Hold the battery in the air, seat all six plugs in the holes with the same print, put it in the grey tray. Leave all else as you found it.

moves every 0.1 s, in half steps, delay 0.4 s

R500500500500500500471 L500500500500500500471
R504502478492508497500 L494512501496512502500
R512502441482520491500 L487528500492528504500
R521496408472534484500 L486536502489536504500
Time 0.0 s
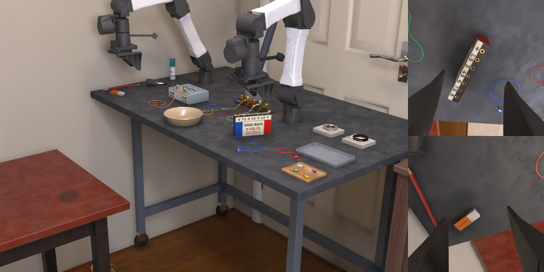C521 R427637808502600500550499414075 L544634688499600500551501414075

R532488384465540476500 L486530502489534504500
R534480385468538473500 L489520502492526504500
R533476397472534471500 L494514501493518502500
R524478418479528474500 L498508499494512501500
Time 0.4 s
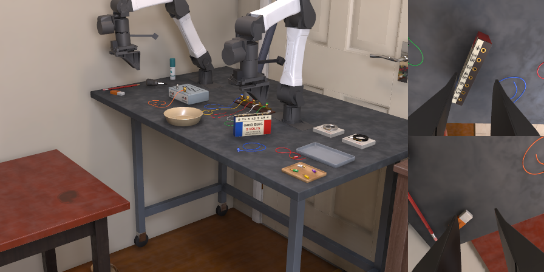C521 R429637802505600492542490410046 L542637689497600498541499409046

R520482437484522478500
R513486452489514484500
R510492467493508490500 L501502498497502500500
R504496478495506494500
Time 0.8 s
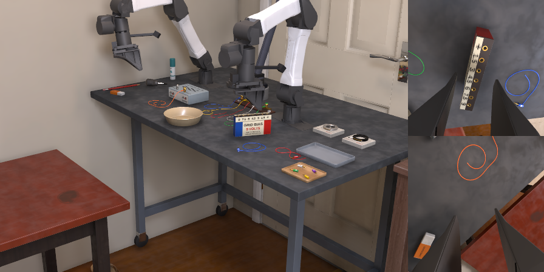C521 R436632782518594469515467407046 L540641689494600495527497404046

R502500487
hold
hold
L501524496498502499500
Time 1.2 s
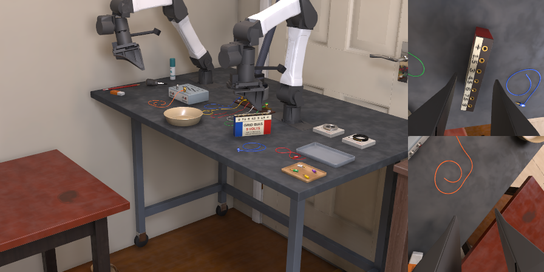C521 R438629775522590462504460408046 L540641690494600495526497404046

L502544494
L504550495500502497500
L501542496
L501532498
L503524500500500497500
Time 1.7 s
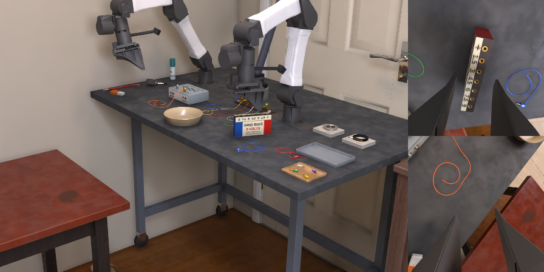C521 R438629774522589461503460408046 L540642689494600495526497404046

hold
hold
hold
L504506498500500497460
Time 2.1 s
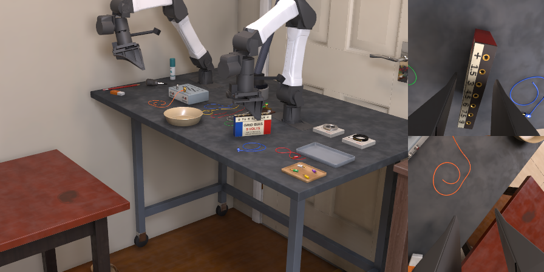C521 R439629774522589461503460408046 L540650689494600495526496403046

L504506498500500497460
L501506498500500497463
hold
hold
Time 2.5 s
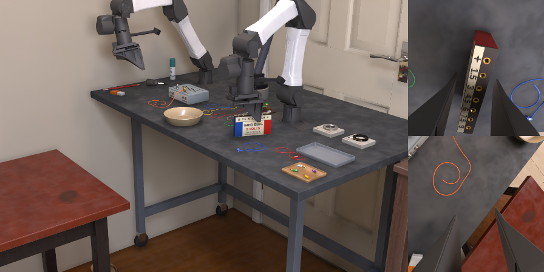C521 R439629774522589461503460408046 L540651689494600495526497403046

hold
L491464498499502504500
L473426500499504512500
L432424494496510532500
L395450496494516551500
L380478507498522559500
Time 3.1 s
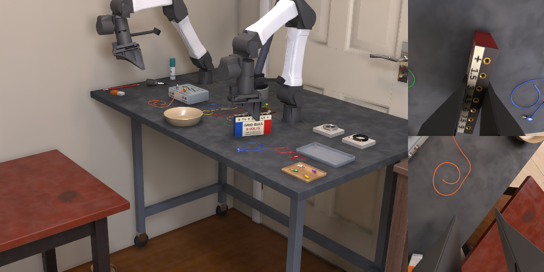C521 R439629774522589461503460408046 L540651689494600495526497403021

L374488515500528563500
L374486525502532564500
R502502487498502496500 L374474535501538566500
R512492461491510486500 L382456541499540564500
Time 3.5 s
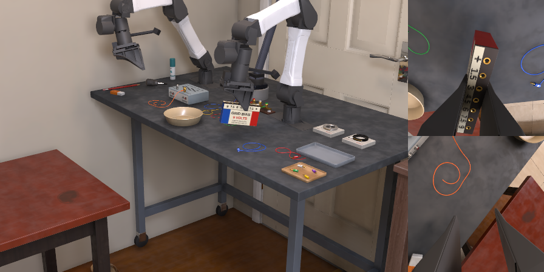C521 R439629774522589461503460408046 L526641689473596495519501402021

R520480433485520474500 L392442547499542564500
R528464409482526461500 L405434554496546565500
R536450402480528453500 L419428562495548564500
R543438402481528446500 L434422571493550562500
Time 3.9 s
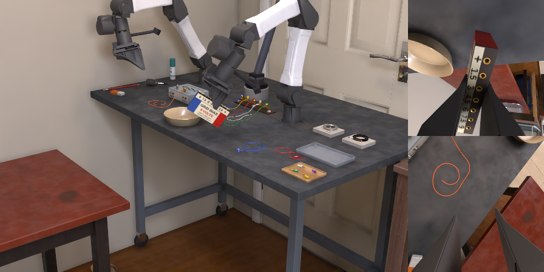C521 R439629774523589461501459409046 L502638693436577506497505400021

R550430407484526441500 L448418576493552562500
R549428412488522436500 L468422573492550557500
R549428414492518431500 L481430568490544550500
R546450425497510440500 L492444557490536540500
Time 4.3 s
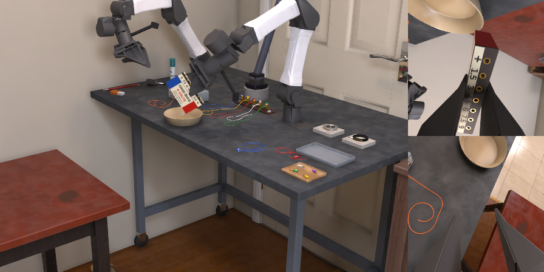C521 R446621757537575446473453416046 L484626703416546527468497405021

R546470439500506453500 L498456546492528531500
R540480457498502473500 L502466531493520522500
R533486472496500489500 L503474522494514518500
R528484486 L504482515
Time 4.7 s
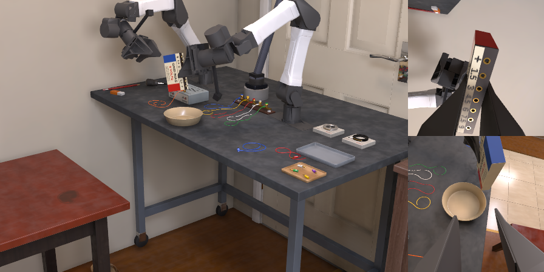C521 R456606741556550434443466425046 L477614716416520551445478419021

R522480494
R517480498
hold
hold
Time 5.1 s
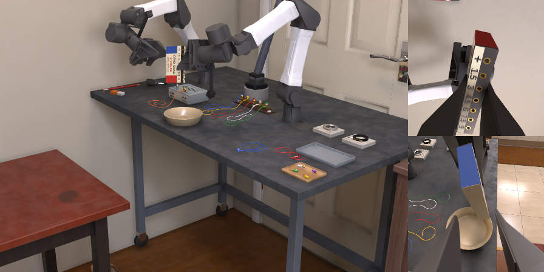C521 R462605733562541434437477426046 L477610721421512559440470426021

hold
R515510486498498499500
R523530470498496496500
R530536463
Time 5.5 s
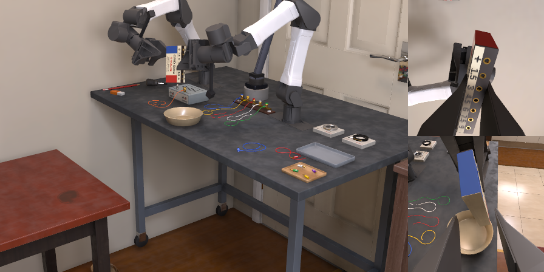C521 R464604732562541433437476426046 L477610721421512560440470426021

R529538462498496499500
R527538468
R523534472
R517530480
R511528486
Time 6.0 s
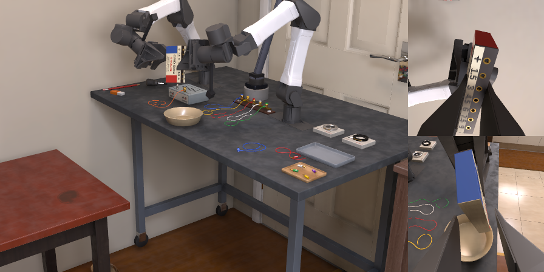C521 R468607728564539433438474426046 L477610721421512560440470426021

R507524490
hold
hold
R499520494506502499460
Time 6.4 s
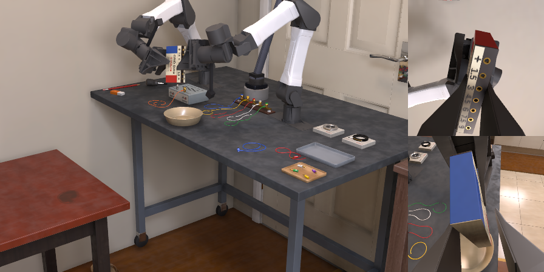C521 R472610723565538434439473425046 L477610721421512560440470426021

R499518494506502499460
R501518496504500501468
hold
hold
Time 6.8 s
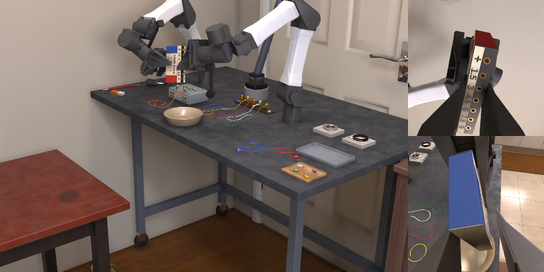C521 R473611722565538434439473425046 L477610721421512560440470426021

hold
L502486507497504508515
hold
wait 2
L515488496498502506500
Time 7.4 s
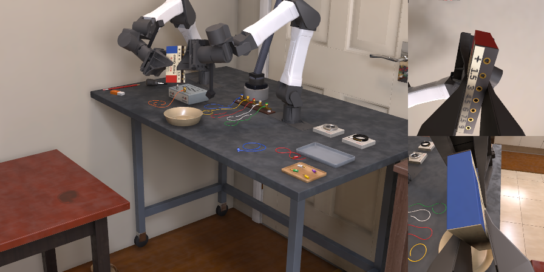C521 R473611722565538434439474425021 L477610721421512560440470426021

L537492478499502502500
L548496453496496499500
L540498427492488497500
L522504411488480493479
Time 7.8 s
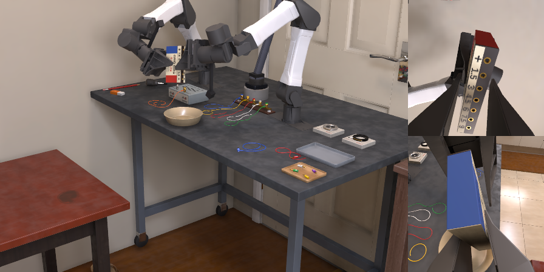C521 R473611722565538434439474425021 L477610721421512560440470426036

L500516397484472488500
R507520490497500510500 L488528386481466486500
R517528478487500528500 L491536378480464483500
R531546466477500548500 L507538375480464480500
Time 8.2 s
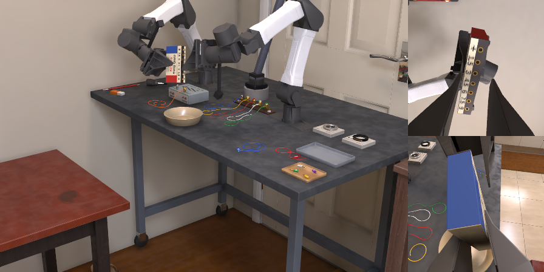C521 R473611722565538434439474425021 L484610712419515556442469424036

R544560455469502562500 L518540373478466476500
R548556449461506568500 L529542374478468473500
R547540448454508571500 L537542378479470472500
R543518452451510568500 L548540383480472470500
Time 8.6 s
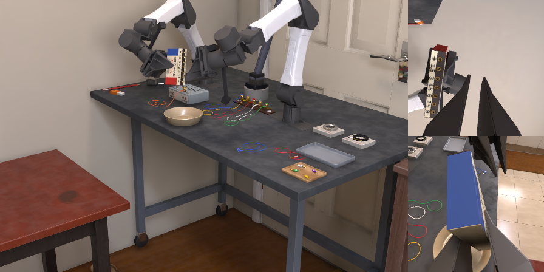C521 R474614720562541433441467426021 L484615691411528536456465418015

R544502458449514564500 L555538391481474468500
R546488469448518559500 L564540395484478465500
R546474482446520555500 L573542402485480464500
R542460497450520547500 L584542408484482461500
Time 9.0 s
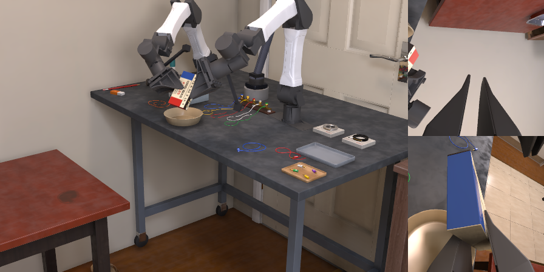C521 R482631710540549422460433437021 L489623667412546511468459415015

R537450508454520535500 L591542416488484459500
R529444514460518527500 L596540419491486458500
R519446514466514519500 L601538429494490458500
R515450514473510512500 L609536435495492456500
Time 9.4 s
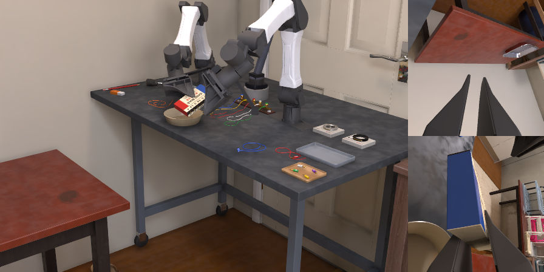C521 R491636704513534407487407465021 L501630647423564492471455415015

R512454511480508507500 L612534441499494454500
R507458508485506506500 L617532448502496454500
L621528456506498455500
L625526464510502457500
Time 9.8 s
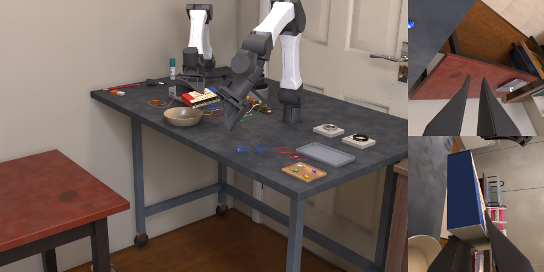C521 R496633706497514401502401486021 L519638632444581480467457416015

R502468504489500502500 L627524468512504457500
L618524476516504459500
L602528487516504465500
R502468501 L576536495514504475500
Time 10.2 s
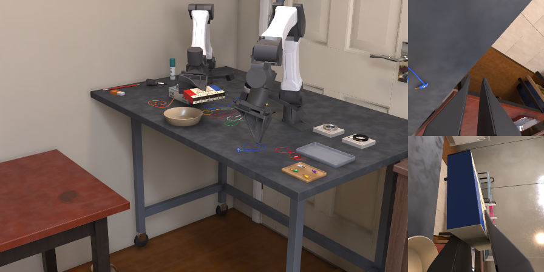C521 R498631707493509401505401491021 L541644622471593479459468415015

L546546499509504484500
L520546500
L510540503
L506530505
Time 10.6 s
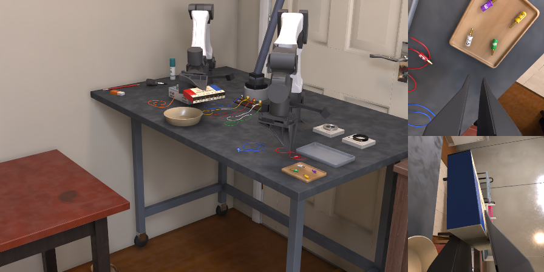C521 R498631707493508401505400491021 L563648617496599487451487414015

hold
hold
hold
L506516499498510493500
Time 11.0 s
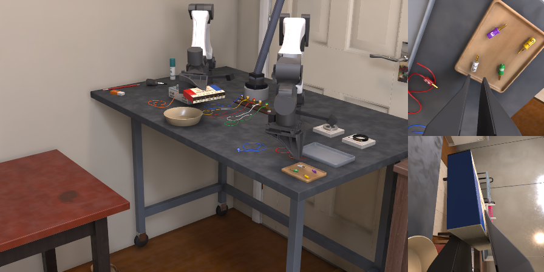C521 R498631707493508401505400491021 L568654616501599489449491414015

L508520496496520489500
L510528500497516490500
L504528501501508496500
L503520500
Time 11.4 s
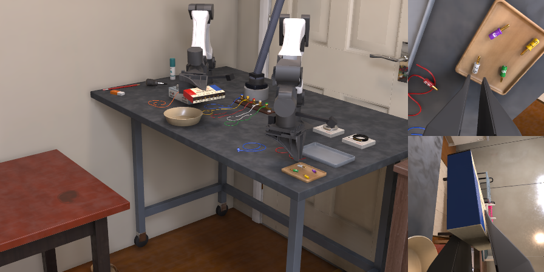C521 R498631707493508401505400491021 L568655616501599490448492415015

hold
hold
L502512501502502497500
hold
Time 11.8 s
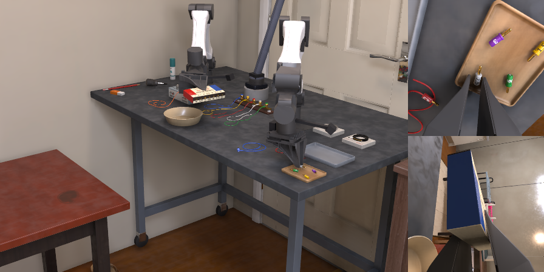C521 R498631707493508401505400491021 L570660616504599489442494419015

hold
L502516501
L499518502502500497497
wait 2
L500518503503500500487
hold
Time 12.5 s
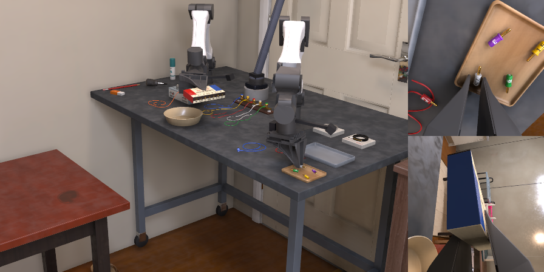C521 R498631707493508401505400491021 L569660616504599488441493419015

L499518504504500498500
hold
hold
hold
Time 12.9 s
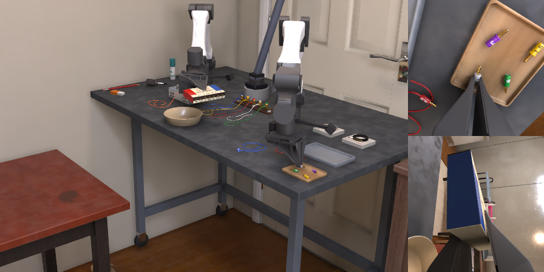C521 R498631707493508401505400491021 L569660616505599488442493419005

R505478466491508508500 L492472504500490503500
R509482432489518514500 L482430507498476509500
R516474399484528521500 L469420514496452519500
R521470388481534526500 L456430522495432526500
R531472388482542527500 L443444530500420530500
R542476394485550524500 L434452535503416532500
R557486418487552518500 L427466540512416531500
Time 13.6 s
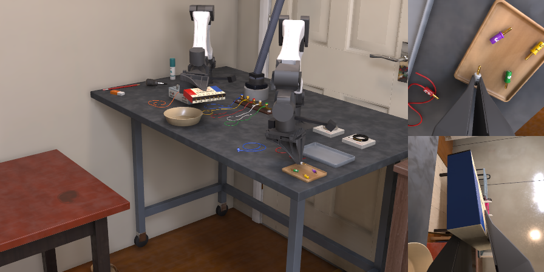C521 R498630702487506401509401493021 L568656617504599490448494415005

R565496444489548512500 L424476545520416530500
R560506470494538505500 L420474547524416528500
R548510489496530502500 L416472549527416528500
R537510500497520500500 L412470551532418524500
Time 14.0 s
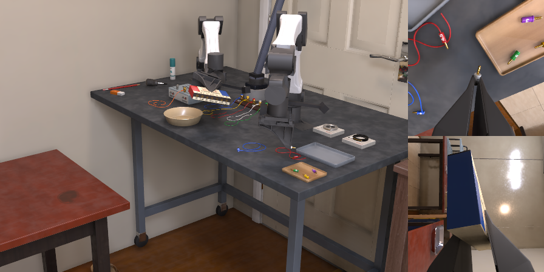C521 R503624680460490409525403500021 L559647623491599490498490401005

R523508502498514499500 L410464550535420524500
L410448547535422524500
R504500501 L414438548535426524500
L432446557531440518500
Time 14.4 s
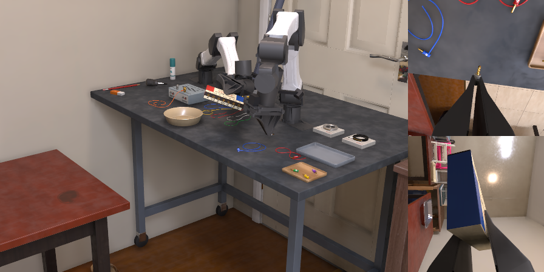C521 R514624673438484423529404497021 L544642632476597494554508416005

L458458563523458512500
L480472557511478508500
L490484540500492507500
L495492526
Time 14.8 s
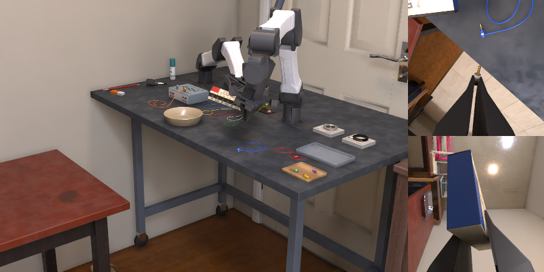C521 R517625674434484427529404495021 L527633641463593500586534461005

L497494520
hold
hold
hold
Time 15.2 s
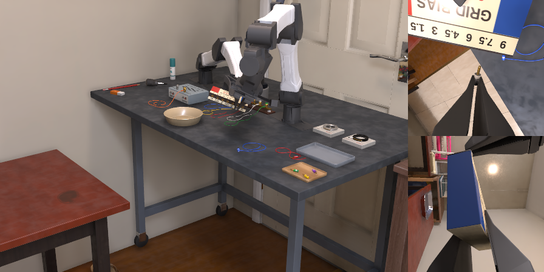C521 R517625674434484427529404495021 L522629651458591502589541482005

L496496509500498503500
L496498515503496502500
L495498516
L495494514
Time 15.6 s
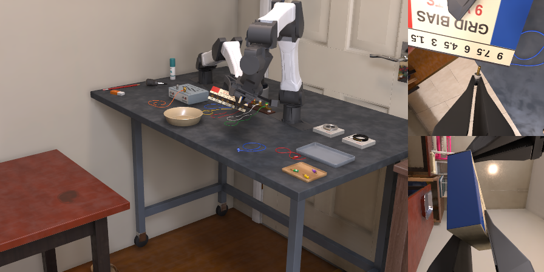C521 R517625674434484427529404495021 L522629653458591502589541482005

hold
hold
hold
R497496498 L501498518508502499500
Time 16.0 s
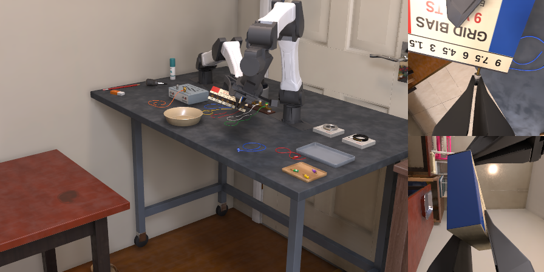C521 R517625674434484427529404495021 L523630655459591503590541484005

R492490497497500500500 L506500532518502496500
R492494497 L509498552525502494500
R489498494500500500500 L513494570530504493500
R483500492 L517490590538504493500
R479502492502500501500 L521486608544504491500
R474502491503500502500 L527480628551506488500
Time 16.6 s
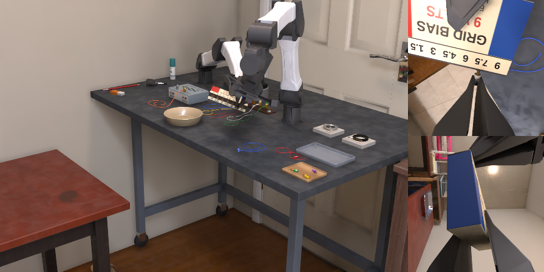C521 R516624673434484427529404495021 L523630656459591505590541485005

R470502490 L530472643558506486500
R470504490 L530470640558506486500
R472502491 L527472633557506488500
R481498496500500503500 L519482597539504492500
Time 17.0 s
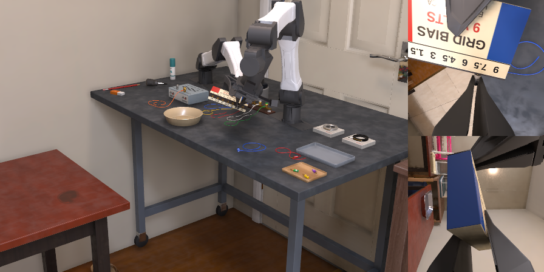C521 R516625673434484427528404495021 L523630658460591507590541486005

R491494498497500500500 L509490554521504496500
R500490503496500499500 L500496510502502501500
R508486506494500498500 L491498476486500505500
L492498481490500503500
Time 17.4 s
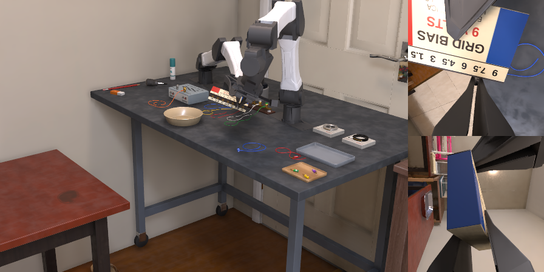C521 R516624673434484427529404495021 L524630659460591507590541486005

R498490503496500499500 L497498498496500502500
L498498499497500500500
hold
L498498499
hold
L498498499497500500510
L498498499497500500507
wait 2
L498498496
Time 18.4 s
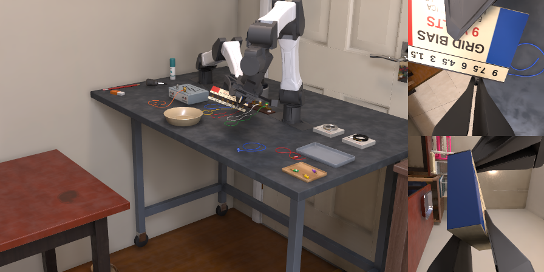C521 R517624674434484427529404495021 L523630658459591505590541485005

L497500478500500500500
L495504454503500500500
L504510425501498496500
L523518410494492491500
L548526403488486486500
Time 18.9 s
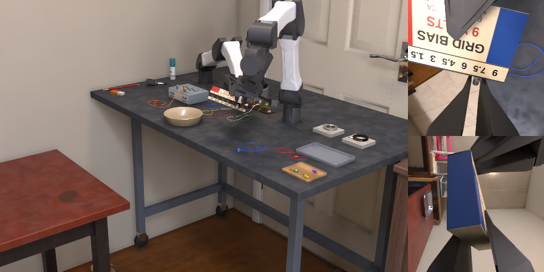C521 R517624673434484427529404495021 L523630658459591505590541485012

R500484500496496499500 L568534403483482482500
R501464486492482501500 L581538408484478481500
R505444466489462504500 L588538413486478479500
R507440458489448504500 L592534417487478478500
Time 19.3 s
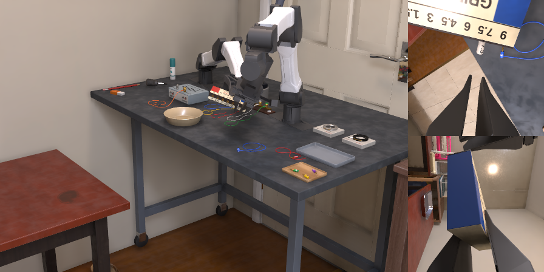C521 R517624674434484427529404495021 L524631645461592503591539486012

R510446460492440504500 L599530422487476478500
R514452471494434501500 L605528427487476478500
R519458482497432500500 L608528433488476476500
R520464497500434497500 L608528439490476477500
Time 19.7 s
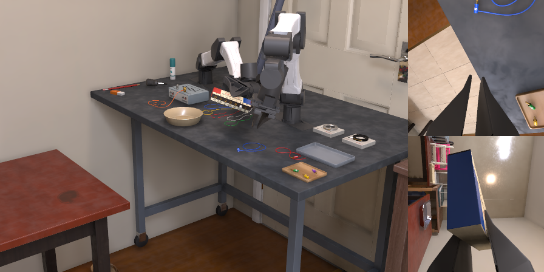C521 R518624670443482420531405500021 L539637628473595489596527496012

R517462510502434494500 L608530446491478478500
R514458525504434491500 L597534458496480479500
R508456539506436489500 L578540469500484483500
R502454551507436488500 L552544484506488489500
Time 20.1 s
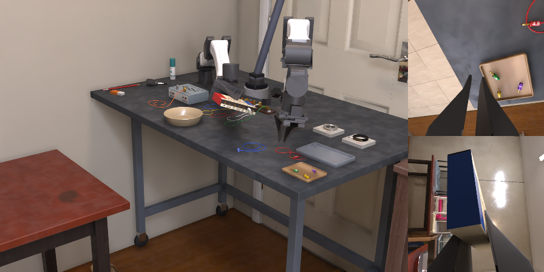C521 R520625663483483403532406511021 L558642615490597477599513511012

R497454560510438487500 L527544498512492494500
R492452564510444487500 L512534501512496497500
R488450563508452489500 L507526500
R488448553503464492500 L507516500
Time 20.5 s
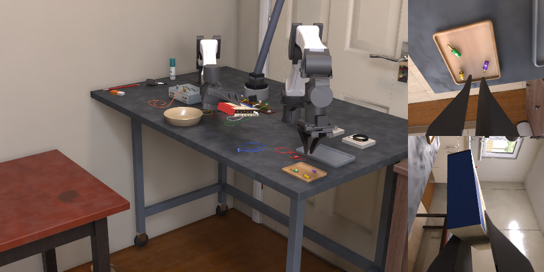C521 R524630667526493404521403513021 L576648608505597474597501524012

R487446540500472493500
R488450529498482496500
R493452520497488498500
R496464509496494499500
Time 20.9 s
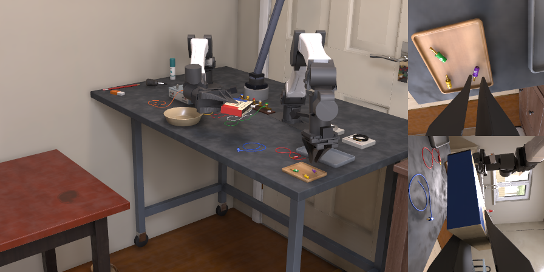C521 R523632679560501420509401506021 L579654607508598480597498526012

R498474503496498499500
R497472500
R497472500
hold
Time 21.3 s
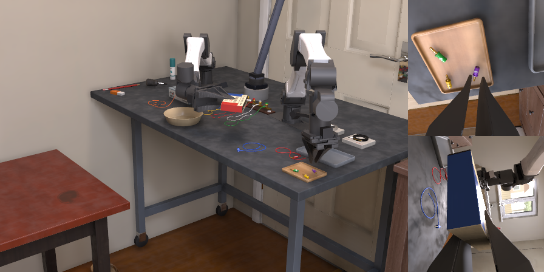C521 R521631685571502429505400503021 L579654607508598480597498526012

hold
L509532502505498496500
L512548501507500498500
L509550502
L506540502504500498500
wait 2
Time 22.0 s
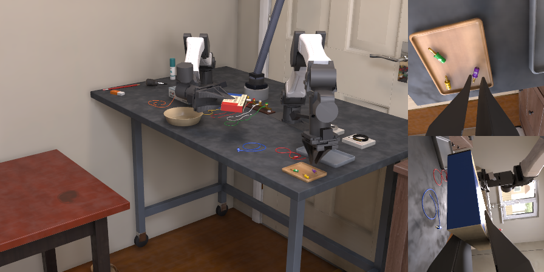C521 R521631685571502430505400502021 L579656607508598481597497526012

hold
L502524504
L500530503
L502526504504500498500
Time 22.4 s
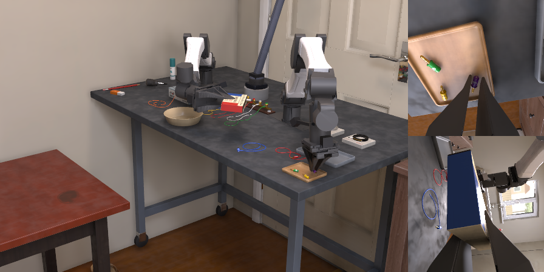C521 R521631685571502430505400502021 L579660607508598481597497526012

L502526504504500498488
hold
hold
hold
hold
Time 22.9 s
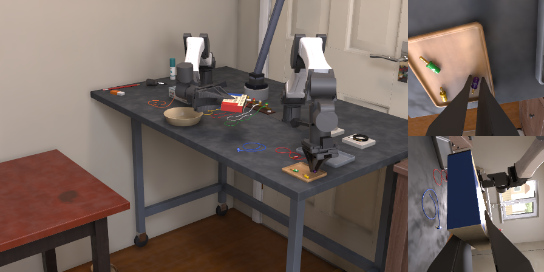C521 R521631685571502430505400502021 L579660607508598481597497525012

hold
L494480505501504498500
L482438511500512500500
L467418528500526500500
L453412542498542499500
L441412556497556500500
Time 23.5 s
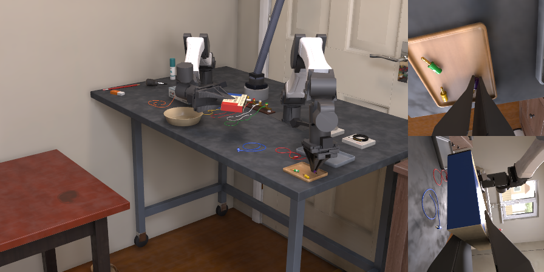C521 R521631685571502430505400502021 L579660607508598481597497525005

L434418571497566500500
L435434584500572500500
L438448593503574500500
L444458598504578498500
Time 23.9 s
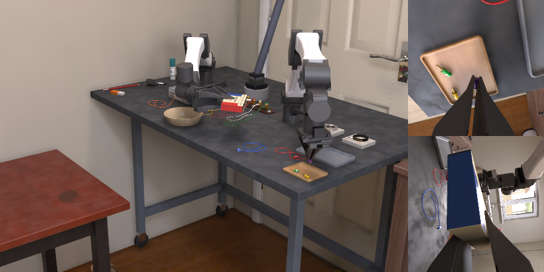C521 R521631685571502430505400502021 L574651613506599484599496510005

L449458602504580498500
L456460605501582498500
L463464610500586500500
L469474614499588502500
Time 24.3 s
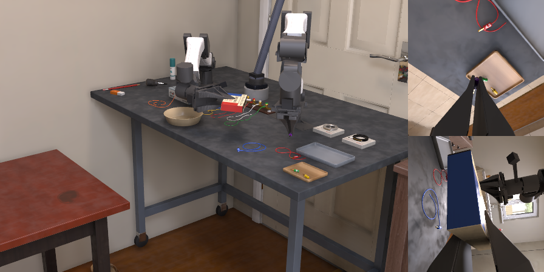C521 R521631685571502430505400502021 L561638627499598482593495464005

L474484618499590502500
L481494616499590502500
L484500608499586502500
L477504588499568502500
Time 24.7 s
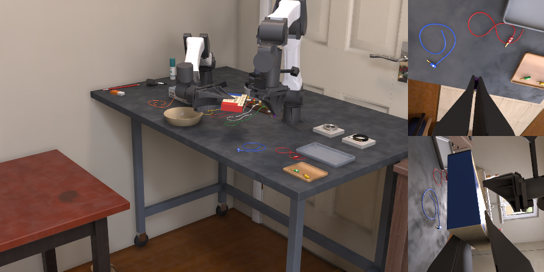C521 R521631685571502430505400502021 L552631646492599486560494420005

L465504564500548503500
L457500530499524504500
L454498511498510506500
L464496501498502503500
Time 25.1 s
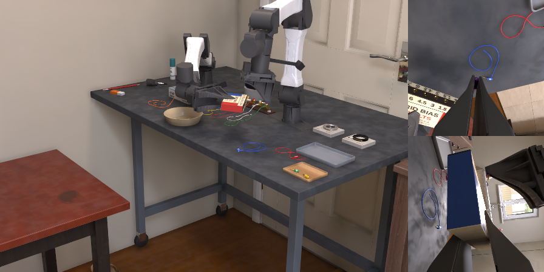C521 R521631685571502430505400502021 L547629668485599492504493400005

L472496497
hold
L491498496497500500500
hold
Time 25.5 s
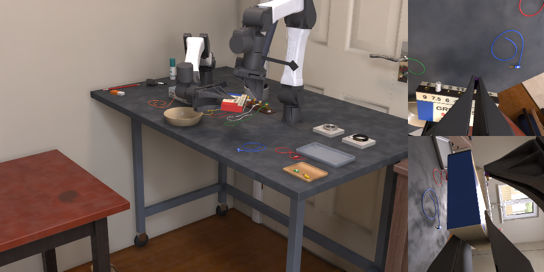C521 R521631685571502430505400502021 L540629676482598494484491402005

hold
L490512500499500504500
L486524505500500507500
L488528506501498508500
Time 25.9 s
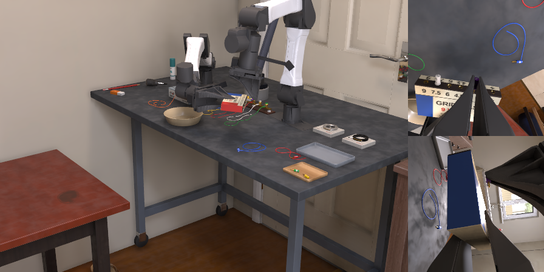C521 R521631685571502430505400502021 L537629676482598494483491402005

L492518504
L493508502
hold
hold
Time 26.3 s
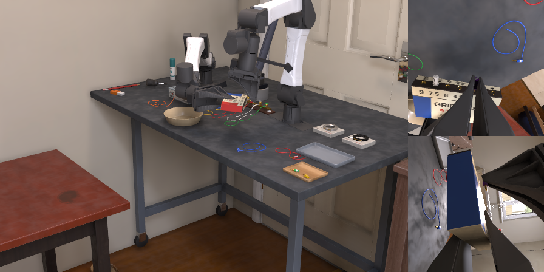C521 R521631685571502430505400502021 L536631676480598495483491402005

L498500506500500503500
L496500505
L488500503
L480498500499500504500
L480498497
L483496492499498502500
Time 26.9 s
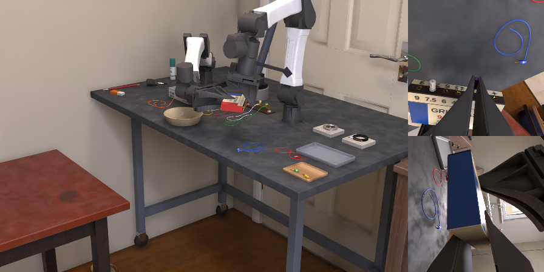C521 R521631685571502430505400502021 L535634676479598495483491402005

hold
hold
hold
R515480506497494500500 L479496494498502509500
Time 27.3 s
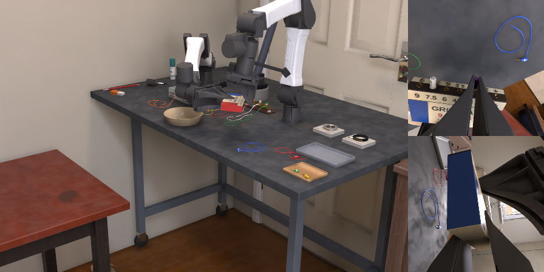C521 R521631685571502430505400502021 L534634676479598495483491402005

R529486512497492500500 L469496494499504514500
R534488515497490500500 L461494496498506519500
R542490517498486499500 L452492494497506520500
R551492518500484500500 L445490494498506523500
R559492522500482500500 L435488494497508528500
R566492525500480500500 L428486493497508530500
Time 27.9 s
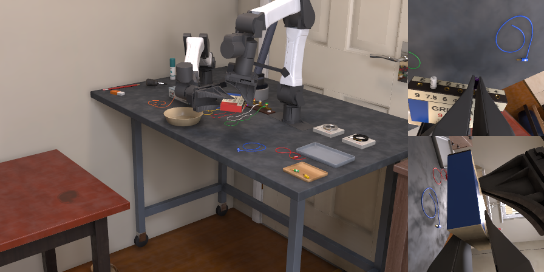C521 R522631685571502430505400503021 L533634677478597496484492402005

R572492527500478500500 L420484493498508533500
R574494528500476500500 L419484492
R571494526500478500500 L424484491
R553490520498484499500 L442486491496508525500
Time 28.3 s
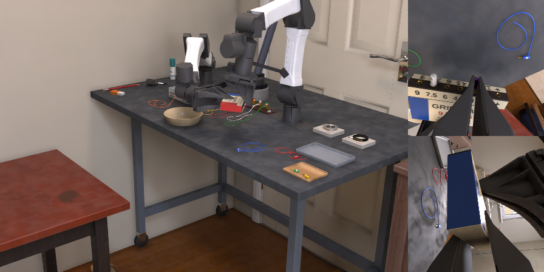C521 R522631685572501430505400503021 L532634677477597496483492402005

R533488510497490500500 L460490493496504515500
R512490504497496500500 L481494496497502508500
R496486499497500500500 L496496495497500500500
R494486498 L500496497498500499500
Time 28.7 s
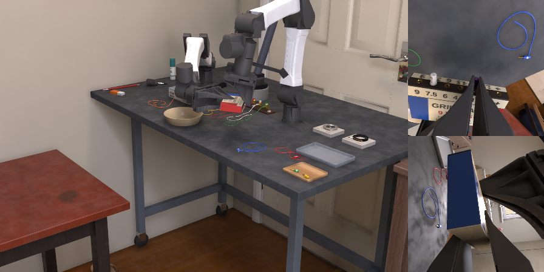C521 R522632685572502430505400503021 L531634677477597496483492402005

R494488498497500500500
hold
hold
L497496498500500500510
L497496498500500500508
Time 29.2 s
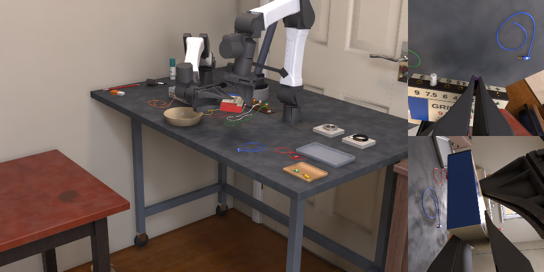C521 R522632685571502430505400502021 L532634677478598495484492402005

hold
hold
L500498497499500504500
L504496498500502513500
L505496496501502518500
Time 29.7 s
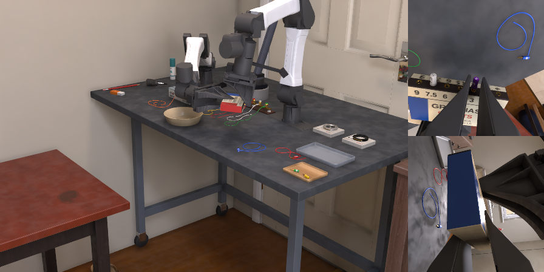C521 R521632685571502429505400502021 L532634677478597496484492402013

L507498498501502516500
L503500500
hold
L500500500499500504500
hold
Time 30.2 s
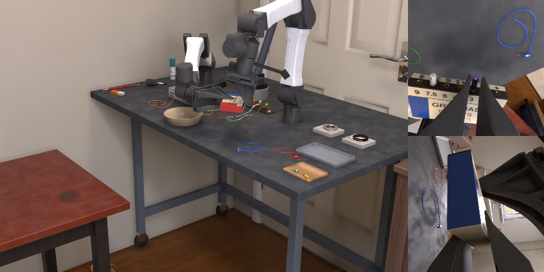C521 R521632685571502429505400502021 L533634676472596496484491402013

hold
L497500500499502504487
hold
hold
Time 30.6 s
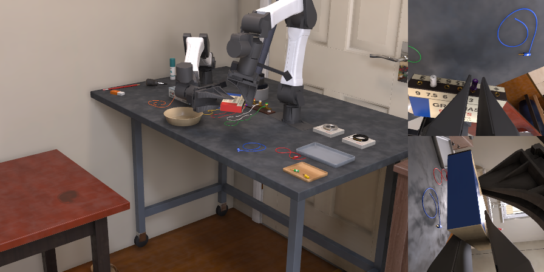C521 R521632685571502429505400502021 L534634676470595497484491402013

L497498500499500502500
hold
hold
R506488502496498499500 L494498498
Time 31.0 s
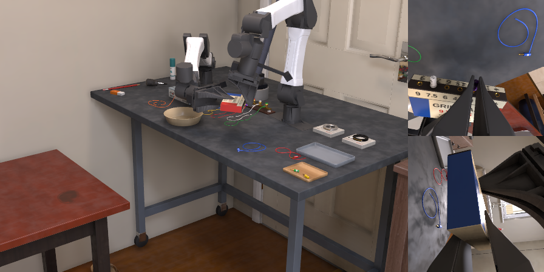C521 R521632685571502429505400502021 L534634676469595497484491402005

R515488504497496500500 L487496498499502502500
R518490506497494500500 L482494497
R526492509497492500500 L475492496498502503500
R544492515497486500500 L458488496498504513500
R563492522498482499500 L441484496498508523500
R581492528498476499500 L424480495498510533500
R600496537498470499500 L406474495499514542500
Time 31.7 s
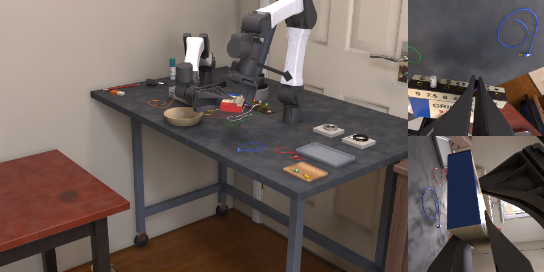C521 R522632685571502430505400502021 L533634676470595497483492402005

R616496545498464499500 L392466494497516550500
R630498550500460500500 L379460491497520558500
R629498552500460500500 L383460489
R629498552 L383462489496518552500
L381462488496516549500
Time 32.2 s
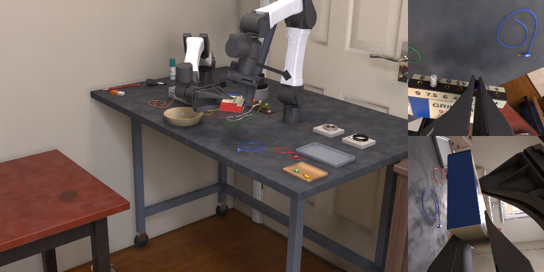C521 R523632685572502430505400502021 L532634677471596497483492402005

L381462488494516548500
L381464488494516548500
L381464488494516548500
L380464490494516548500
L380464490494516548500
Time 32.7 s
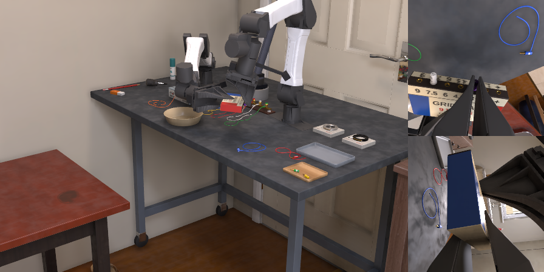C521 R523631685572502431505400502021 L531634677470595498483492402005

hold
L381464488496518555500
L381464488497518558500
R621500549500462500500 L388466489498518556500
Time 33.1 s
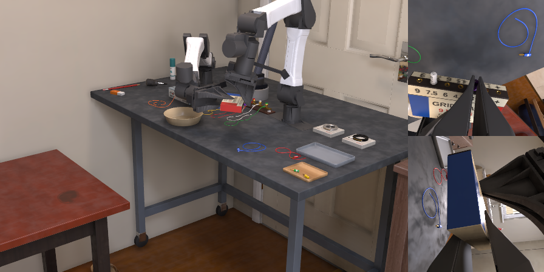C521 R523631685572502431505400502021 L531634677473596497483492402005

R585498534500472500500 L420476490497512540500
R542494517497486500500 L456488492498506523500
R499492502497498500500 L492496494498502506500
R464490491497508500500 L520502500498498493500
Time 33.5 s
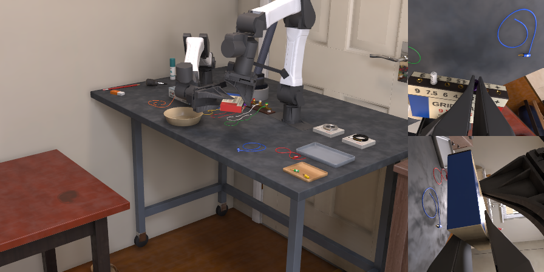C521 R523631685572502431505400502021 L531634677474596497483492402005

R472490491497506500500 L513500500498498496500
R491490496497500500500 L499500502499502502500
R497490498 L496500502
L498500499499500502500
R497490498
hold
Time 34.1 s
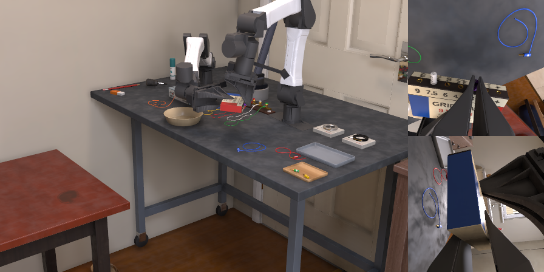C521 R521632685571502429505400501021 L532634677474597496484492402005

L498500499499502502510
L498500499499500502507
L503500500
L524500498500500500500
L546502495501498498500
L560500477501486498500
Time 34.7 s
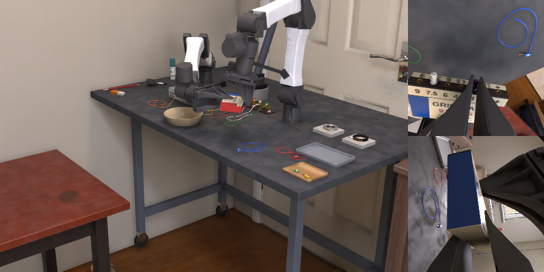C521 R521631685571503429505400501021 L532634677474596496484492402008

L555498456503472500503
L537494430503446500500
R494488498495500504500 L516488405502420501500
R478474506488498523500 L507488390500408503500
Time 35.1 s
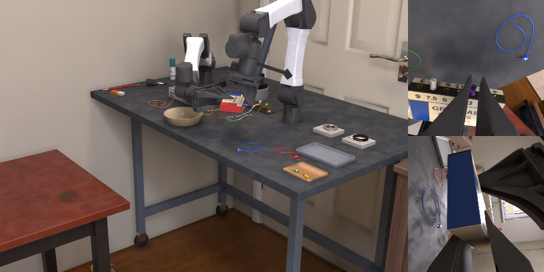C521 R521632685571503429505400501021 L536634675475597496484492402012

R458460519479496544500 L512492391501406506500
R440444540474492561500 L519498392501406506500
R433426560467486570500 L526504389500404507500
R434414578463478570500 L530512387498406509500
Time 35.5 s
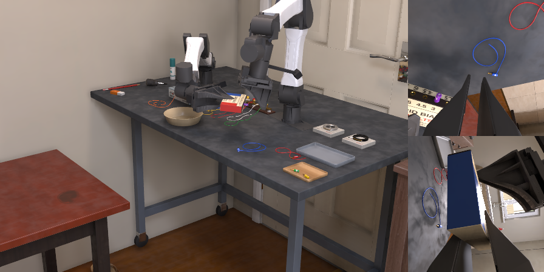C521 R521632685571503429505400501021 L544633663478597489518493402015

R440410590464472565500 L535518386498408509500
R451414596465468556500 L541524386497410510500
R461422598470468547500 L548528386496412512500
R472430591475470536500 L557532390494414511500
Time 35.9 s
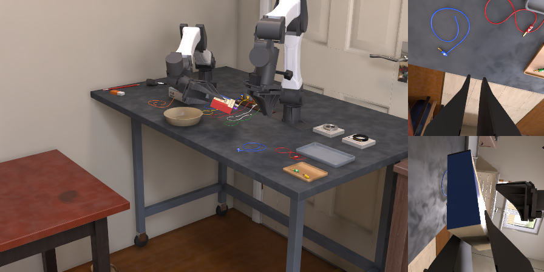C521 R510633691570523432541409511021 L547632642484596477573496432015

R480436577478476526500 L564534395494418511500
R487442560481480518500 L567538400493420512500
R494448545483486512500 L570540407494424511500
R498456533487490508500 L564544425497436508500
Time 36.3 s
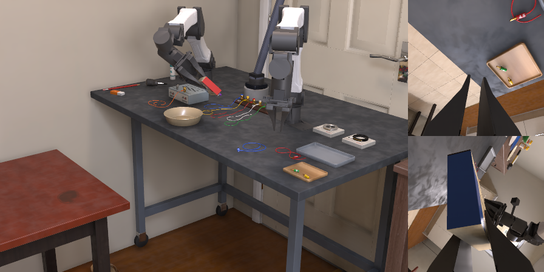C521 R500624709570539440567436537021 L554636620493595469599503487015

R499462522489492504500 L552546444499452504500
R501470516 L535550474506470502500
L519548492512486501500
R500476503493498500500 L512540501513494500500
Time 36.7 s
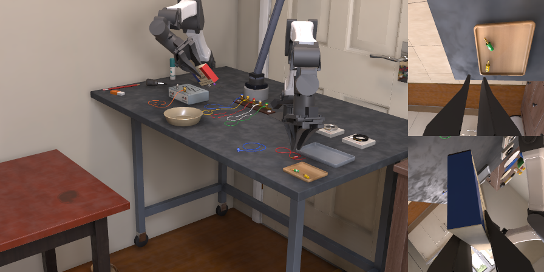C521 R496618721571545446570450550021 L566642602503593463591513539015

R502484501494498501500 L507530500508496499500
R502484501 L506518502
hold
hold
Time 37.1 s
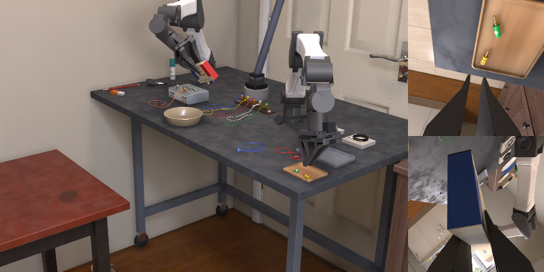C521 R496617723572546447570452553021 L572650595508594466580514558015

L510532503507498498500
L515550504508498496500
L515550504
L509540504
L508528503
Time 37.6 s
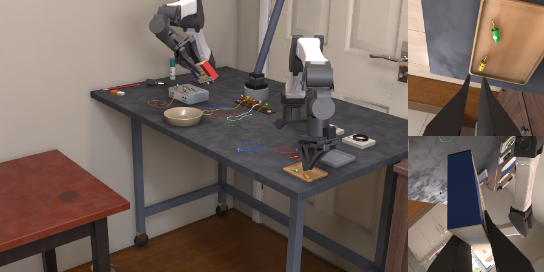C521 R496617723572546448570452553021 L572653595508595468580513558015

hold
hold
L508522503
L509526502502498497497
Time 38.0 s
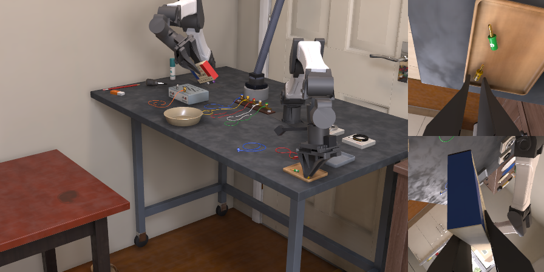C521 R496617723572546448570452553021 L573659595509595471580511559015

L509528502
L508526503504500498487
L506526502
hold
hold
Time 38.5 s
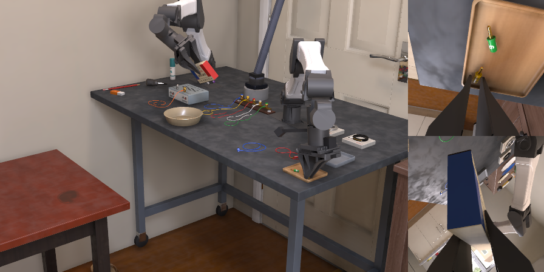C521 R496617723572546448570452553021 L574659595509595471580510559012

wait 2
R509516472502510501500 L500482503499498502500
R517544440509520504500 L495442506495498504500
R528558416510530503500 L486428522497496508500
R543560402510536500500 L480426530494494511500
R557556395506540495500 L476432535492494514500
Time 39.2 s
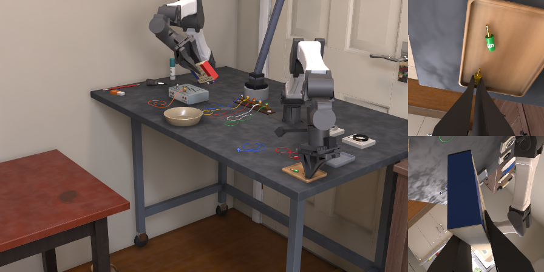C521 R496618723571546447570452553021 L574659595509595471580511559005

R564552398504542488500 L473444540492494517500
R570542400499544482500 L469458552496492519500
R576532402495544476500 L466468569502490521500
R582520407491544468500 L461472586505488524500
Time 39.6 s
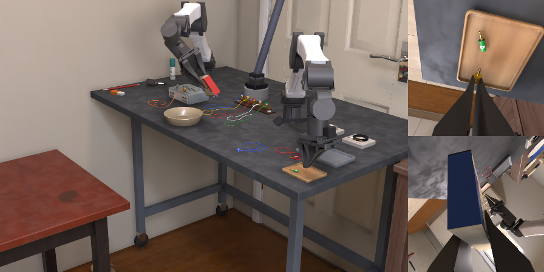C521 R502627707558551436580451533021 L571651601505596473578513561005

R585510414486544462500 L455474594504488525500
R584500425483540460500 L454476601502488527500
R577496440483532460500 L459480602504488525500
R564496458485524464500 L460484600505488524500
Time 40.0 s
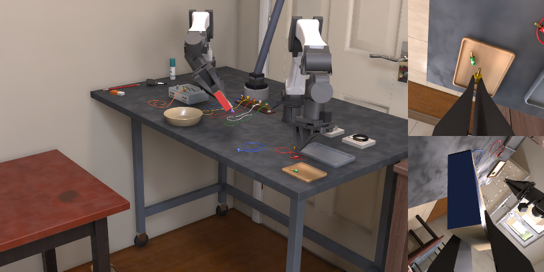C521 R516633688542544421580440509021 L566645612495596473572522566005

R549500472489518472500 L458488593505488524500
R534502481493512480500 L460488577504492518500
R522506487494508485500 L460486560502494511500
R513506490 L462482547500498507500
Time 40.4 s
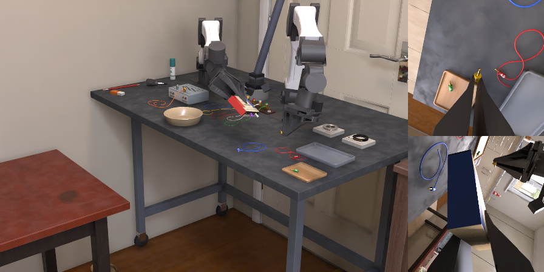C521 R531631675529526408562422498021 L559641633482596477562529573005

L468482536501498506500
L479486524500498503500
L488494519
L493496512501500498500
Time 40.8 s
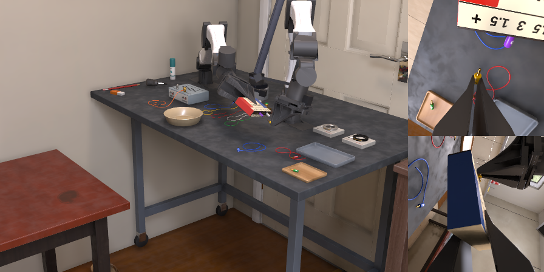C521 R537631672525519405552415497021 L551639648474595480556531577005

L497498508
hold
L500496503500498500500
L498496503
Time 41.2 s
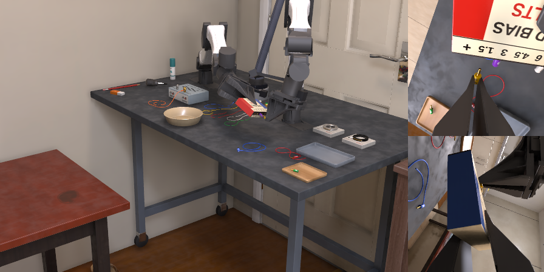C521 R537631672525519405552415497021 L548638651473594480555532577005

L489494504499500502500
L482492504498500503500
L480492507498502503500
L481494508
L487496510500500500500
L493496512503498500500
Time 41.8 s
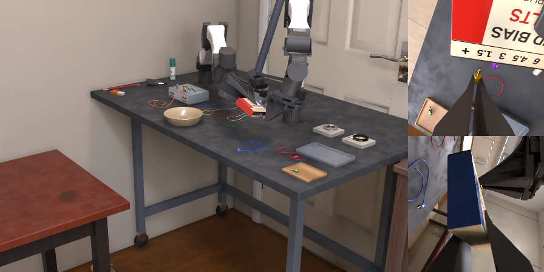C521 R537631672525519405552415497021 L547638652473594480555532577005

L497498510
hold
hold
L499498512
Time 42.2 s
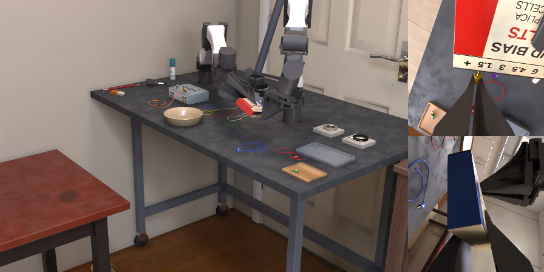C521 R537631672525519405552415497021 L544637653472594481556532576005

L498498513502500501500
L498498516
L497498518504502501500
hold
L495498514505502504500
L495498514
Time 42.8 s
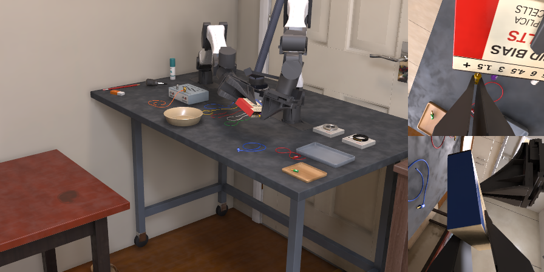C521 R537631672525519405552415497021 L544637653473594480556532577005

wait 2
R513506502500498497500 L490494517506504505500
R526512509503494500500 L483488520508504509500
R536528515508490499500 L473482530512506514500
R549544522511486498500 L462476541514508521500
R563560530516482499500 L452470551516510525500
R577576538521476498500 L443464562520510527500
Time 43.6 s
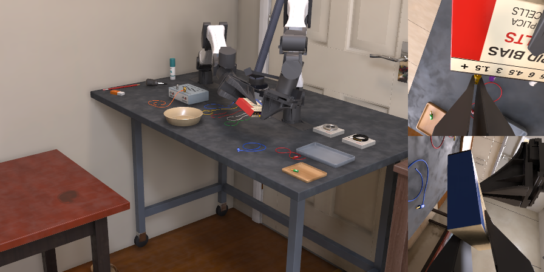C521 R537631672526519405552414497021 L544637654473594481556532577005

R586590545526474499500 L436456575523512532500
R592596547528472499500 L431450586525514536500
R592596547 L433452582525514536500
hold
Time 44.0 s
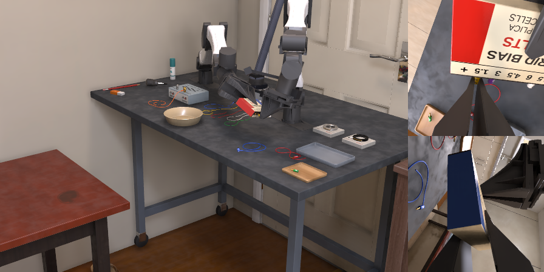C521 R538631672527519405552414498021 L544637655472594484556530577005

L433454582
hold
R590598547 L436456579
R576582539523476500500 L446464565520512530500
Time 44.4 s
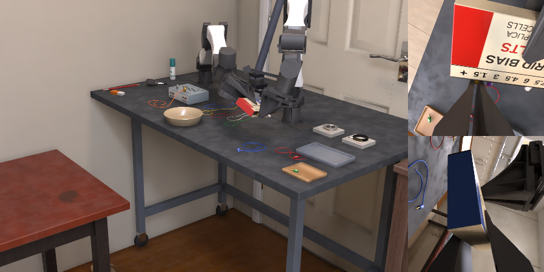C521 R539631672527518406552414498021 L542636656471594484555530578005

R558562529517482500500 L460474547513510522500
R537538518511490498500 L471482528508508513500
R514512508504496498500 L486490512501504506500
R491486498497502500500 L501498496497500498500
R476466492491508498500 L511504486493498492500
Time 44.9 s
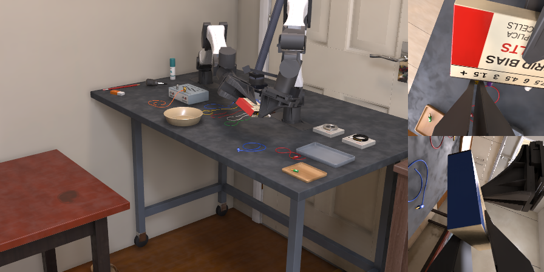C521 R538630672527518405552414499021 L542636656471594484555530578005

R485472496494504498500 L506502489495500494500
R504486501497500498500 L498500499498502499500
R497492500498500499500 L497498500
R494496498
R500498500498500499500
hold
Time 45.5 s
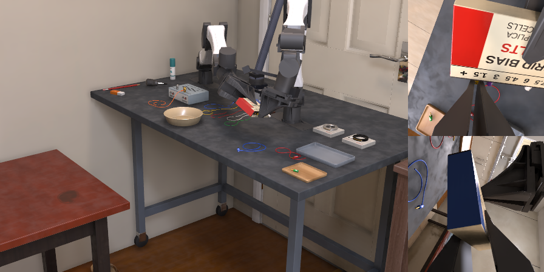C521 R536631672525518405552414498021 L543636655472594481555531577005

hold
L498498499498500499510
L498498499498500499507
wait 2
L507504490
L522514474
L539524452500498497500
L556528429499496494500
L555518414498492489508
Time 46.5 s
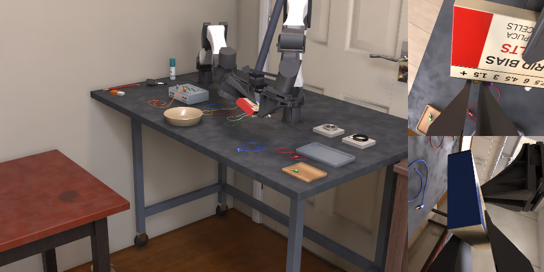C521 R537631672525518405552414498021 L543636655472594481555531577012

L549508402499488482500
R493496492497504488500 L545504394502484477500
R481492476492512464500 L545510391504482475500
R474494468487516450500 L546518392504480475500
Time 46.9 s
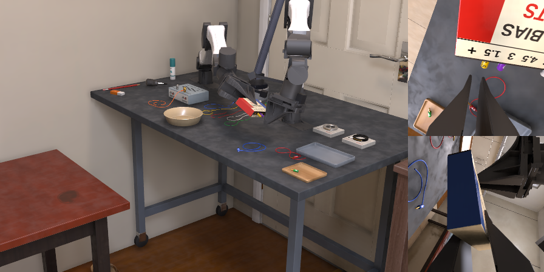C521 R537631672525518405552414498021 L549640648474595482554530578012

R473504470488514453500 L547524398504480475500
R477504478490510463500 L546532412506482479500
R482496484492506474500 L540540430507486480500
R487486488490506483500 L532548454511488486500
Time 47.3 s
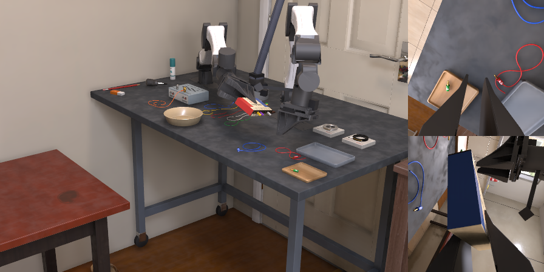C521 R536629670524514404543410497021 L558641627489597479550524583020

L521550478513492490500
L511544496514496495500
L503534502510500497500
L499522502507500498500
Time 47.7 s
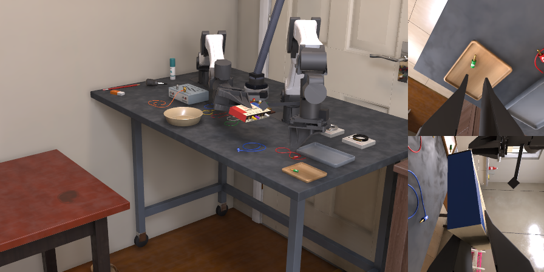C521 R533633667521507402521402497021 L565645610503598478545518588020

hold
hold
hold
L503532502504500501500
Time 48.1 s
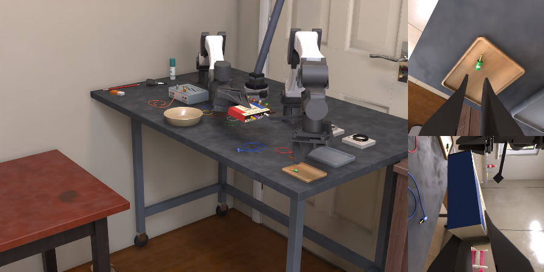C521 R532632667520505402517401498021 L567653606509598485543510590020

L505550504504502501500
L501550506
L501538506
L502526504
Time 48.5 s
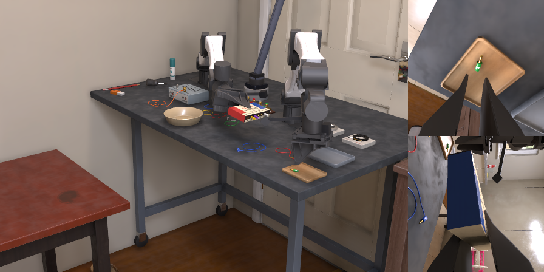C521 R532632667520505402517401498021 L567654606509598485543509590020

hold
hold
hold
L500518500
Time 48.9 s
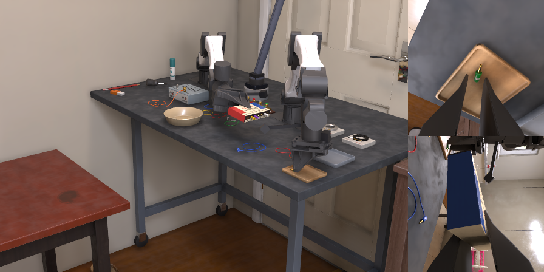C521 R532632667520505402517401498021 L567659606509599486544509590020

L500520500502502501492
hold
hold
hold
L502518501503500500488
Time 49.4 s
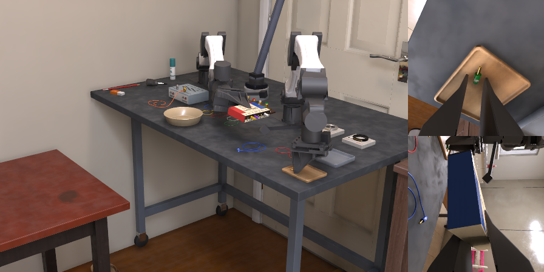C521 R532632667520505402517401498021 L567660606509599486544509590020

hold
hold
hold
hold
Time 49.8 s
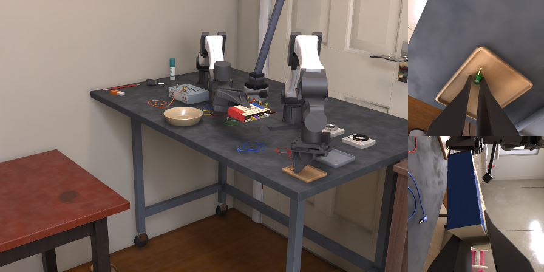C521 R532632667520505402517401498021 L567660606509599486544509589006

hold
L495472506499502502500
L490430517498506503500
L485410544499510504500
L477408560495516506500
L468420576493520510500
L463438590494524511500
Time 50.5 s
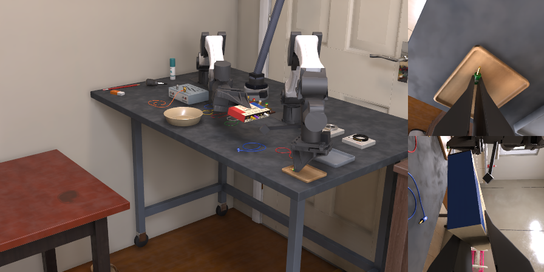C521 R532632667520505402517401498021 L566659607508599487545508589005

L465458599497524510500
L471472606499524512500
L474480608499522512500
L473484600497520510500
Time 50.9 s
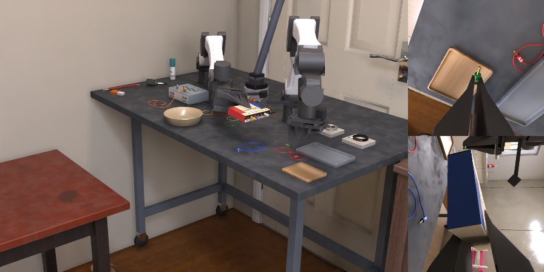C521 R532632667520505402517401498021 L563644620503599486553510584005

L469486582497516508500
L466488562495510506500
L468492546498506506500
L471492538500502503500
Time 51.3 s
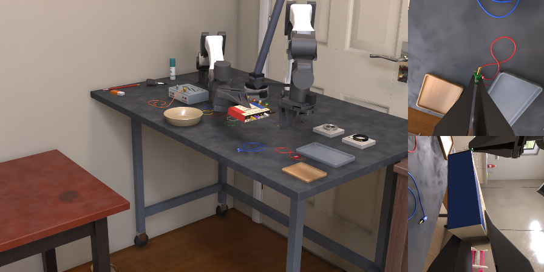C521 R532632667520505402517401498021 L558639640495599487563513576005

L475494526
L481494518
L490496513
hold
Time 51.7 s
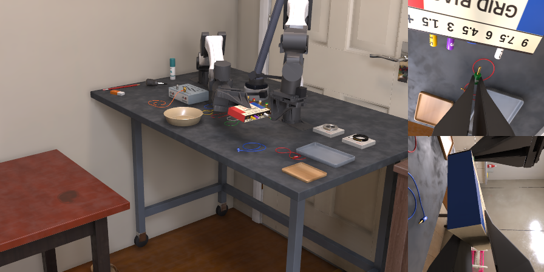C521 R532632667520505402517401498021 L553638651491599487567515572005

hold
hold
L491500508500498503500
L486502512
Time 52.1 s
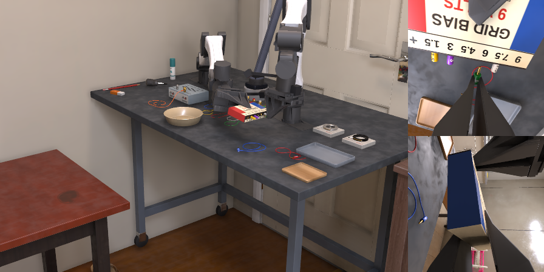C521 R532632667520505402517401498021 L549637655491599487568515572005

L484500511499498502500
L486496509
hold
hold
hold
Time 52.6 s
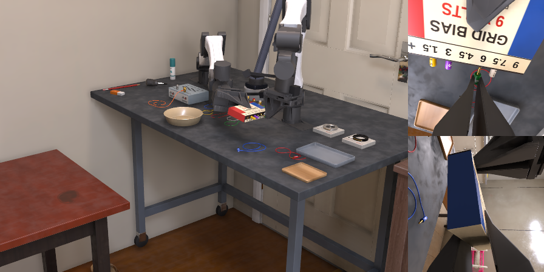C521 R532632667520505402517401498021 L548638656490599488567515573005

R507488500494498498500 L492498511504500505500
R519490504496494499500 L486496522510502507500
R525496506498494499500 L478494536514504511500
R538500509498490499500 L467490550519506514500
R553506512500488500500 L458486563523506520500
R566508515500484500500 L450482577529508522500
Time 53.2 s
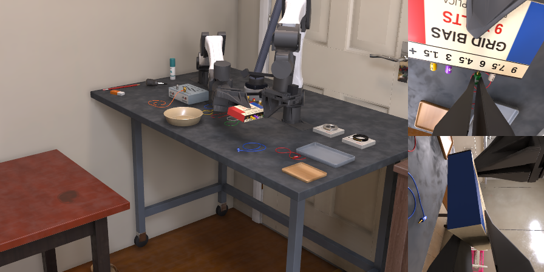C521 R533632667521505402517401498021 L547638657490599489567515573005

R578512519503480500500 L443478592535508526500
R590516523503478500500 L437474603538510529500
R592516524 L441474601538510529500
R586514522 L446474595534510528500
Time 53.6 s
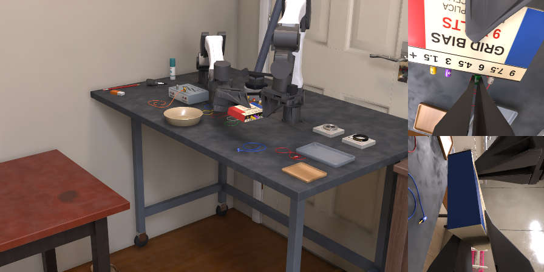C521 R534632667521505402517401498021 L546637658490599491567514573005

R561508516500486500500 L460482567524508521500
R531496508498494499500 L475490536512504511500
R500486500496502499500 L492494504497500500500
R476478495496506499500 L507498480488498493500
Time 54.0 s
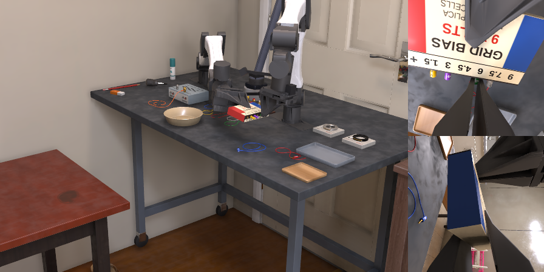C521 R534632667522505402517401499021 L545637659489599492567514573005

R482478497 L507500488494498495500
R496482499496500499500 L500498497498500499500
R496482499 L497498500500500500500
hold
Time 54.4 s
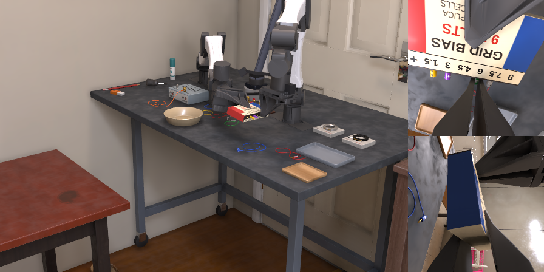C521 R532632667520505402517401498021 L545637658490599488567515573005

hold
L500498500498500499510
L500498500498500499507
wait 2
L507502488
L520506470
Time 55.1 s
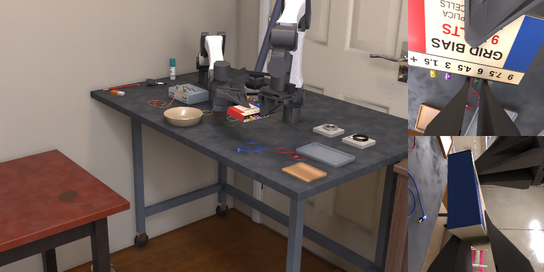C521 R532632667520505402517401498021 L545637658490599488567516573015

L526510449498504499500
L520510433498508499500
L492512434500518497508
L449514444501528496500
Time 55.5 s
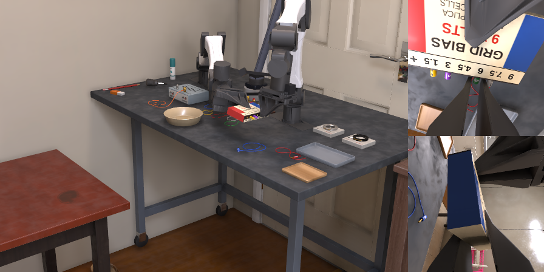C521 R532632667520505402517401498021 L546638657490599488567515573012

R480474503494508498500 L420518457502536494500
R447460510492522497500 L401522468503540492500
R418454523492536497500 L404530488504550491500
R398444536491544496500 L419536514504564488500
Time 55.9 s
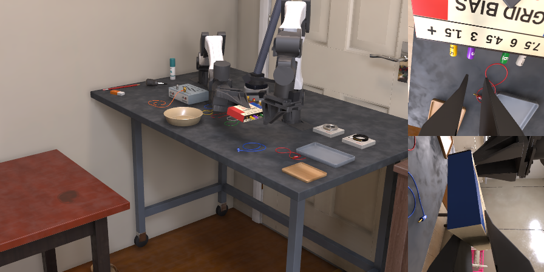C521 R532632667520505402517401498021 L546640646491599489573514567020

R392436547488546496500 L448538533502568487500
R395432556485544496500 L484536541500564490500
R410436557484538495500 L506540535502548491500
R428444553485532496500 L512554527503528492500
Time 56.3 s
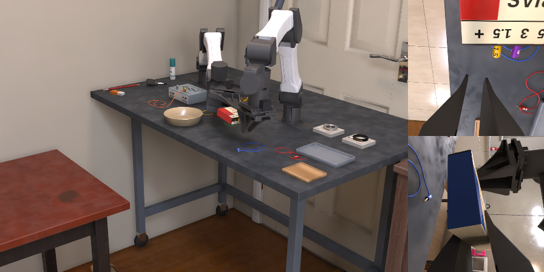C521 R522635669504508400517402493021 L528645641492599492589511543020

R446452545487524498500 L509546512502510494500
R460456537487520498500 L505536504501504496500
R470458527488514496500 L503524502
R476456519490510497500
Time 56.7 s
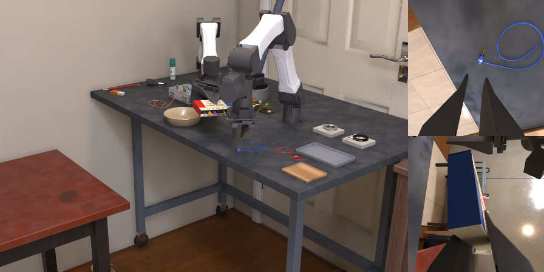C521 R503632680477507403514401489021 L524652647495600495600506508020

R486458512
R494462505
R496464502491502498500
hold
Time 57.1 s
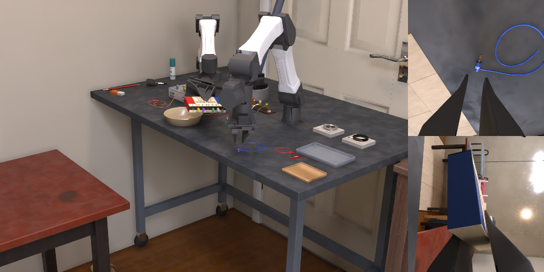C521 R497633686467507406513402488021 L524656648495600495600505506020

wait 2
L501532508504504498500
L500546510504506498500
L500546510
L498532506503504500500
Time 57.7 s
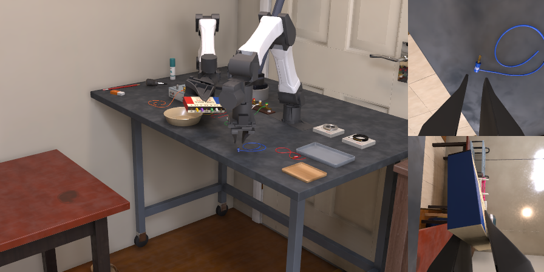C521 R497633686467508406513402487021 L525656648495600495600505506020

L498522503
hold
hold
hold
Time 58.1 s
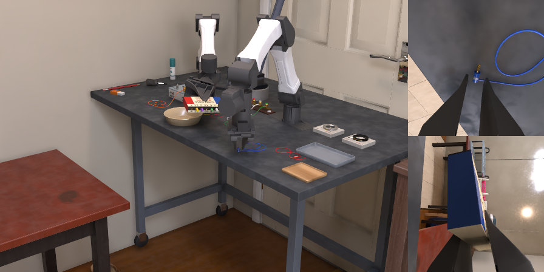C521 R497633686467508406513402487021 L525662649495600496600505505020

L498516503503500500500
L496518499502500501492
L494516501502500501500
hold
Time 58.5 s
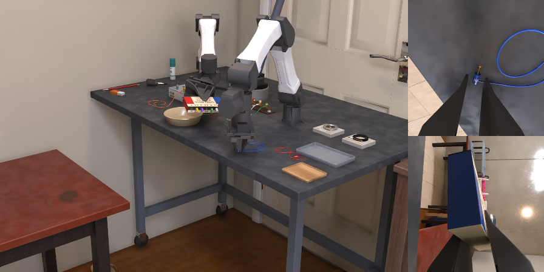C521 R497633686467508406513402487021 L524662648495600496600505505020

hold
L496514502502500501487
hold
hold
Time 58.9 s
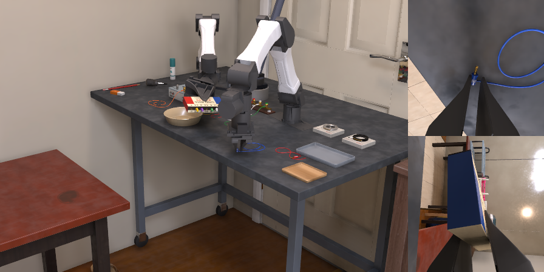C521 R497633686467508406513402487021 L524663648495600496600505505012

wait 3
L494472505502498501500
L486430509502494507500
L472408524506488512500
L462406541510484517500
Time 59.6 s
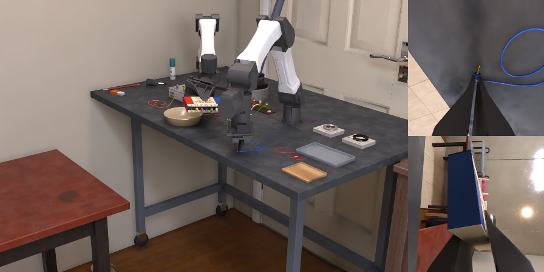C521 R497633686467508406513402487021 L524663648494600495600506505005

L458420563514480518500
L461434576516480515500
L469452574514484511500
L478468569511490506500
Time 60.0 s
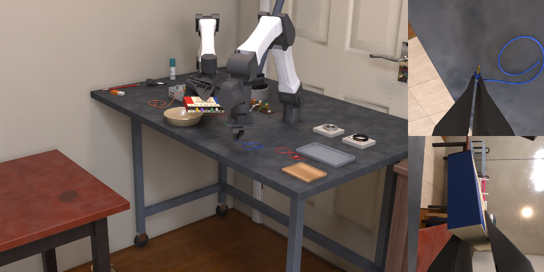C521 R497633686467508406513402487021 L521653652491600501599509511005

L486480559508494503500
L490486547
L492488531500500503500
L491490518499500504500
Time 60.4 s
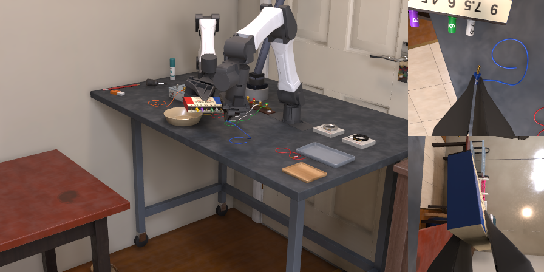C521 R497633686467508406513402487021 L514642664482598508596515523005

hold
L495494506
hold
hold
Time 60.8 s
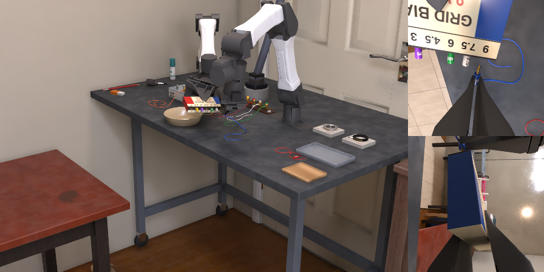C521 R497633686467508406513402487021 L512641671482598510596515525005

L496492515500498503500
L498488523503498502500
L498488523503498502500
L497492518
L498494516
hold
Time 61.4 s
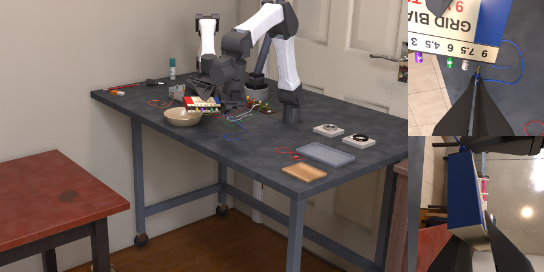C521 R497633687467508406513402487021 L512640673482598510596515525005

hold
R500474500491500498500 L498496519509502502500
R506484499496498499500 L500496527514502501500
R504486498 L498492543520504503500
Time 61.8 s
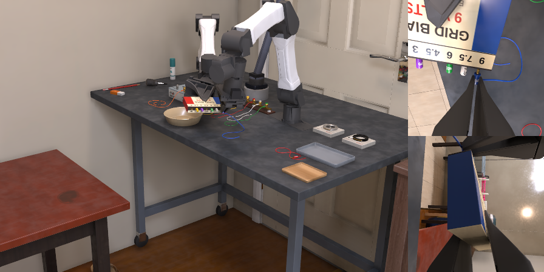C521 R497633687467508406513402487021 L512639675481598511595515526005

R505488496496498499500 L496486562526504502500
R510492497 L498478579533504502500
R512494497498496499500 L499472594539506502500
R516496495 L500466610545506504500
R519500494 L501460621550506503500
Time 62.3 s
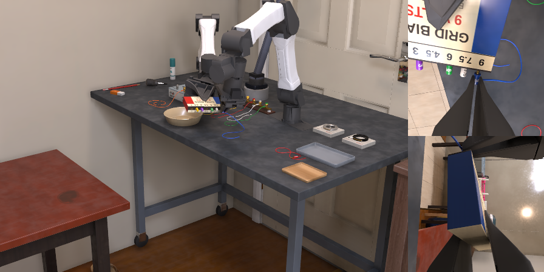C521 R498634686467508406513402487021 L512639676481597512595515526005

L504458618
R518496493 L504460608546506502500
R511492496 L504472581532506501500
R502488497496500499500 L504484545514504501500
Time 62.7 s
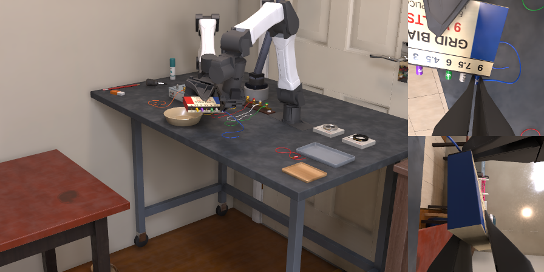C521 R498634686468508406513402487021 L511639678481597515595515526005

R493484500496502499500 L501496508498500499500
R490480500494502498500 L500504480486498499500
L501502488490498500500
R500482500 L500500503497500500500
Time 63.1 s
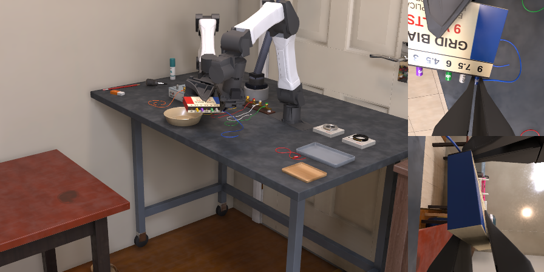C521 R498634686467508406513402487021 L511639678481597514595515527005

L501500506
L500500503498500499500
R498480499
hold
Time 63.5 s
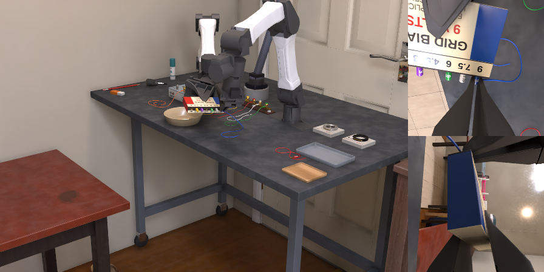C521 R497634687467508406513402487021 L511639677481597512595516526005

L502500501498500499510
L500500503498500499507
L501500498
L508506479
L515510456500498497500
L523514432499490494500
L534514418499476494503
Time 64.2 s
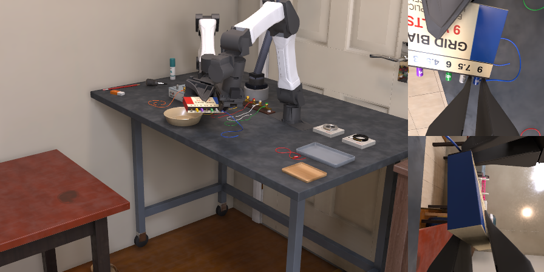C521 R497634687467508406513402487021 L511639677481597512595516526012

L553514412498450493500
R504482495494498498500 L569512412499424492500
R525492474497482498500 L580512420500412490500
R550502450500462497500 L590510430500410490500
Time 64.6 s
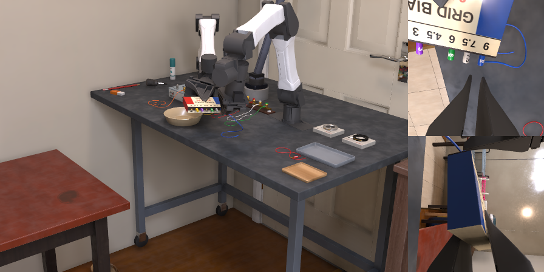C521 R497634687467508406513402487021 L514641668481598510594515530012

R577500438499446494500 L594504438499410492500
R588498443498438493500 L599502442498412493500
R588498459498434493500 L605504447496414495500
R582500474499434494500 L612506451496416495500
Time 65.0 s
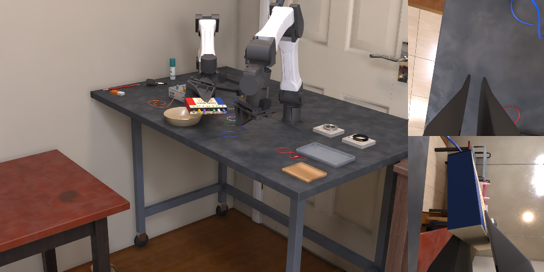C521 R500634684474509404513402487021 L528644652483599502568510572015

R570500490499440494500 L612508461498416493500
R557498498499448494500 L608510469496420495500
R542498504498460496500 L593516480496432495500
R528496506500470497500 L574524488496448495500
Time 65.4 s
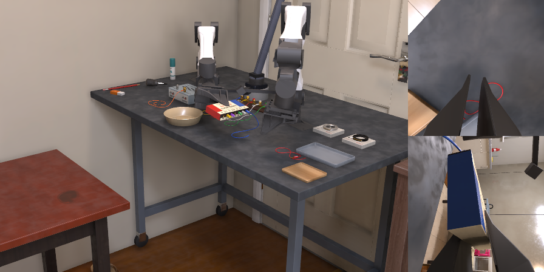C521 R517634675516509402513401493021 L548645641489599494517508598015

R518498506498478499500 L549536494500466497500
R509498504498486499500 L524542501501484498500
L512536501
L507530500
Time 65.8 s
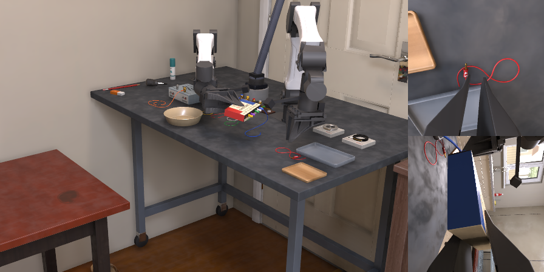C521 R528634675547509412512401497021 L567649635496599490469508595015

L506522502504496498500
R498502499
hold
hold
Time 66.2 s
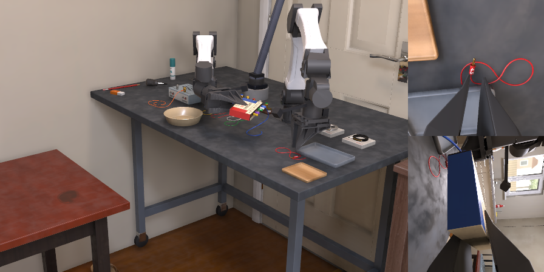C521 R530634676553509416511401497021 L571654635497599489461509591015

L509528502502500497500
L510542500
L507542500
L507530500501500498500
hold
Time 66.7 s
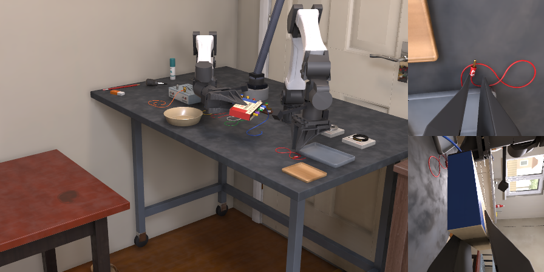C521 R531634676553509416511401497021 L571655635497599489460509591015

L506514502
hold
hold
L506518505
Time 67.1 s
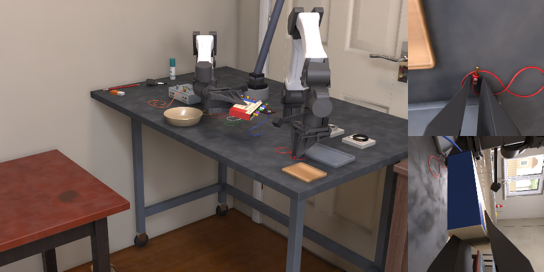C521 R531634676553509416511401497021 L571661634498599489460509591015

L508522503502500497497
L506522505
L507522508504500498488
hold
hold
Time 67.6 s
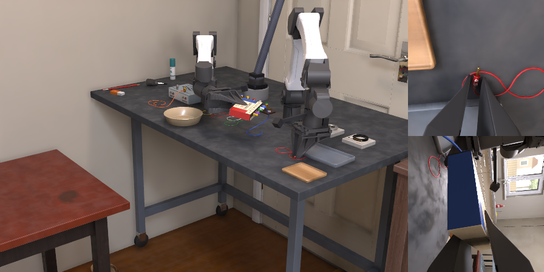C521 R530634676553509416511401497021 L571661634498599489460509591015

hold
L494474511503506500500
L482432517499516502500
L471414536498534503500
L459418552495550504500
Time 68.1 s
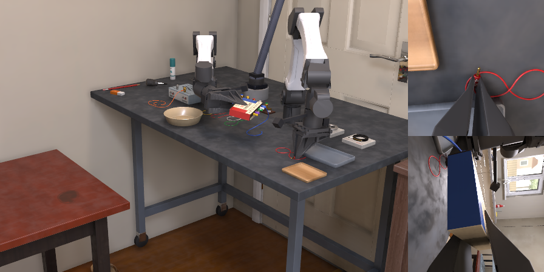C521 R530634676553509416511401497021 L572661633498599487460511591005

L449434574498564506500
L449446592501570506500
L451456598502570507500
L451462598501566508500
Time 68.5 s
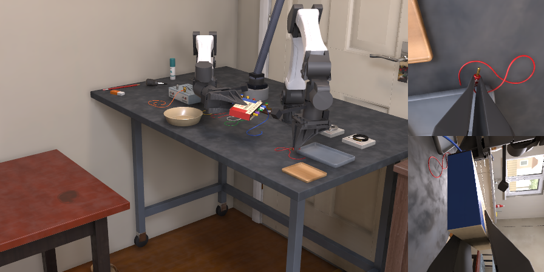C521 R530634676553509416511401497021 L569653638496599490470508595005

L452468581501550508500
L453476560501530506500
L457486540502514504500
L463492530
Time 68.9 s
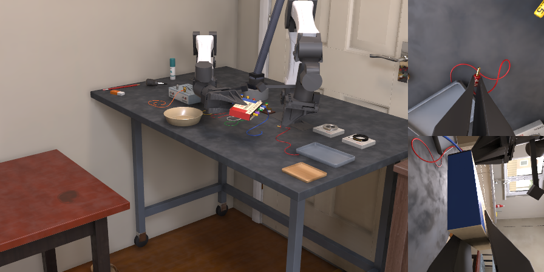C521 R530634676553509416511401497021 L560643653489599494513507599005

L472496521502500504500
L480498517
hold
L493498510
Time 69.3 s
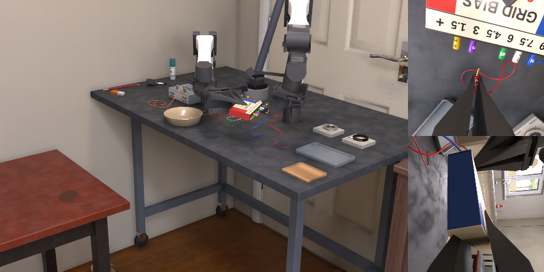C521 R530634676553509416511401497021 L551638665485599497536508593005

hold
hold
L485500506500500503500
L477500508499500504500
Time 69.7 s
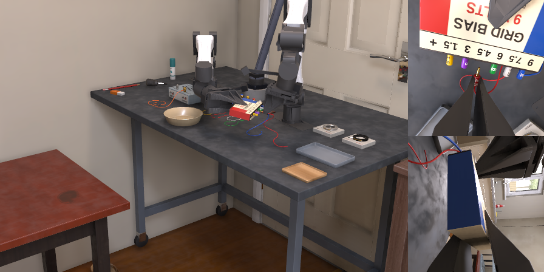C521 R530634676553509416511401497021 L548638667484599498536508593005

L477500508
L484498505
hold
hold
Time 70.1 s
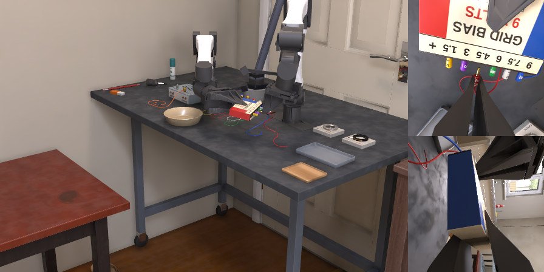C521 R530634676553509416511401497021 L546638668484599498537508593005

hold
R515496504497494500500 L486496505501502506500
R528492509498492499500 L480492510504504511500
R539494514498488499500 L469488514506504515500
R559500522498484499500 L457482520509506522500
R577504528501480498500 L447476528511506526500
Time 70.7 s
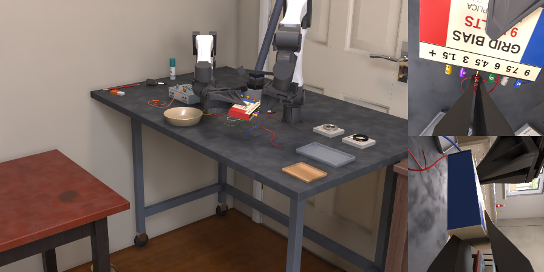C521 R531634676554509416511401497021 L544638668484599498536508593005

R592506534503474500500 L438470533513506530500
R610510540504470498500 L427464540515508536500
R624510545504466498500 L421458546517510540500
R625510547 L422458547
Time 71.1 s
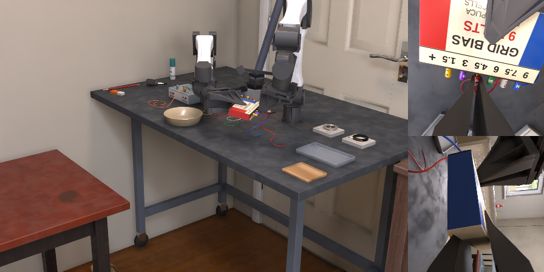C521 R532633677554508416511401498021 L543638669482598500537507593005

R618508543 L430460540
R586504532503478500500 L450472527510506527500
R545498516500488500500 L470484513502504514500
R505492504498498499500 L493494500496502502500
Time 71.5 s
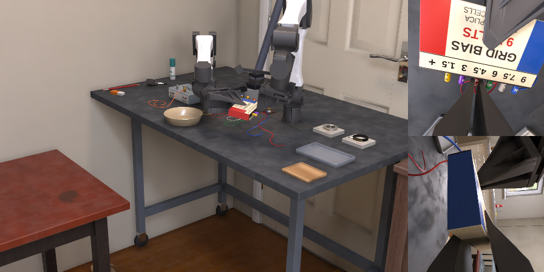C521 R532633677555508417511401498021 L541637670481598501537506593005

R473484492497506500500 L512502491493498492500
R479486494 L509500494496498495500
R494486498497500500500 L500496500500500500500
R498486499 L496496502
L497496500499500502500
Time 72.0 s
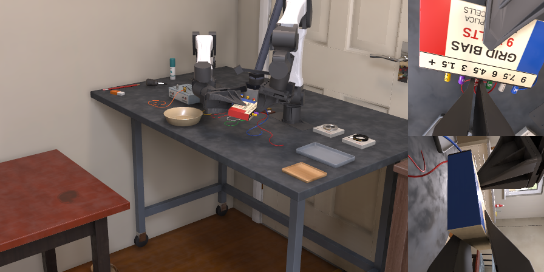C521 R531634676554508416511401498021 L542638669483598499537508593005

hold
hold
L497496500499500502510
L497496500499500502507
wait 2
L509498494498500499500
L530502483
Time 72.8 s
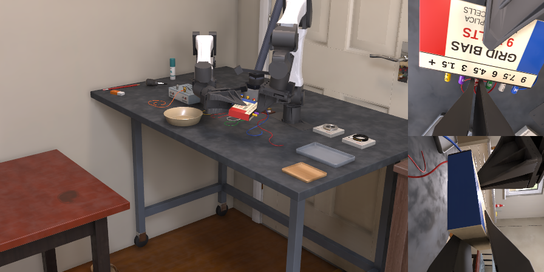C521 R530634676553508416511401497021 L542638669483599498536508593010

L546500475499504502500
L553492472499508512500
L534472478492518527534
L508448486486528542500
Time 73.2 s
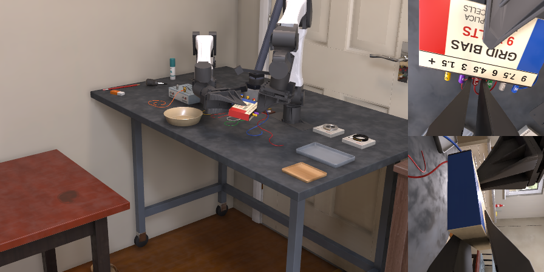C521 R530634676553508416511401497021 L543638668484599498537508593012

R483468502500502493500 L482436491476534552500
R457438508509504482500 L462438494468534553500
R434410515517506470500 L446442499462532551500
R414388521522510464500 L437444508458532549500
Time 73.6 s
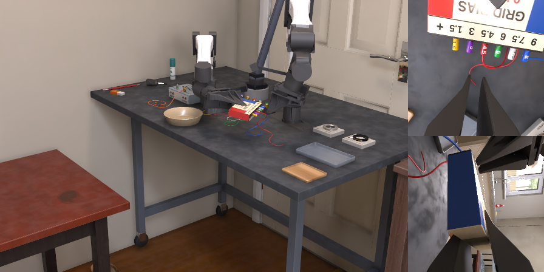C521 R530634676553508416511401497021 L552635664473596497543515589026

R412378521520510463500 L435450514461530548500
R420382523516510465500 L437456518465530544500
R438398523513508470500 L446462522468528539500
R453418520510504477500 L456466525472524534500
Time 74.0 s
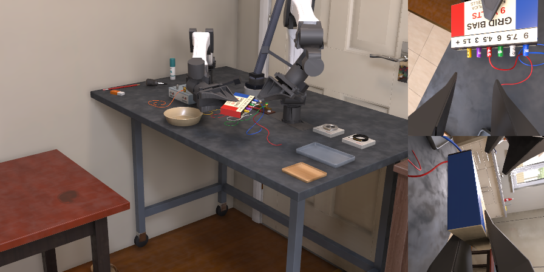C521 R521629677551511415498401486021 L544623664440579489551549571046

R467438518505502484500 L464470525476520532500
R481448516501502488500 L466472525478520529500
R489450512498500493500 L462476524481518526500
R496454512 L455480524482518524500
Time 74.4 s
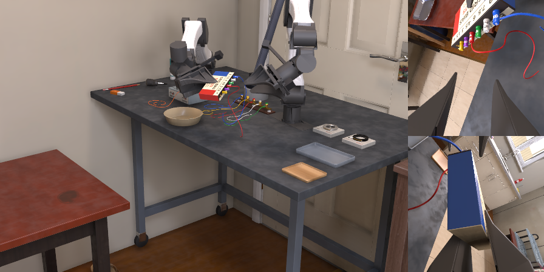C521 R506614680547514413475407472021 L532615668418556489545575549046

L453488522487514520500
L456496515493508512500
L465500506
L474502501496500502500
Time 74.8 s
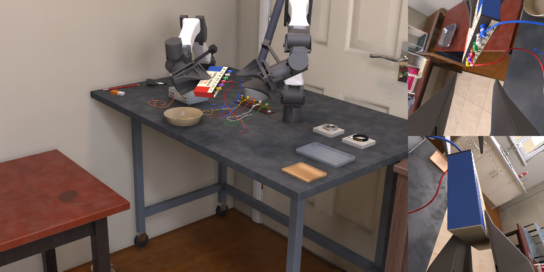C521 R503613681547515413469411468021 L525611672408539494535587533046

L486504499
hold
L497504500
hold
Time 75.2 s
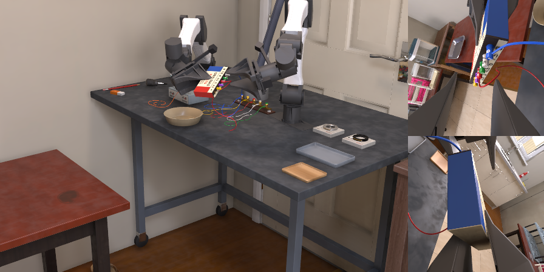C521 R503613681547515413469411468021 L518609675405532497530591528046

hold
hold
hold
hold
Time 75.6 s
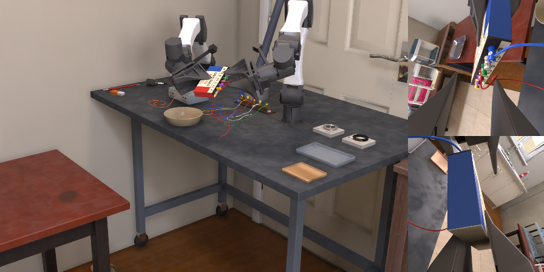C521 R503613681547515413469411468021 L516610674405532497530591528046

hold
hold
hold
hold
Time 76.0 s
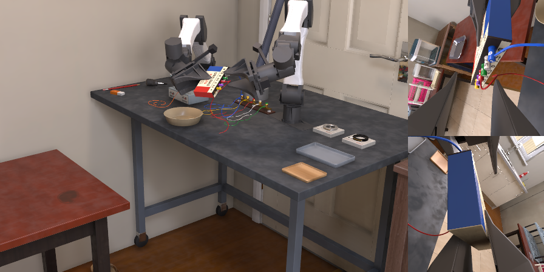C521 R503613681547515413469411468021 L516610674405532497530591528046

hold
L480520500502498497500
L463534500504498498500
L457536500506498499500
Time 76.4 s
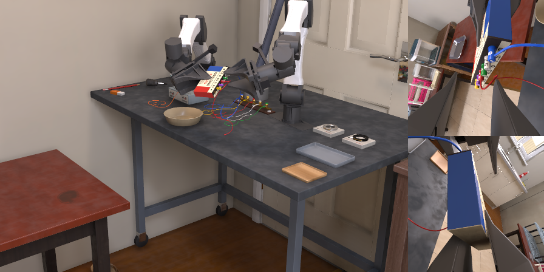C521 R503613681547515413469411468021 L516610674405532497530591528046

L461530496
L470522497
L480518500
L489516502
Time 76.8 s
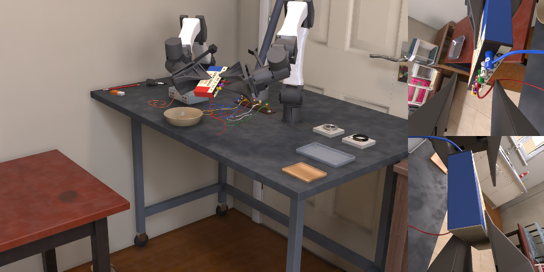C521 R503613681547515413469411468021 L512613675405531497529591529046

hold
hold
L497510500503498500460
L497510500504498498460
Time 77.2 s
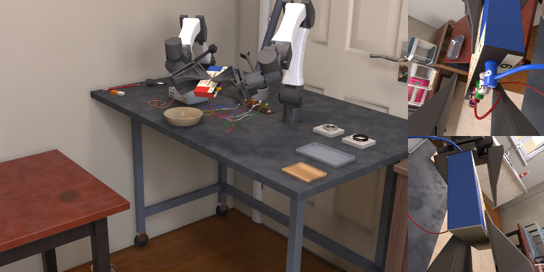C521 R503613681547515413469411468021 L507615674405531496529591529046

L498510499504500498467
hold
L498506499501500498500
hold
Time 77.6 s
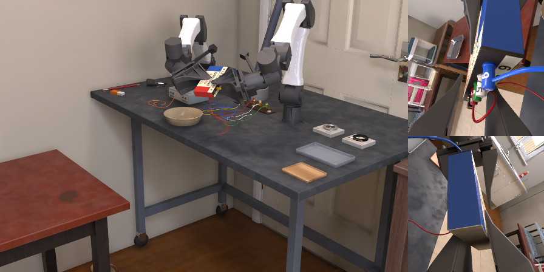C521 R503613681547515413469411468021 L506615675405531497529591530022

hold
hold
hold
hold
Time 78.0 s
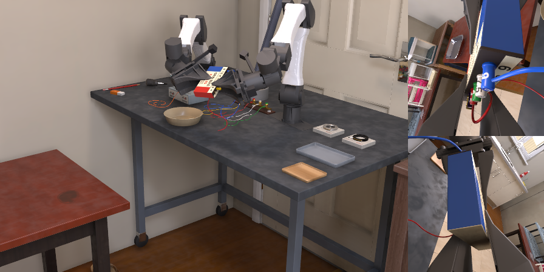C521 R503613681547516413469411467021 L506615674405531497529591530021

hold
hold
hold
hold
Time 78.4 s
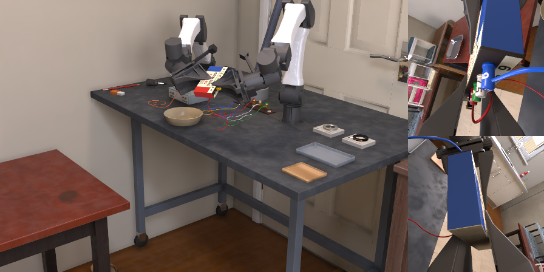C521 R503613681547516413469411467021 L506615674405531497529591530021

hold
hold
hold
hold
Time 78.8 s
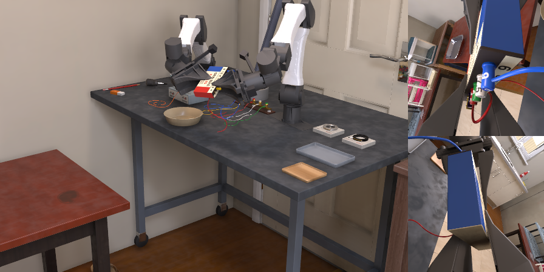C521 R503613681547516413469411467021 L506615674405531497529591530021

hold
hold
hold
R498452509491500498539
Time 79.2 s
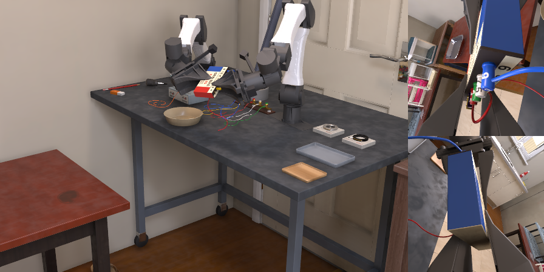C521 R503613681547516413469411467021 L506615674405531497529591530021

hold
hold
hold
hold
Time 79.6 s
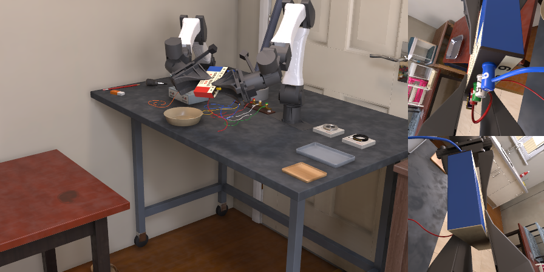C521 R503613681547516413469411467021 L506615674405531497529591530021

R492464521494498501500 L505506486
R481468538495498504500 L511504468498500499500
R474470551 L517500458
R472470554 L524494455
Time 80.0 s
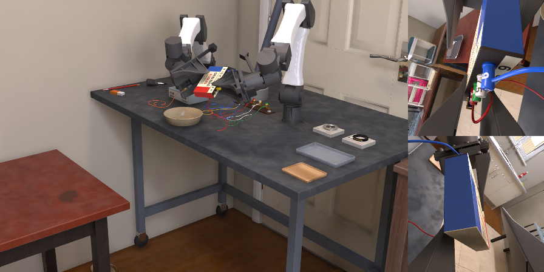C521 R503612681547515413469411468060 L506615674405531497529591530021

R478474549 L532494454493496502500
R486478542 L540494453490490500500
R490480533 L559494444484480495500
R494478525 L582492431476470489500
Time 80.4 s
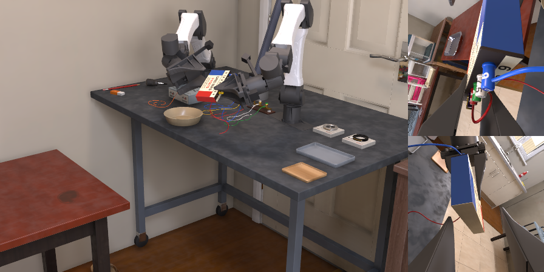C521 R499610687547515413469410468060 L509618669406533496531590530021

R497478518 L600494433472464484500
L610490443472464481500
L612488454473466480500
L616490459475466476500
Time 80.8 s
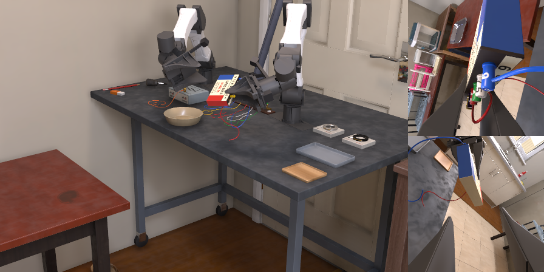C521 R496610694547515413469411468060 L519619658408535483530592526021

L618492469479464474500
L623494480480464473500
L623496493483466472500
L625498504487468470500
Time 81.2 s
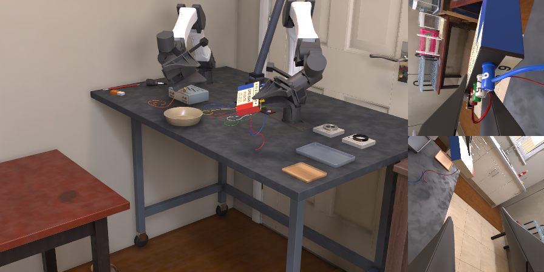C521 R495610694547515413469411468060 L541620647421542456537591519021

L624500518490468470500
L624496528491468468500
L618494539494468468500
L614494548498468469500
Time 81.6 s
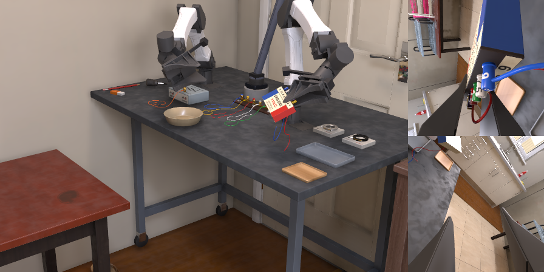C521 R495610694547515413469411468060 L565621643442549434549585520021

L610496557504470468500
L605500564505470466500
L587520550507472468500
L568552523508476469500
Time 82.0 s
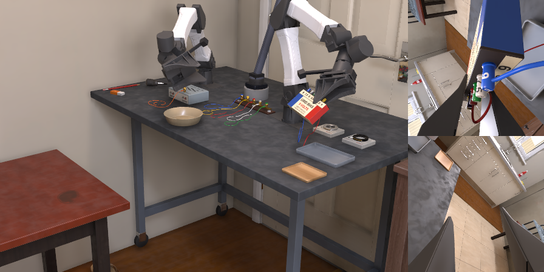C521 R495610694547515413469411468060 L590622649469555423560574529021

L534578485512482477500
L501580446512490484500
L480552420508496489500
L476526415506496489500
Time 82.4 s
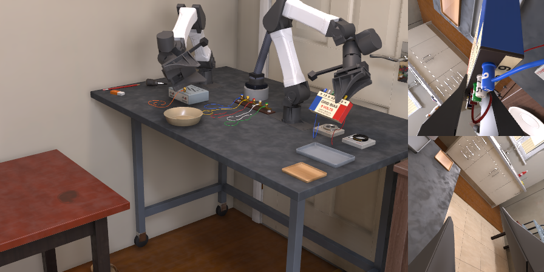C521 R495610694547515413469411468060 L609625659498562422567559545021

L477508428504496491500
L480498440500498493500
L486492455498500493500
L494490465
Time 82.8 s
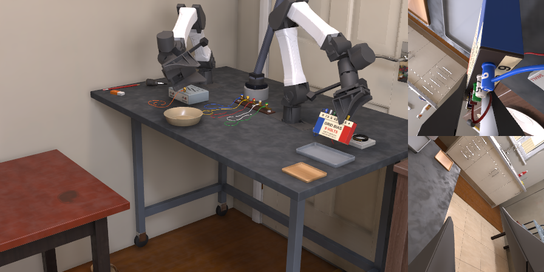C521 R495610694547515413469411468060 L609638648510567426570548553021

L499488474
hold
hold
hold
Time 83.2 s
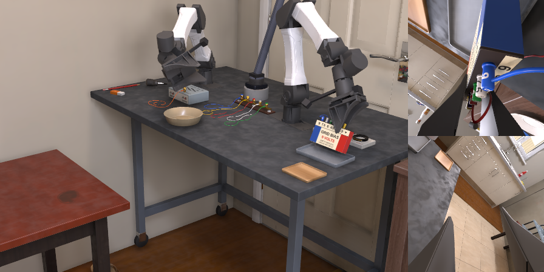C521 R495610694547515413469411468060 L605640640513569429571543555021

hold
L505488486
hold
hold
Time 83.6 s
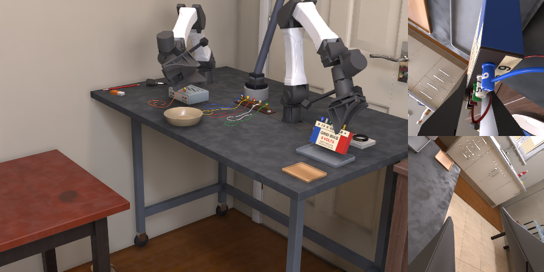C521 R495610694547515413469411468060 L604640639513569429571543555021

L496502479503496490500
L487516470510494483500
L477518468518494479500
L476510469522494477500
L473504472521496476500
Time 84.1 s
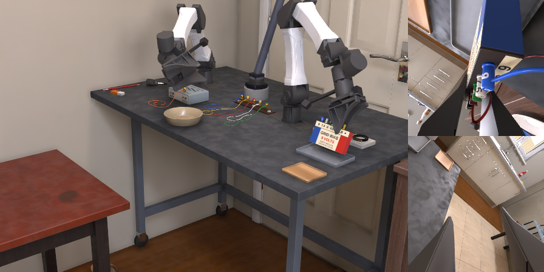C521 R495610694547515413469411468060 L604640639514569429572543555021

L474504478520496477500
L478506486515498484500
L483508490511498488500
L490514497
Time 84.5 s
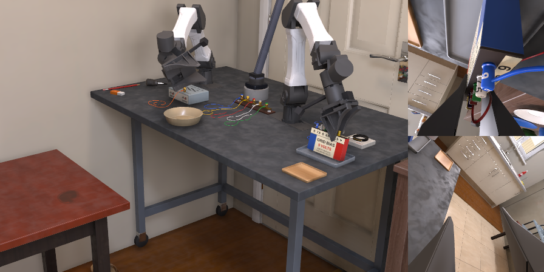C521 R495610694547515413469411468060 L599644634527575440575523562021

L493520500
L494520501
hold
hold
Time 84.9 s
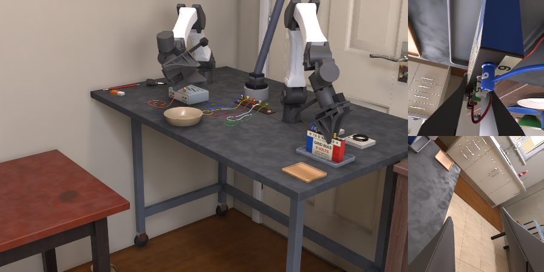C521 R495610694547515413469411468060 L596645631537576447576509565021

L494520501503498502528
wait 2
L494514501502500501500
L491494506500500500500
L485460514497500500500
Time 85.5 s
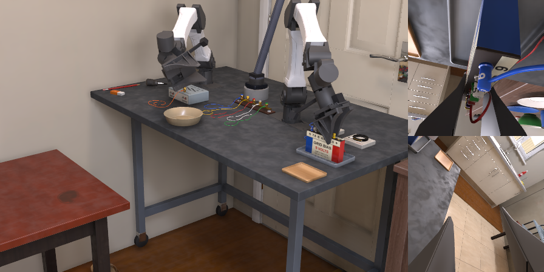C521 R495610694547515413469411468060 L596646631537576447576508565036

L479436524496498499500
L478426526
L472426527493498500525
L466428535
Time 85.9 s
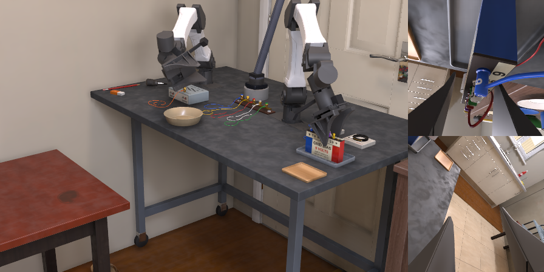C521 R495610694547515413469411468060 L595646632537577447576508565049

L466434539
L470446537
L481460528497498500500
L488470519
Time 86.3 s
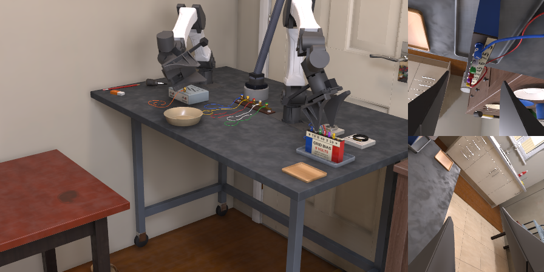C521 R495610694547515413469411468060 L590635638536576447576509565074

L494476511
hold
hold
hold
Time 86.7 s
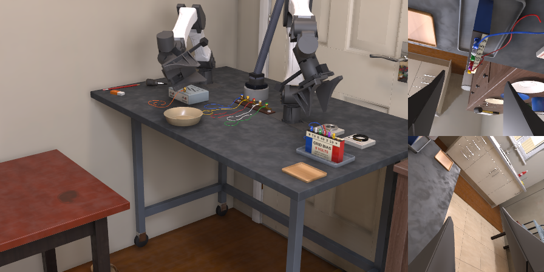C521 R495610694547515413469411468060 L585627645536577447576509564074

hold
hold
hold
hold
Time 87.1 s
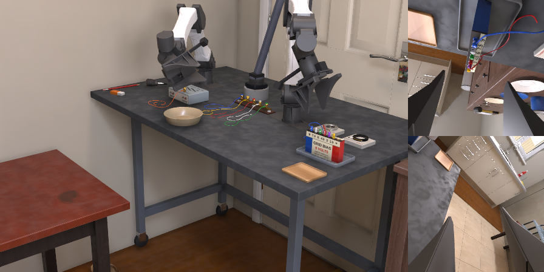C521 R495610694547515413469411468060 L584626646536577447576509564074

hold
hold
hold
hold
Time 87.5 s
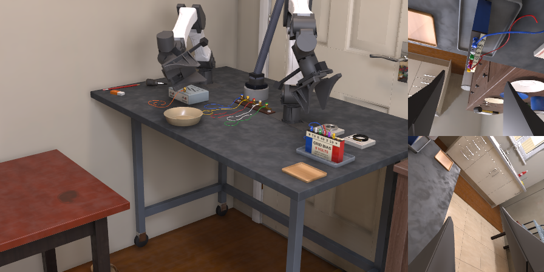C521 R495610694547515413469411468060 L584626646536577447576509564074

hold
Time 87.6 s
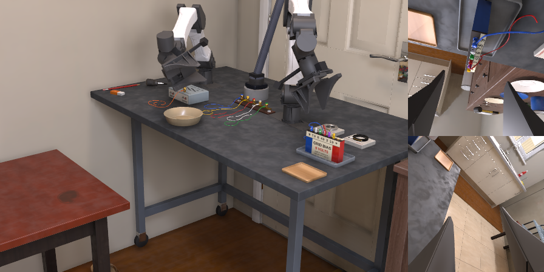C521 R495610694547515413469411468060 L584626646536577447576509564074

hold
hold
hold
hold
hold
hold
hold
hold
R501476508
done
